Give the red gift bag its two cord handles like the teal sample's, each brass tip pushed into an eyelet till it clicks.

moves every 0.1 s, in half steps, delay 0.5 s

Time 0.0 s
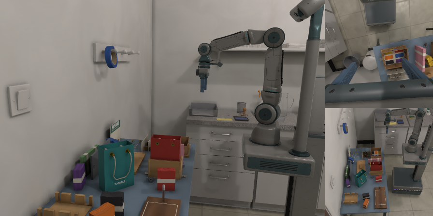C511 R557547611500600500471500404110e636474573

hold
B504500505
B515500519
B529501538
R494502500 B543502556
B551503567
B554503569
R499500498 B551503566
B544503556
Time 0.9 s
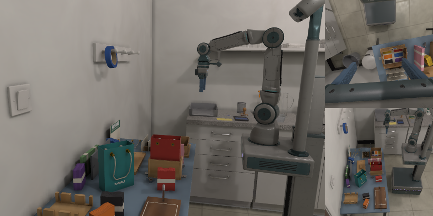C511 R554547609499600500474500403110e634474573

B533502542
B518501522
R503498503
hold
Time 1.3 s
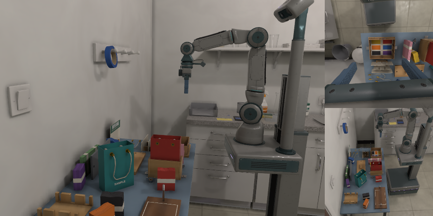C511 R527547595500600500492500400110e615474574

hold
hold
R500502500
hold
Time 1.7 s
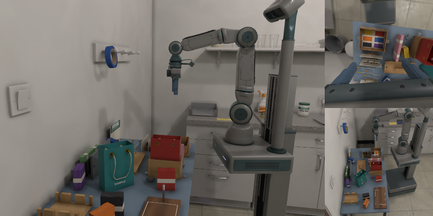C511 R514547584500600500503500400110e601474573

hold
hold
R489508505500508500496
R476518511498518501483
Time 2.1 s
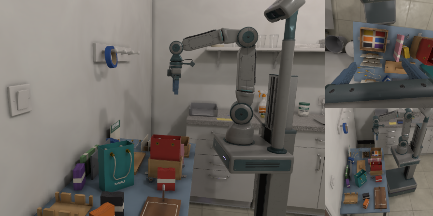C511 R515547585500600500502500400110e601474573

R450534520498536501500
R429548530496550501485
R413560537496562501500
R405566541494568502485
R402566542495570504500
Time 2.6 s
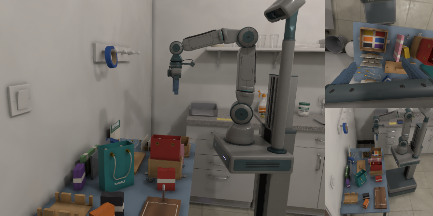C511 R514548585500600500500500400109e601474573

R400568542497570503485
R402568542497572503500
R402570542497572505486
R403572541498574507500
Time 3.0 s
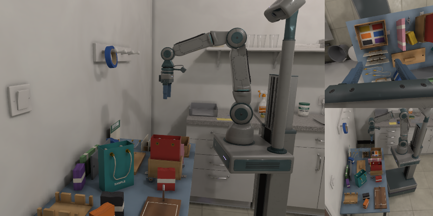C511 R501557590499600498469498405078e587476578

R405576541497574505488
R411582539499576504500
R419588537499576504494
R435596528502576506500
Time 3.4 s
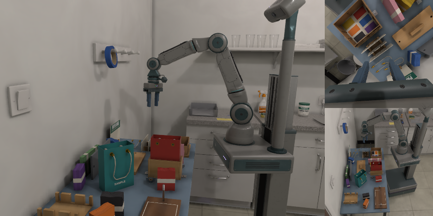C511 R482570599497600496428495431048e565482584

R454604521501574504500
R476606511501568502500
R491600505501558502500
R500576500501536502500
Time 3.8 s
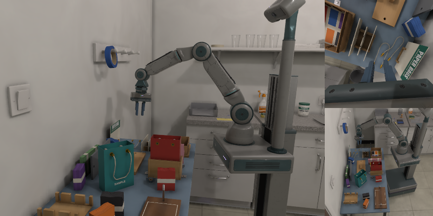C511 R463586607493600498403492476022e547494587

R502548499501516502500
R500520500
R500506500500502500500
R500500500
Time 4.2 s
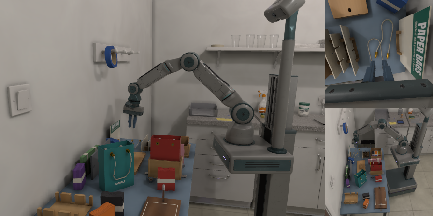C511 R453607611491600502404490526016e533506585

hold
hold
R501514504
R502530506
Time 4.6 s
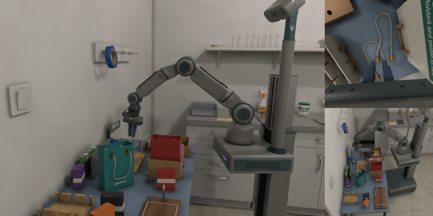C511 R453618612490599504410489542016e528511584

R503552510
R503562510
R504556507
R501536504
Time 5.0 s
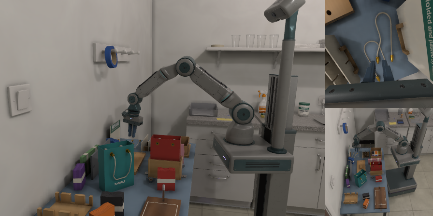C511 R453618612491599504410490543016e528511584

R500514500
hold
R500500500
R500500500500500500484
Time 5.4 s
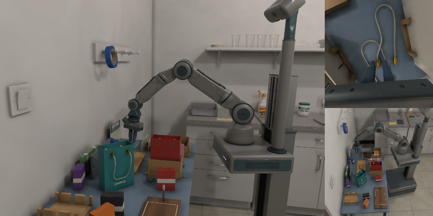C511 R454629613491599504410490543016e525515585

hold
hold
hold
hold
hold
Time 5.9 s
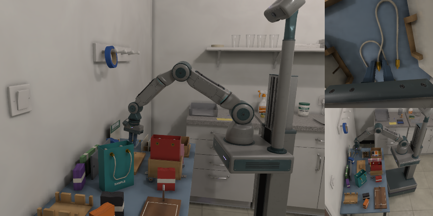C511 R454632614491599504410490543016e524518586

R500496500
R500486500e501484504
R500468500e501468504
R501452502e503454503
R500446500e504450499
R500448500e502450499
R500452500e500452500
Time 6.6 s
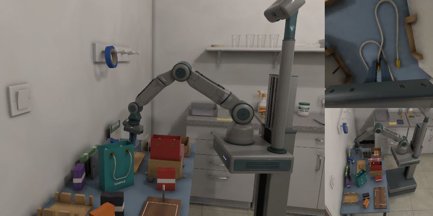C511 R454632614491599504410490543009e524518586

R500454500e500454500
R500454500e502454499
R500456500e500456500
R500458500e500456500
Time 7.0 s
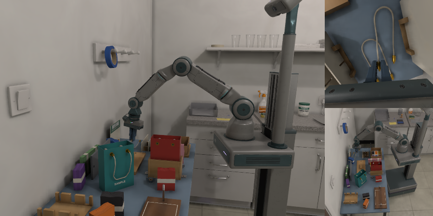C511 R454623614491599504410490543009e524510586

R500464500e496460501
R500478500e496472501
hold
hold
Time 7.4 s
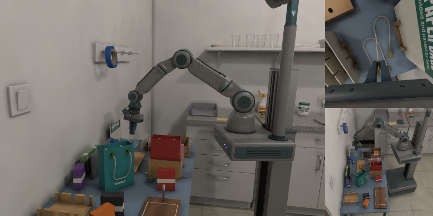C511 R454613614491599504410490543009e524500586

hold
hold
hold
R502486499498492494500
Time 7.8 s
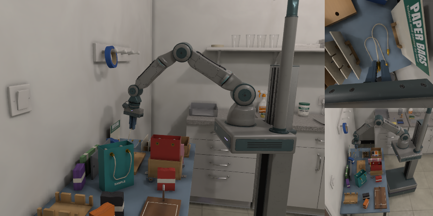C511 R454606614490599504410490543009e524492587

R502470499495480489500
R499442504494462487500
R497418511497444488500
R491390519500426492500
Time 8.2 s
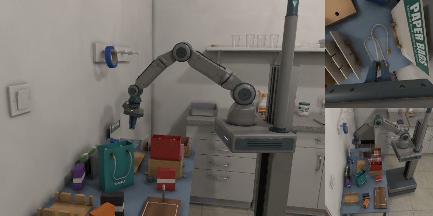C511 R454606614491599504410490543009e524492587

R488372524501416496500
R488362524499412498500
R491360519500412500500
R494360510500412500500
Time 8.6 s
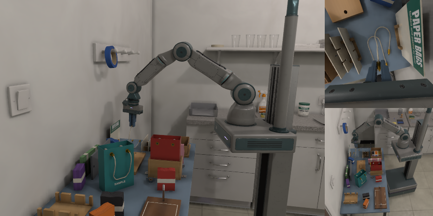C511 R454601614496600501405496530009e525492589

R499364498500412500500
R506380484500412500500
R500500500499498498500
hold
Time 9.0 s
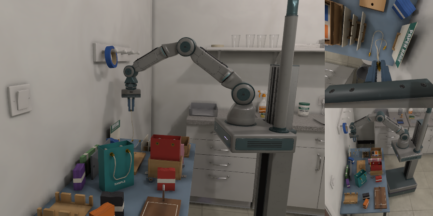C511 R452577618500600500403500475009e530485594

hold
hold
hold
R501504502500500500500
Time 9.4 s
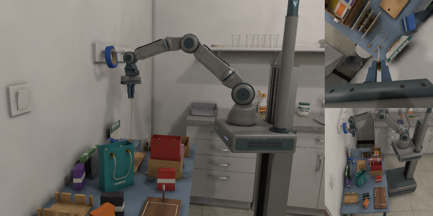C511 R452561619501600500417500444009e534482596

R503510503
R508516506
R510514506
hold
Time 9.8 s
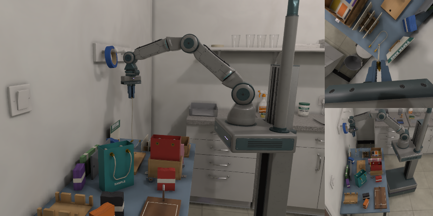C511 R452561619502600500418501443009e534482596

hold
hold
hold
hold
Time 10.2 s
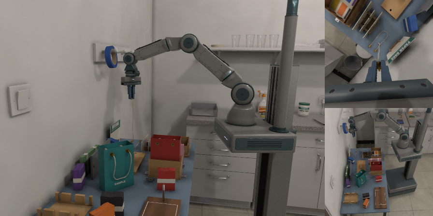C511 R453563620502600500418501442009e534482596

hold
hold
hold
hold
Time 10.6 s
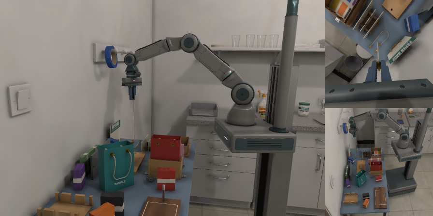C511 R454564620502600500418501443009e534481596

hold
hold
hold
hold
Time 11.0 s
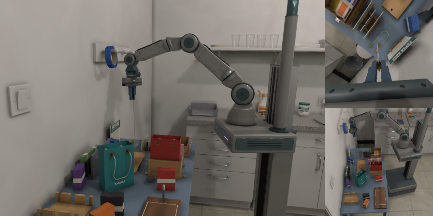C511 R454564620502600500418501443009e534481596

hold
R521500494501500502500
R540498489501498504500
R555490481501490504500
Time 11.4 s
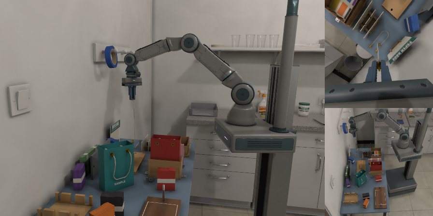C511 R454564620502600500418501443009e534481596

R553478475500480500500
R539444468499458498500
R523406465500438500500
R512384453500420500500
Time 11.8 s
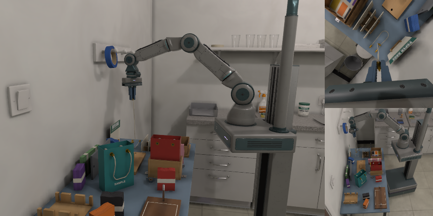C511 R455564620501600500418501443009e535480596

R509390442500410500500
R517426425499406498500
R529466411500404500500
R533492400500404500500
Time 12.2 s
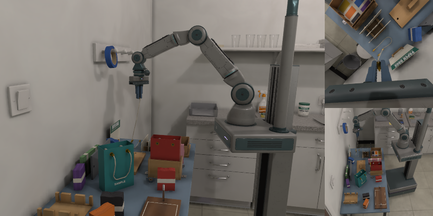C511 R464559615500600500428500431009e545471593

R524498400500404500500
R507500407499404498500
R490500418500404500500
R479500433500404500500
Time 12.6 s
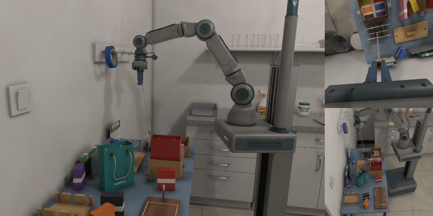C511 R467538604500600500479500402009e553464590

R478500444500406500500
R480500458500414500500
R487500466500426500500e482512511
R498500469498446501500
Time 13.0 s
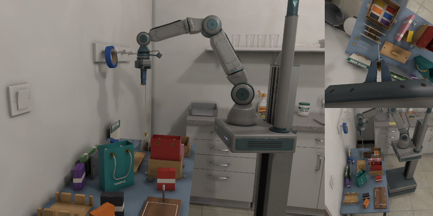C511 R472537584500600500545500411009e558461586

R510500475498466501500
R512500482500484500500
hold
hold
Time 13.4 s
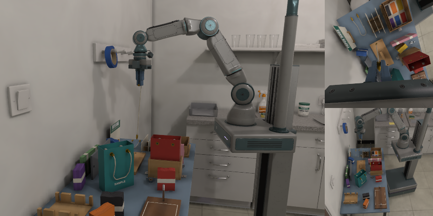C511 R468537572500600500590500456009e554463585

hold
hold
hold
hold
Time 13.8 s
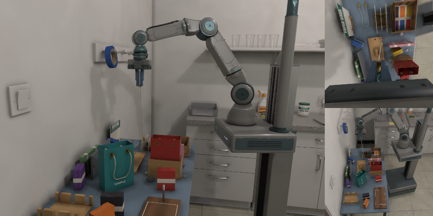C511 R468537567500600500598500483009e553463586

hold
hold
hold
hold
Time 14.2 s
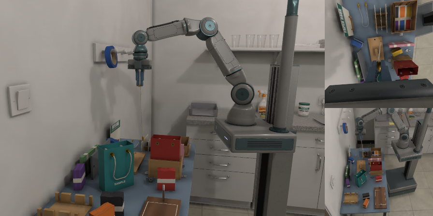C511 R468537567500600500598500483009e553463586

hold
hold
hold
hold
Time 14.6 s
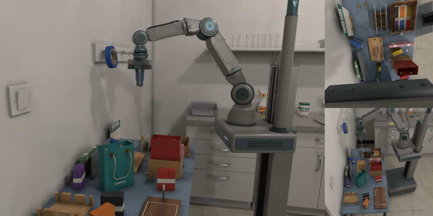C511 R468537567500600500598500483009e553463586

hold
hold
hold
hold
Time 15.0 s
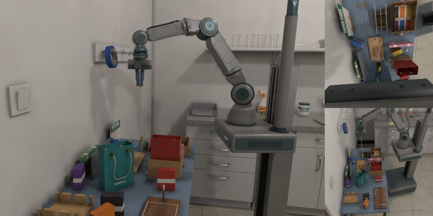C511 R468537567500600500598500483009e553463586

R496510501
R494524500
R488550501
R487568499
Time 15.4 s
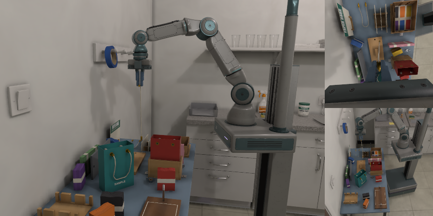C511 R468537567500600500598500483009e553463586

R492574492
R501568481
R513558457
R526554435
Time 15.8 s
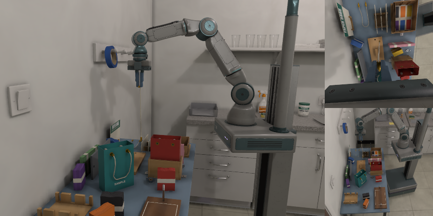C511 R468539567500600500598500482009e552464586

R534552420
R541554422
R550560434
R558566449
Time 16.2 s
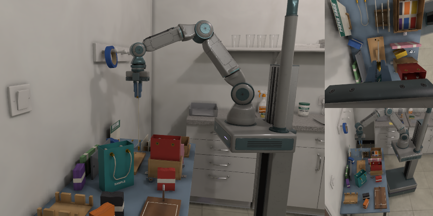C511 R466553565500600500598500483009e548467587

R564570460
R566574467
R567576471
R563572472
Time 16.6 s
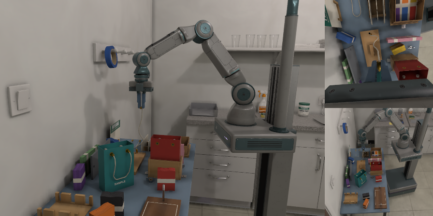C511 R472564551500600500598500483009e546468581

R553562473
R540550472
R522532473
R506516478
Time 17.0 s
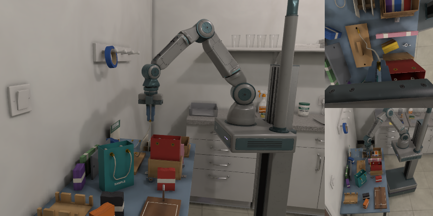C511 R485578542500600500598500482009e547467577

hold
hold
R500500500
hold
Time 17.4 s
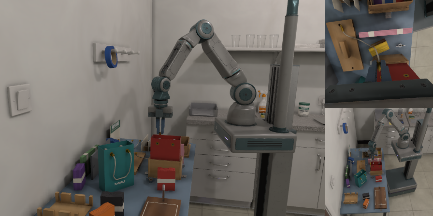C511 R496591536500600500598500483009e545468572

hold
R500498500501500502500
hold
hold
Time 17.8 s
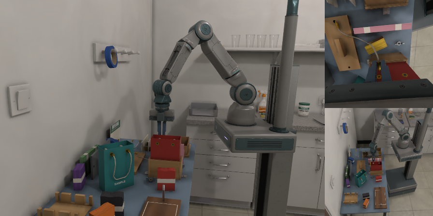C511 R497594533500600500598500483009e543470570

hold
hold
hold
hold
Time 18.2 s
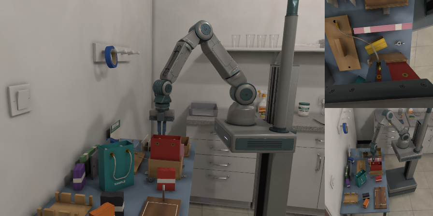C511 R497593533500600500598501483009e543469570

R496500495499500498500
R495502491
R495502489
R495500489
R497500488
R497500488
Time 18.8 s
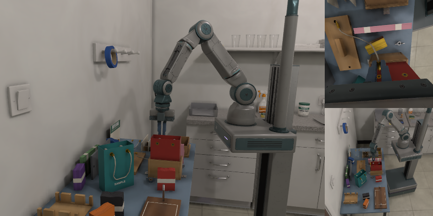C511 R497593533499600500598501483009e544469570

R497500488
R497498490
R499500490
R499500488
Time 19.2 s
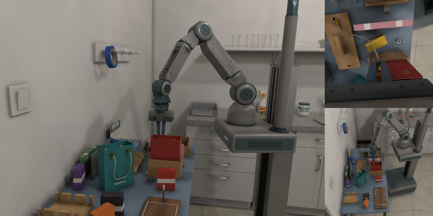C511 R496594531500600500598500483009e542470569

R499500488
R497498488
R498500486498500501500
R498500484
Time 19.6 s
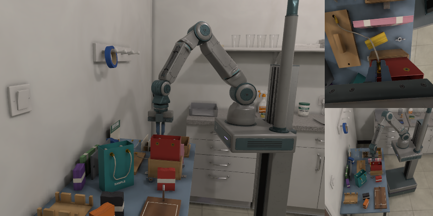C511 R495594529500600500598500483009e542471568

R497500482
R498500484
R497500488
R498500494
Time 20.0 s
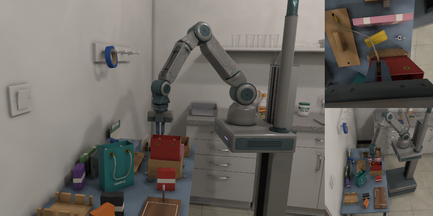C511 R495593527501600501598500482009e541471567

R499500498
R501500502
R502502508
R503502510
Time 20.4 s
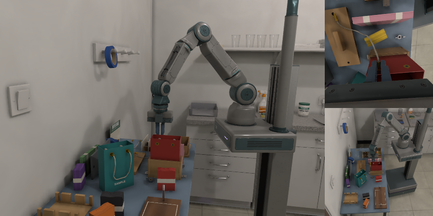C511 R495593526501600501598500482009e541472566

hold
R499500504
hold
hold
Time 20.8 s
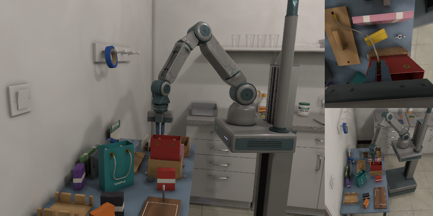C511 R495593526500600500598500483009e541471567

R501500502500500500517
hold
hold
hold
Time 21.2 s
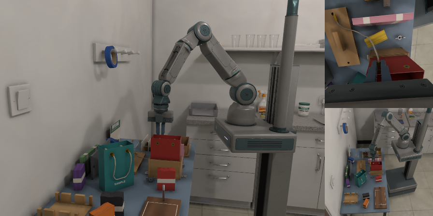C511 R495594527500600499598500483009e542471568

hold
R501488502
R498474509
R488466526500498500500
R475468544
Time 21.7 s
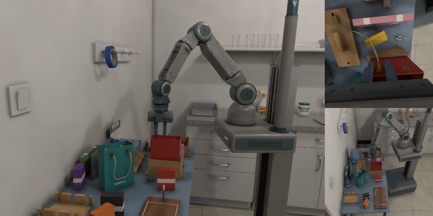C511 R495594528500600499598500483026e542471568

R452488565500496500500
R434506578502494499500
R422520586502492499500
R420524586500492500500
R423530588500492500500
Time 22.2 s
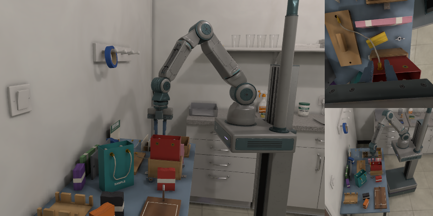C511 R494590530500600499599500483026e544469570

R426538585501492502500
R437550571501492502500
R450562553501492502500
R473572530500492500500
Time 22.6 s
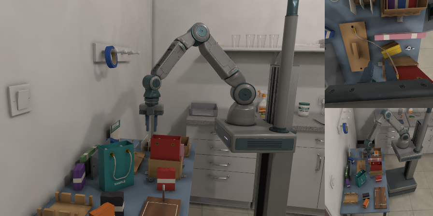C511 R482589545500600500599500487026e540473578

R488576510
R500562500
R499542498501498502500e484526502
R500520500
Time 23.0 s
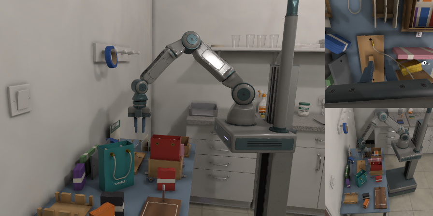C511 R468597561500600500600500493026e531482587

hold
hold
R502500499
hold
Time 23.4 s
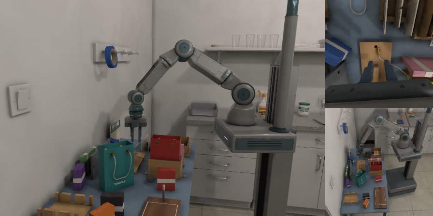C511 R464612565501600500600499496026e524492588

R501508502
R501522502
R501542504
R500562506
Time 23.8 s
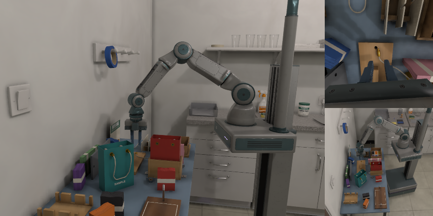C511 R464614565500600500600500497026e523494589

R499562504
R501548502
R501526502
hold
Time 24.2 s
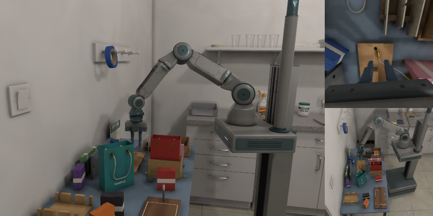C511 R464617565500600500600500497026e522495589

hold
hold
R499500498500500500474
hold
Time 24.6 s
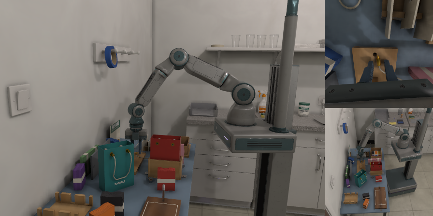C511 R464628566500600500600500497026e518502588

R500500500
hold
hold
hold
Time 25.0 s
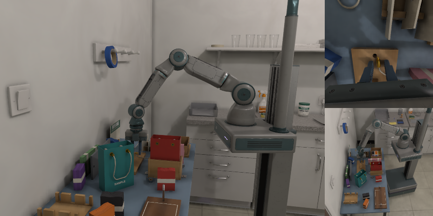C511 R464629566500600500600500497024e518503588

R500486500
R500468500500502500500
R502444499498520501500
R502428501498542501500
R502412501499568498500
R502404499499588498500
R503400497499598498500
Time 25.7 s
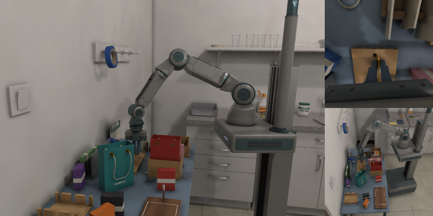C511 R464628566500600500600500497009e518503588

R507402496499602498500
R518410489499602498500
R528420482499602498500
R542434472500602500500
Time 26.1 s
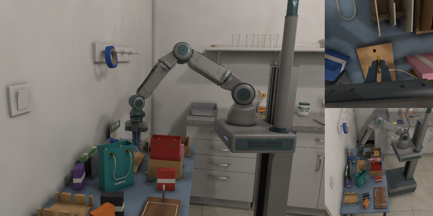C511 R464614566500600500596500471009e523493587

R554444462500602500500
R566456453499602498500
R575466448499602498500
R580472445499602498500
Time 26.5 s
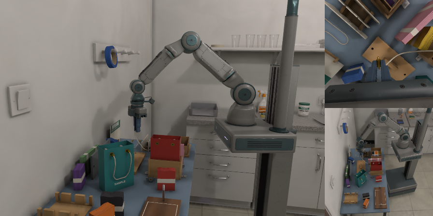C511 R466595565500600499554499416009e533480580

R584472444499602498500
R584472442499602498500
R584474442499602498500
R584474442499602498500
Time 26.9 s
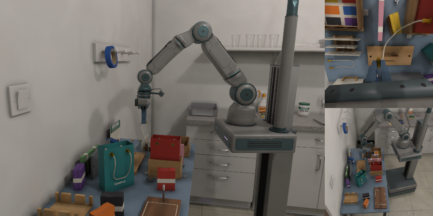C511 R476583558499600499486499401009e545469570

R582476444499600498500
R570492452499586498500
R556514462499570498500
R534550474499544498500
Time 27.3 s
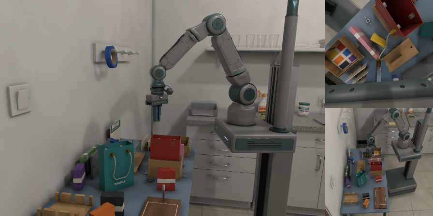C511 R492577547499600499424499435009e559461561

R516578483499524498500
R504592491
R498584494
R497556490
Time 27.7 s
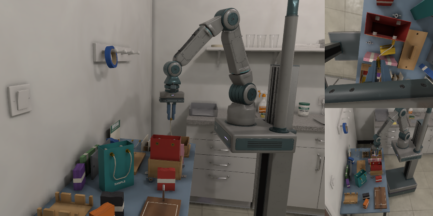C511 R508573535499600499400499496009e572456557

R498528486
R499510488
hold
hold
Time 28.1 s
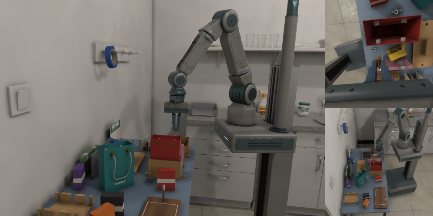C511 R513586531500600500402500518009e566459550

hold
hold
hold
hold
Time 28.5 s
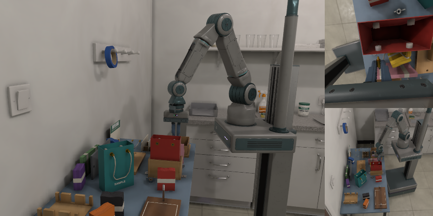C511 R513594529500600499402500517009e561463546

hold
hold
hold
hold
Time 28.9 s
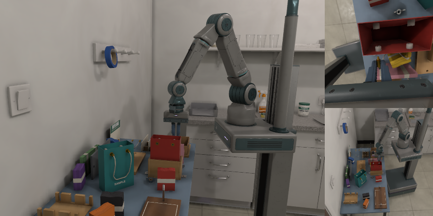C511 R513594529500600499402500517009e561463546

R499498496
R496498493
R495498489502502501500
R495500489
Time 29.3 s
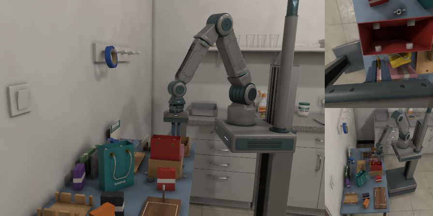C511 R513594529500600499401500517009e561463546

R497500488500500500500
R497500490
R497498490
R499498488
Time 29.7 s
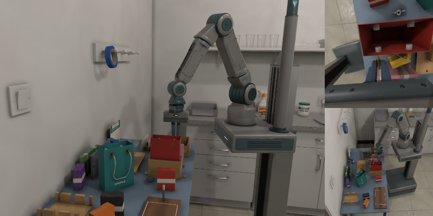C511 R512594528500600499401500517009e561463546

R499498488
R499500488
R496498487
R495498483
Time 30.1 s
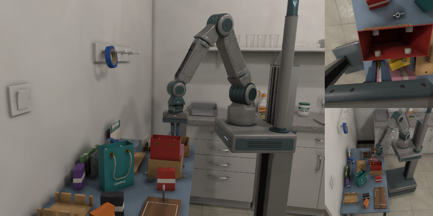C511 R511594526500600500402500518009e561464544

R495498483
R497498482
R496500485
R497500488
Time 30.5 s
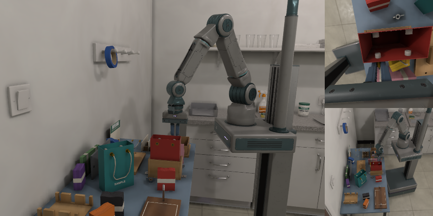C511 R511594524500600500402500518009e561464543

R498500492
R499500498
R501500502
R500500506
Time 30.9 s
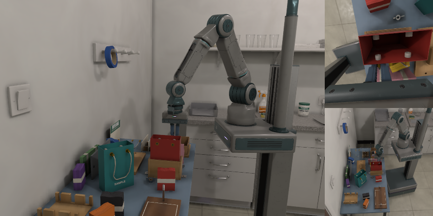C511 R511594523500600502402500518009e561465542

R500500508
hold
R501500504
hold
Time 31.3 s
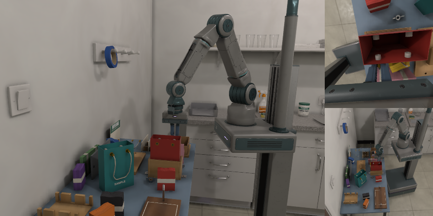C511 R511594523500600501402500518009e561465543

hold
R500500500500500500517
hold
hold
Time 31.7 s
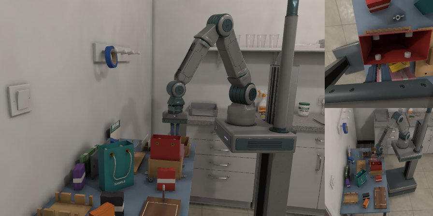C511 R511594524500600500402500517009e561464544

hold
hold
hold
hold
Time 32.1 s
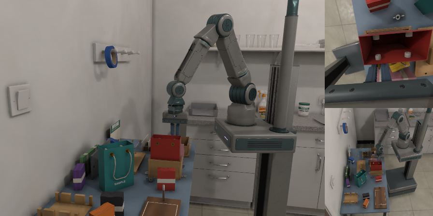C511 R511594524500600500402500518017e561464544

R501486504
R499474511
R490462532
R479464553
R462478579e489492544
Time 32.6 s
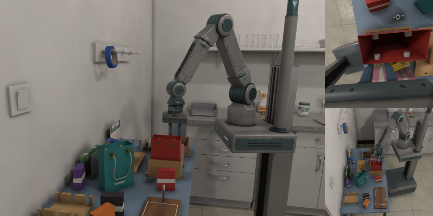C511 R511594525500600500402500518026e561464544

R447496595e469502544
R440508606
R438510606
R440510606
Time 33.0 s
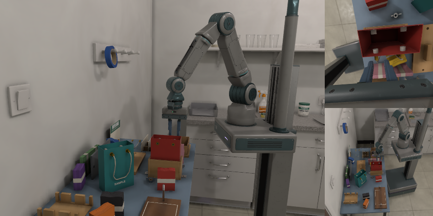C511 R510588529500600500402500518026e563462546

R438508606
R439510608
R439508608
R440508606500498500500
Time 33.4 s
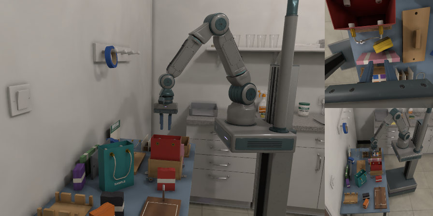C511 R500588548500600500402500518026e559462555

R440508606
R440510606
R439510608
R440510606
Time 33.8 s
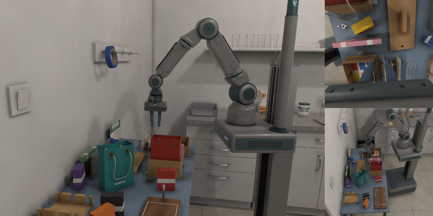C511 R487589569500600500402500518026e549466563

R440510606
R440514606
R440518606e460560565
R441526603
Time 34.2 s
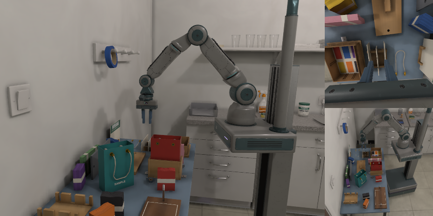C511 R475591591501600500401501517026e540472573

R444536598
R455550579501498502500
R469562554
R484574525
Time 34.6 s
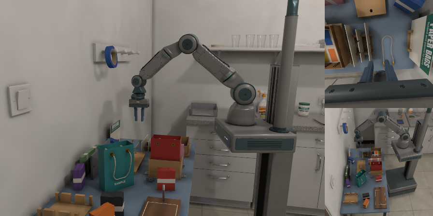C511 R463594613501600500401501517026e531482584

R494580508
R499566498
R500544500
R500520500
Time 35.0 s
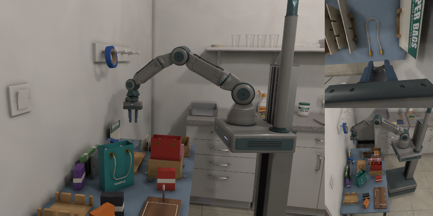C511 R453602631501600500401501516026e523497597

R500508500
hold
hold
hold
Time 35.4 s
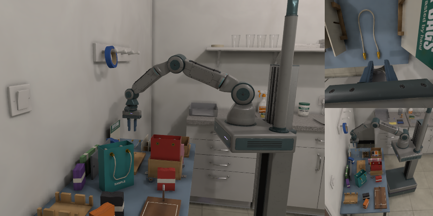C511 R452616633500600500401500516026e518508600

R501514498
R501532496
R502554493
R500566494
R501556496
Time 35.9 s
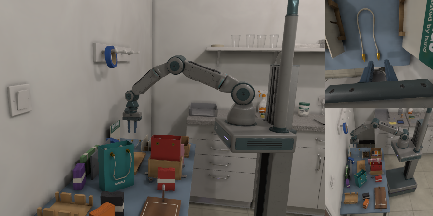C511 R452618633500600500401500516026e518510600

R499538498
R500516500
hold
hold
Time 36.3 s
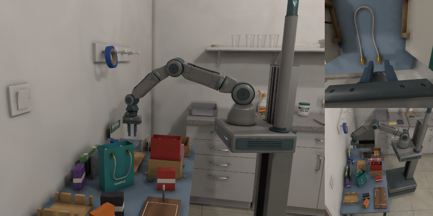C511 R452625632500600500401500516026e516513600

R500498500500500500474
hold
hold
R500500500
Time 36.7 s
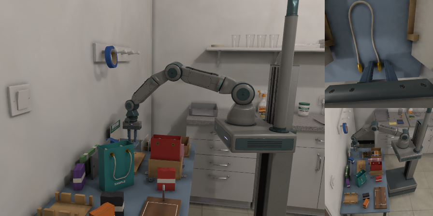C511 R452632631500600500401500516026e515519601

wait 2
R500488500
R500470500
R504442499
R510416499
R527392499
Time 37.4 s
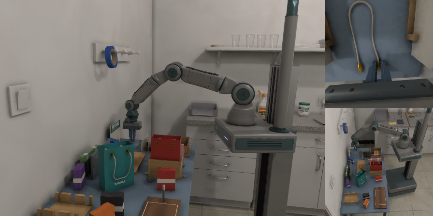C511 R452632631500600500401500516009e515519601

R543378498
R555372497
R559372496
R555370497
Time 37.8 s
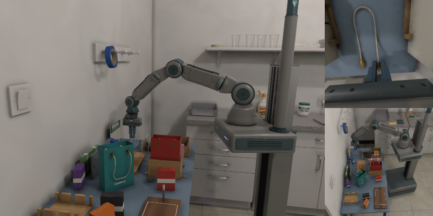C511 R453625631500600500401500516009e516515600

R547366497
R531362500
R516360498
R505358495
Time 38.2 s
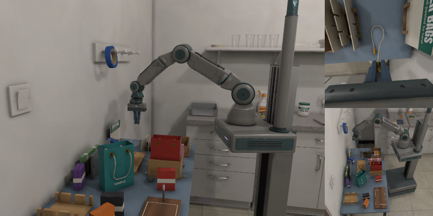C511 R461600631499600500401499516009e525494597

R501358487
R501358475
R502360462
R504360447
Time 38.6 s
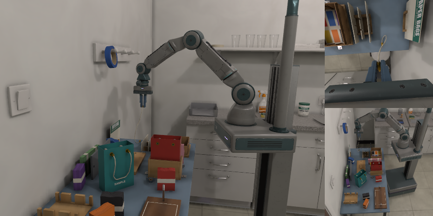C511 R469573631499600500401499516009e538477593

R504364432499502498500
R506380417
R507400405
R507430390500500500500
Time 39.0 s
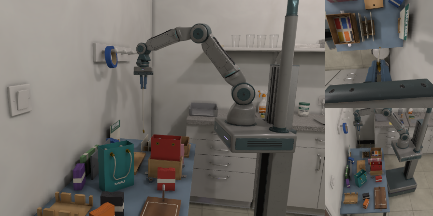C511 R470544627500600500401500516009e547468589

R508456378
R508480363
R508492357
R510500354
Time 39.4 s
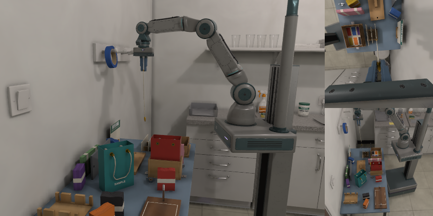C511 R471518613500600500401500517009e553463583

R509500352500502500500
R509502352
R509500352
R510500354
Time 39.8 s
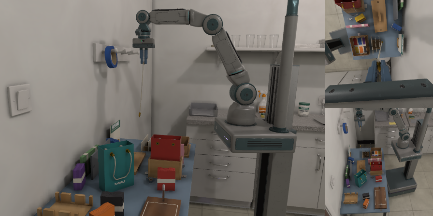C511 R472510587500600500401500517009e559460575

R510500354
R509500352e480518456
R509500352
R508500355
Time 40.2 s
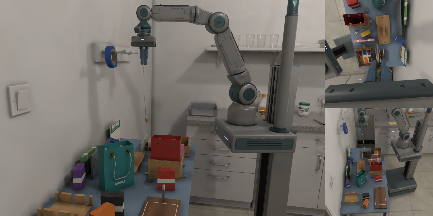C511 R474510557500600500402500518009e562458566

R508500357
R507506361
R508518371
R508536386
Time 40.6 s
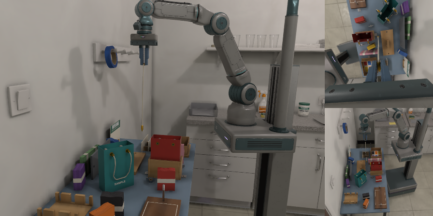C511 R476510527500600500402500518009e559461557

R507552398
R505564414
R503568427
R502566441
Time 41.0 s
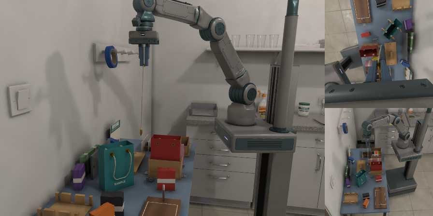C511 R477511498500600500402500518009e553469544

R504558453
R502538468
R501520481
R500506492
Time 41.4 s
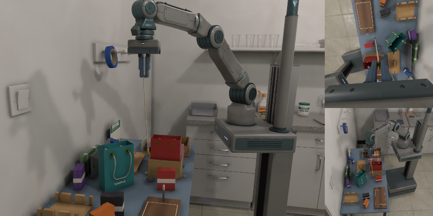C511 R479522478500600500402500518009e548478532

hold
hold
hold
hold
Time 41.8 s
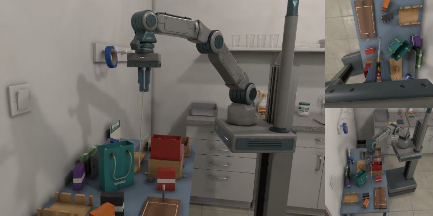C511 R479532469500600500402500518009e547484526

hold
R499498502
hold
hold
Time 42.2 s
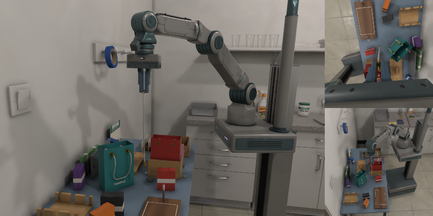C511 R479532469500600500402500518009e547485525

R501500502
hold
hold
hold
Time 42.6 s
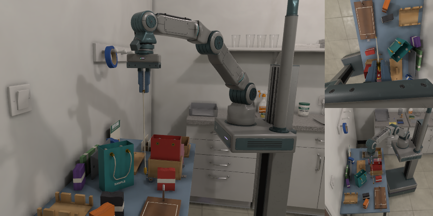C511 R479532469500600500402500518009e547485525

hold
hold
hold
hold
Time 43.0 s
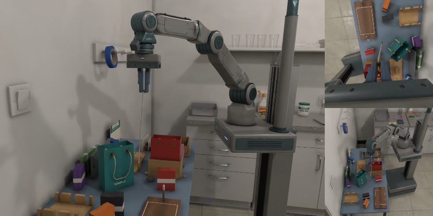C511 R479532469500600500402500518009e547484525

hold
hold
hold
hold
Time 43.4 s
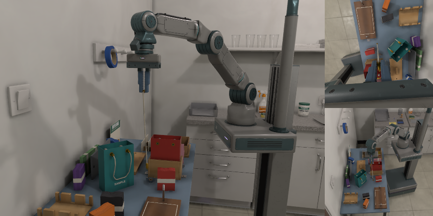C511 R479532469500600500402500518009e547484525

hold
hold
hold
hold
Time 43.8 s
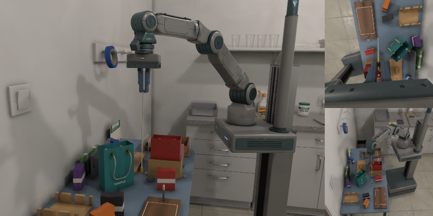C511 R479532469500600500402500518009e547484525

hold
hold
hold
hold
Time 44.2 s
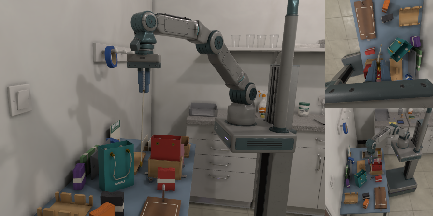C511 R479532469500600500402500518009e547484525

hold
hold
hold
hold
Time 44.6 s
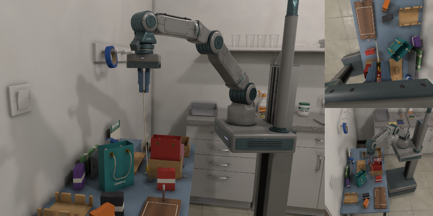C511 R479532469500600500402500518009e547484525

hold
hold
hold
hold
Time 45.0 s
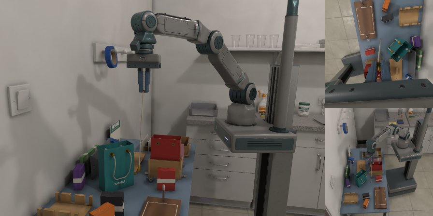C511 R479532469500600500402500518009e547484525

hold
hold
hold
hold
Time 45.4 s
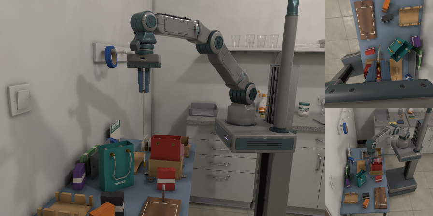C511 R479532469500600500402500518009e547484525

hold
hold
hold
hold
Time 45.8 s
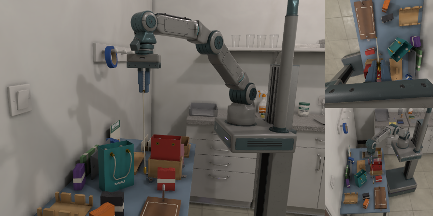C511 R479532469500600500402500518009e547484525

hold
hold
hold
hold
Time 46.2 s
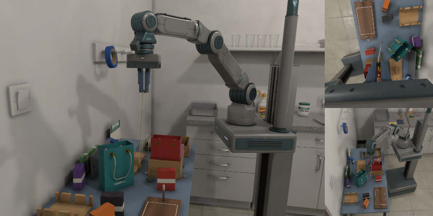C511 R479532469500600500402500518009e547484525

hold
hold
hold
hold
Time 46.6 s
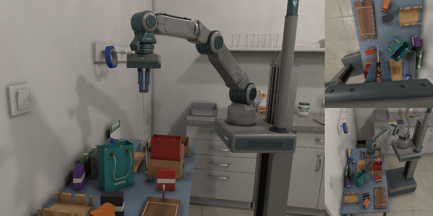C511 R479532469500600500402500518009e547484525

hold
hold
hold
hold
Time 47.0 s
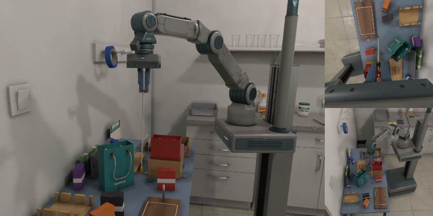C511 R479532469500600500402500518009e547484525

hold
hold
hold
hold
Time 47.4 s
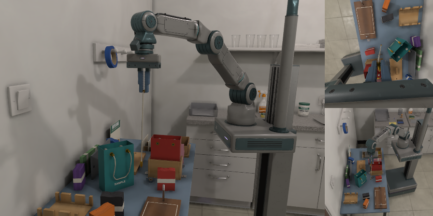C511 R479532469500600500402500518009e547484525

hold
hold
hold
hold
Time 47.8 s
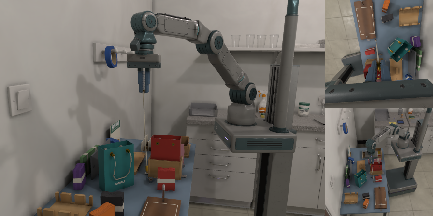C511 R479532469500600500402500518009e547484525

hold
hold
hold
hold
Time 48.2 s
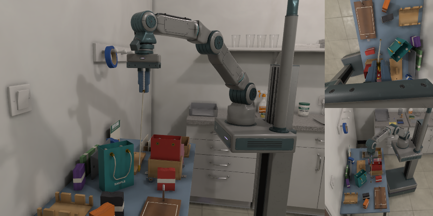C511 R479532469500600500402500518009e547484525

hold
hold
hold
hold
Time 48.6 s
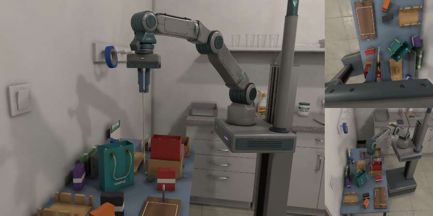C511 R479532469500600500402500518009e547484525

hold
hold
hold
hold
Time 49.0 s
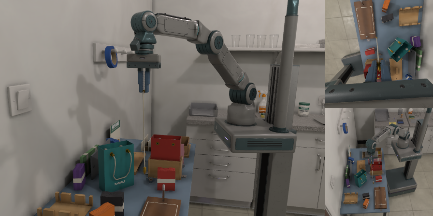C511 R479532469500600500402500518009e547484525

hold
hold
hold
hold
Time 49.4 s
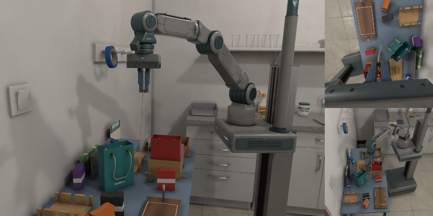C511 R479532469500600500402500518009e547484525

hold
hold
hold
hold
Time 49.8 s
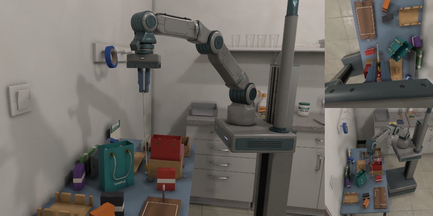C511 R479532469500600500402500518009e547484525

hold
hold
hold
hold
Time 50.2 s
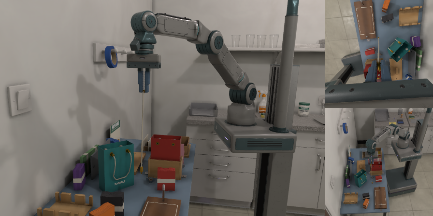C511 R479532469500600500402500518009e547484525

hold
hold
hold
hold
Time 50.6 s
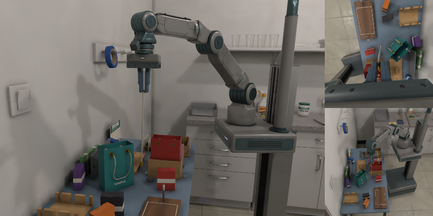C511 R479532469500600500402500518009e547484525

hold
hold
hold
hold
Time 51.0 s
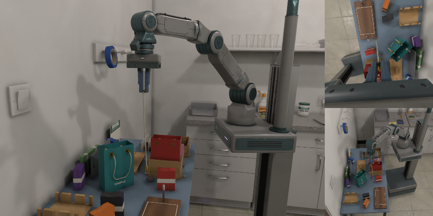C511 R479532469500600500402500518009e547484525

hold
hold
hold
hold
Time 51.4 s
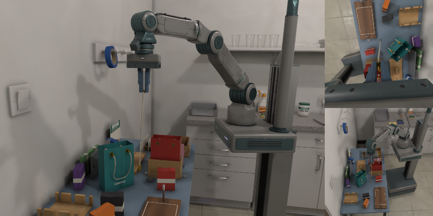C511 R479532469500600500402500518009e547484525

hold
hold
hold
hold
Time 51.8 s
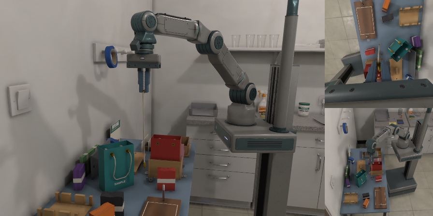C511 R479532469500600500402500518009e547484525

hold
hold
hold
hold
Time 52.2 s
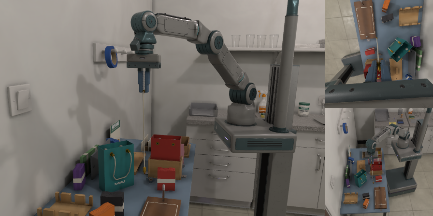C511 R479532469500600500402500518009e547484525

hold
hold
hold
hold
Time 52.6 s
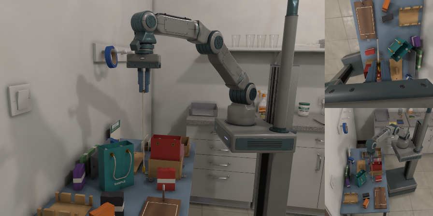C511 R479532469500600500402500518009e547484525

hold
hold
hold
hold
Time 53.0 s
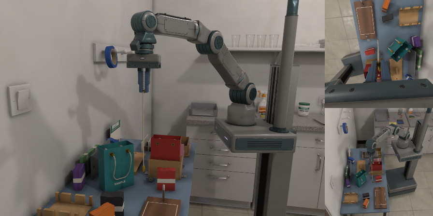C511 R479532469500600500402500518009e547484525

hold
hold
hold
hold
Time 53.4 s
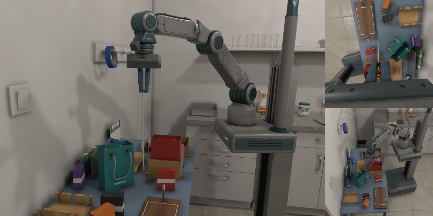C511 R479532469500600500402500518009e547484525

hold
hold
hold
hold
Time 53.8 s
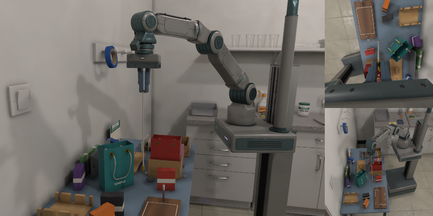C511 R479532469500600500402500518009e547484525

hold
R497514497
R495530491
R491560482
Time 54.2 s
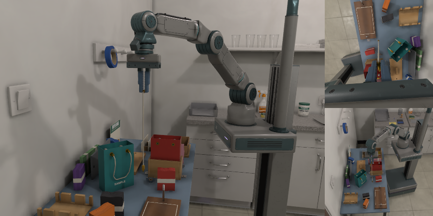C511 R479532469500600500402500518009e547484525

R488582478
R489598484
R491600498
R491590529
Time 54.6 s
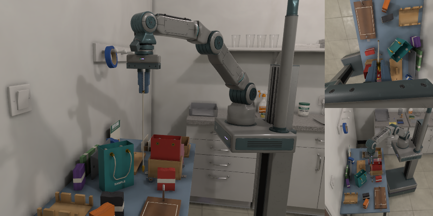C511 R479534469500600500402500518009e546485525

R488578563
R491564588
R499560594
R515566583
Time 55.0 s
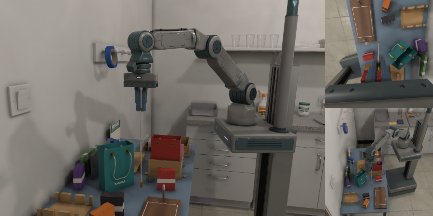C511 R477551465500600500402500518009e544489522

R532576570
R548584555e507478525
R555584547e505484519
R551576542e505490511
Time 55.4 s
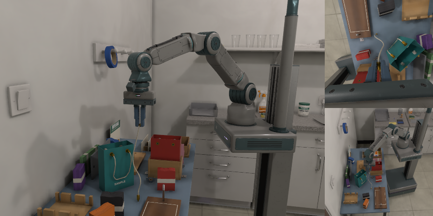C511 R475566478500600500402500518009e544485527

R544562540
R530540533
R514520527
R504506515
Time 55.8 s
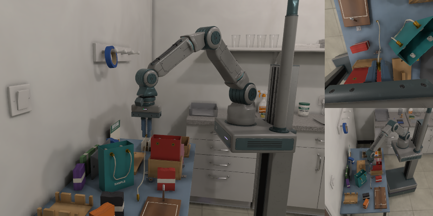C511 R482582492500600500402500518009e546479534

hold
hold
hold
hold
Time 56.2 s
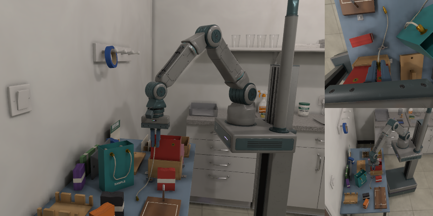C511 R490593499500600500402500518009e547477536

hold
hold
hold
hold
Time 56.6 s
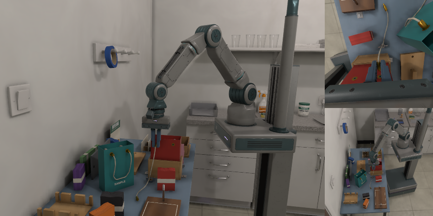C511 R490594501500600500402500518009e547477536

hold
hold
hold
hold
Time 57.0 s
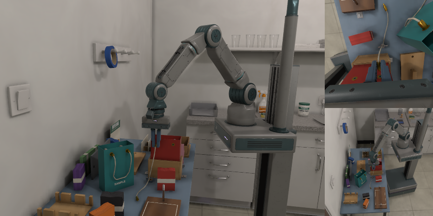C511 R490594501500600500402500518009e547477536

hold
hold
R499500504
R500502508499500498500
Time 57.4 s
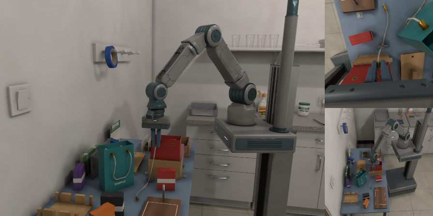C511 R490594501500600500402500518009e547477536

R501502512
R503500512
R503498510
R503500510
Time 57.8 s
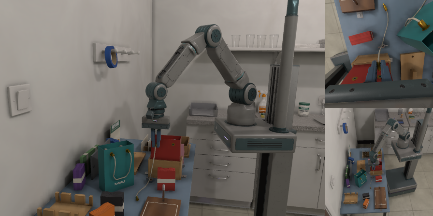C511 R490594501500600500402500518009e547477536

R501500512
R501500512
R501500512
R503500512
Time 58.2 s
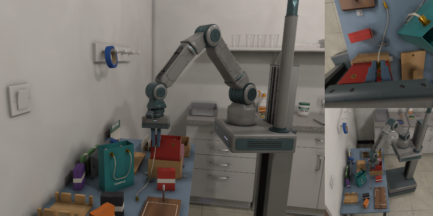C511 R490594503501600500402501518009e546477537

R502500514
R502498514
R502500514
R502500516
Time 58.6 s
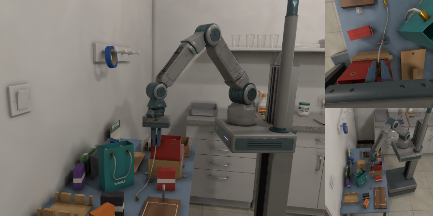C511 R491594505501600500402501518009e547476538

R501500520
R501500520
R500500516
R501500512
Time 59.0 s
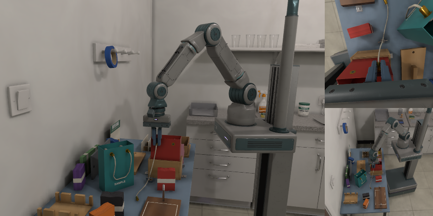C511 R491594506501600499402501518009e547475540

R500500506
R499500502
R498502499
R496502495
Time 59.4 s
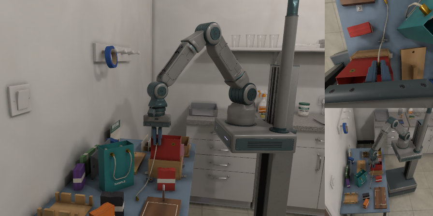C511 R491594507500600498401501517009e547474541

R500502492
R500502494
hold
R499500498
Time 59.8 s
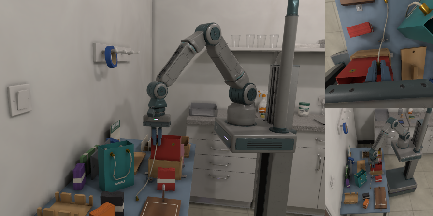C511 R491594507501600499402501518009e547475540

hold
R499500498500500500517
hold
hold
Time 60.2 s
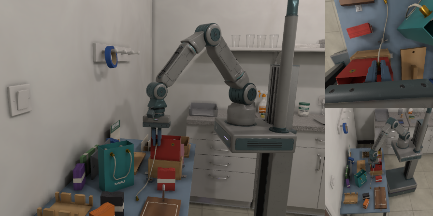C511 R491594506501600500402501518009e547475539

R501500502
hold
hold
hold
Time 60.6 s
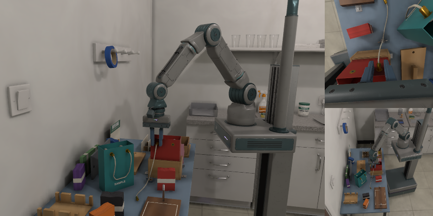C511 R491594506501600500402501518026e547475539

hold
R499486496
R497472488498498501500
R489464468499496502500
R479470446500492500500
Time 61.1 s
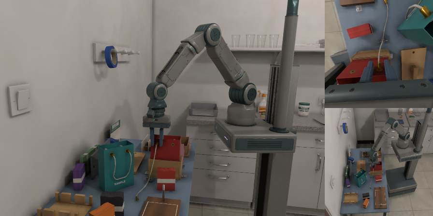C511 R491594506501600500402501518026e547475539

R467492418502488499500
R457514398500484500500
R453530389501482502500
R451534391499482502500
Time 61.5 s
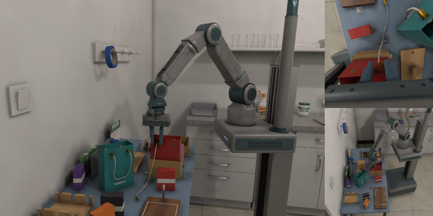C511 R490591505501600499402501517026e548475539

R456540400498482501500
R462548415498482501500
R476558444500484500500
R489562474501488502500
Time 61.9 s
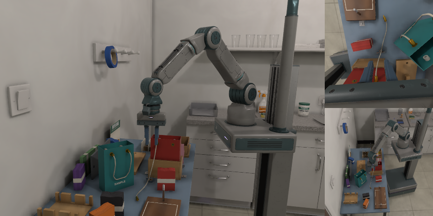C511 R485589490500600500400501510026e545481532

R496554495499492502500
R499540502
R499524502
hold
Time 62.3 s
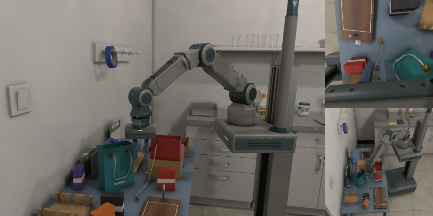C511 R476597470500600500400500497026e537500521

hold
hold
hold
R499512498500496500500
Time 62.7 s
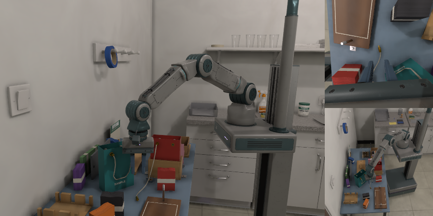C511 R474608466500600500400499490026e535509517

R499530498500492500500
R496560495501486498500
R495582495501482498500
R495590495500484500500e478570494
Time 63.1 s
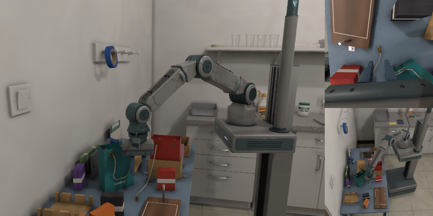C511 R474609466499600499400499491026e534509517

R497578497500488500500
R499554498
R499534498
R499514498
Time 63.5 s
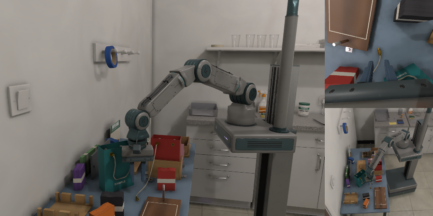C511 R474617466500600500401500484026e533514516

hold
hold
R500500500500500500474
hold
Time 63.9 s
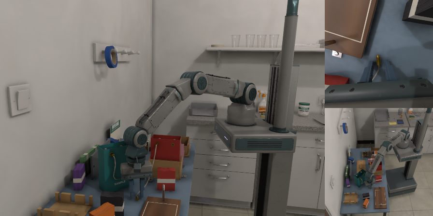C511 R473632465501600500403501477026e530527515

hold
hold
hold
hold
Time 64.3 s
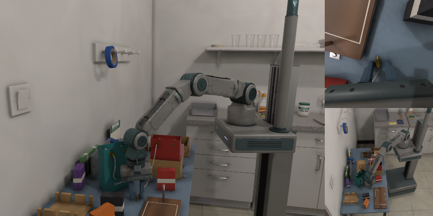C511 R473633465501600500403501477024e530528515

hold
hold
R502502499
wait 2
R502488499
R502474499500496500500
R500448500498482501500
R501428502498462501500
R499408502498438501500
R501400502501418502500
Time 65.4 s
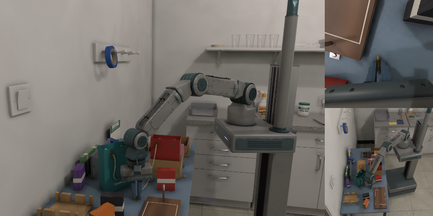C511 R473633465500600500403501477009e530528515

R501396504501406502500
R506398507500402500500
R512406515500402500500
R523414523500402500500
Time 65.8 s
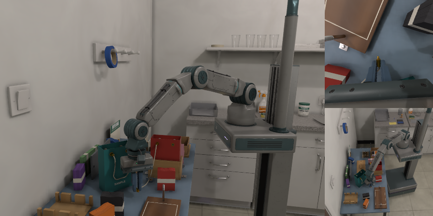C511 R473621465500600500408500460009e530521516

R536424534500402500500e510426558
R548432545500402500500e512422565
R557442555500402500500e520420571
R565450563501402502500e527422574
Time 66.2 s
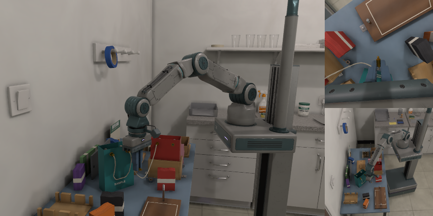C511 R474601466500600500452499413009e531508522

R570456566502402501500e530428577
R571456568502402499500e531432576
R571458568502404499500e535438573
R568466564502408499500
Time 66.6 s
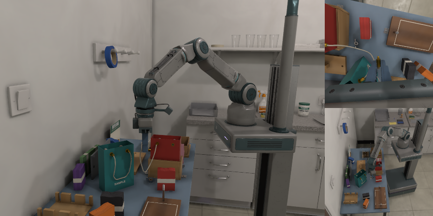C511 R481586473500600499518499402009e533493533

R557488555502424499500
R540514541501442498500
R523552523499466498500
R510578512500484500500
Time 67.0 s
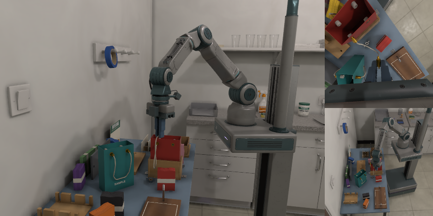C511 R495577486499600499576500435009e539478549

R504588507500496500500
R502578506
R501552510
R502526514
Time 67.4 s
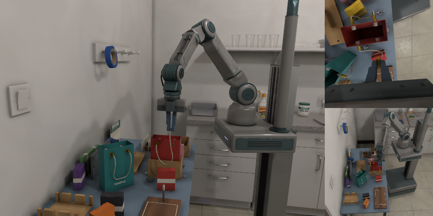C511 R506576496500600500598500479009e545470560

R503508512
hold
hold
hold
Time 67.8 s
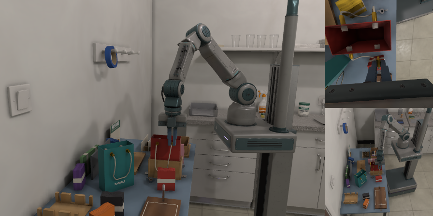C511 R507592498500600500599500483009e539475557

hold
hold
hold
hold
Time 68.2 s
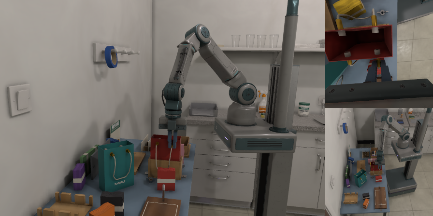C511 R507594500500600500598500483009e538476557

hold
hold
hold
R499500502
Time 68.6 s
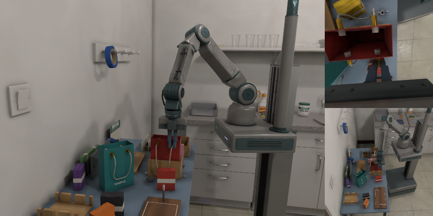C511 R507594500500600500598500483009e538476557

R500500506
R501500510
R503498512
R503498512
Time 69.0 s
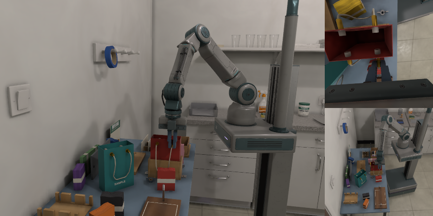C511 R507594500500600500598500483009e538476557

R501498512
R501500510
R501500512502500499500
R502500514
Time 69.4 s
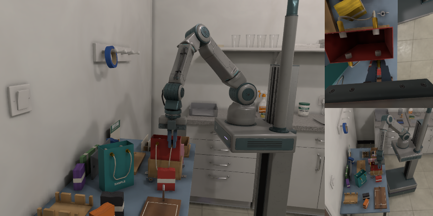C511 R507594501500600500598500483009e538476558

R502500516
R501500518
R501500518
R500500515
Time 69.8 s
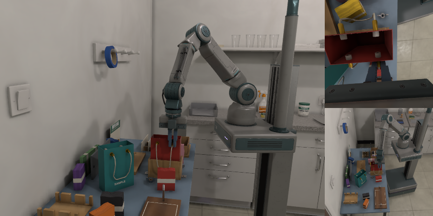C511 R508594502500600499598500483009e539475559

R501500510
R499500504
R498500501
R497502497
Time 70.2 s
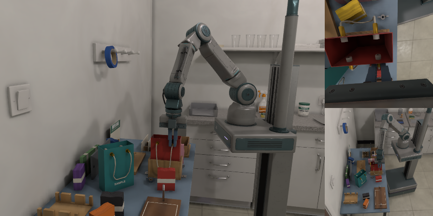C511 R508594504500600499599500483009e540474560

R498502492
R499502490
hold
hold
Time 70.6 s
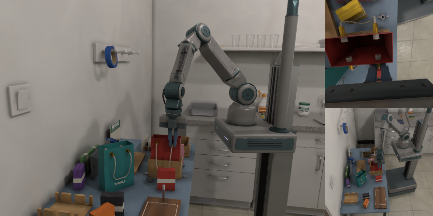C511 R508594504500600499598500483009e539474560

hold
R499500498
hold
hold
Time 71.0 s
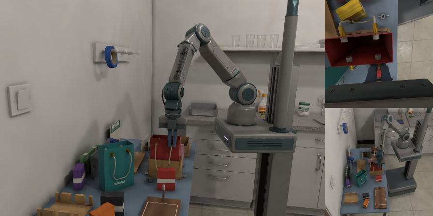C511 R507594503500600500598500482009e539475559

R499500498
hold
hold
R499500496498500501517
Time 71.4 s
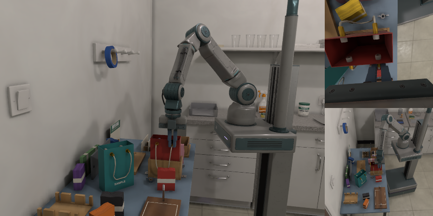C511 R507594502500600500598500482009e539475559

hold
hold
R501500502
hold
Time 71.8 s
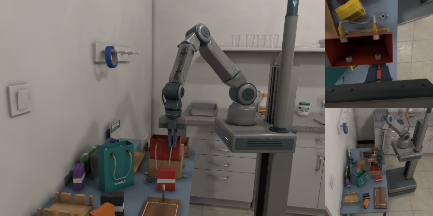C511 R507594502500600500598500483009e539475558

hold
hold
hold
hold
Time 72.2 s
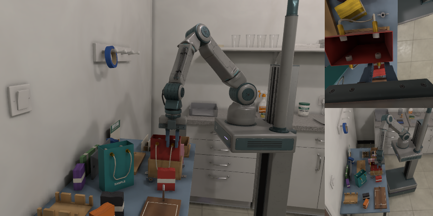C511 R507594502500600500598500483026e539475558

R501500502
hold
hold
hold
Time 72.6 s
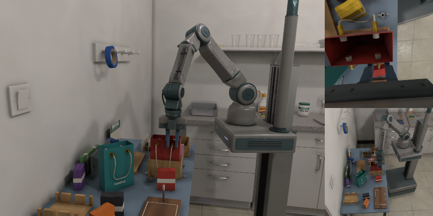C511 R507594502500600500598500483026e539475558

hold
hold
hold
hold
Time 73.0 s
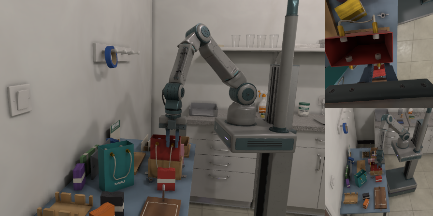C511 R507594502500600500598500483026e539475559

hold
R500498500
R499488498
R501474496500500500505
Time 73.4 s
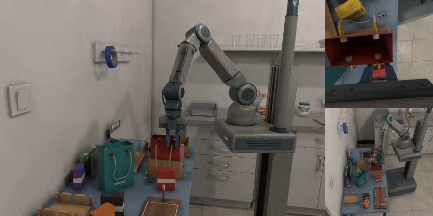C511 R507594502500600500598500483026e539475559

R504448493
R512426490500500500514
R528408494
R542404501502500499512e561452527
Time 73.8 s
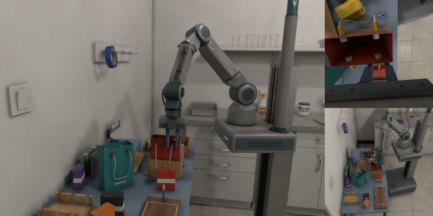C511 R507594502500600500598500483026e539475559

R547408506
R543420507500500500504
R533444506500500500500
R522466504
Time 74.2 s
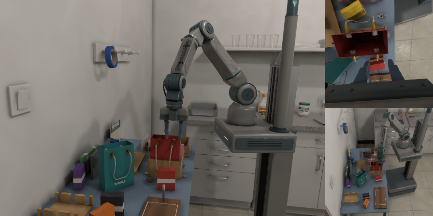C511 R509583500500600499598500482044e543471560

R509486502
R502494499
hold
hold
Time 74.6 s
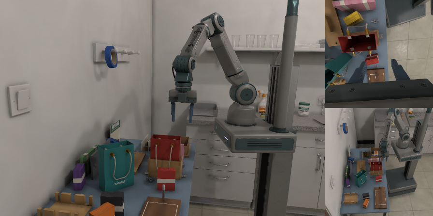C511 R517565501499600500598501482060e556461565

hold
hold
hold
hold
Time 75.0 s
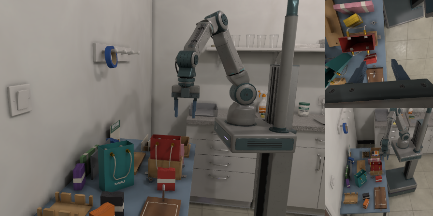C511 R519562502500600500598500482060e561459566

hold
hold
hold
hold
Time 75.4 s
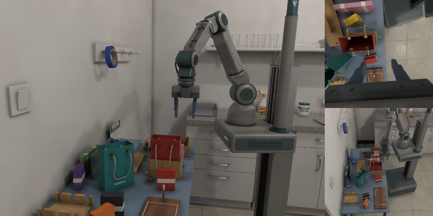C511 R519562501500600500598500482060e561459566

hold
hold
hold
hold
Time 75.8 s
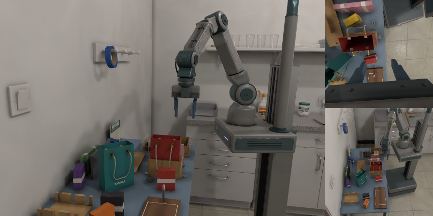C511 R519562501500600500598500482060e561459566

done
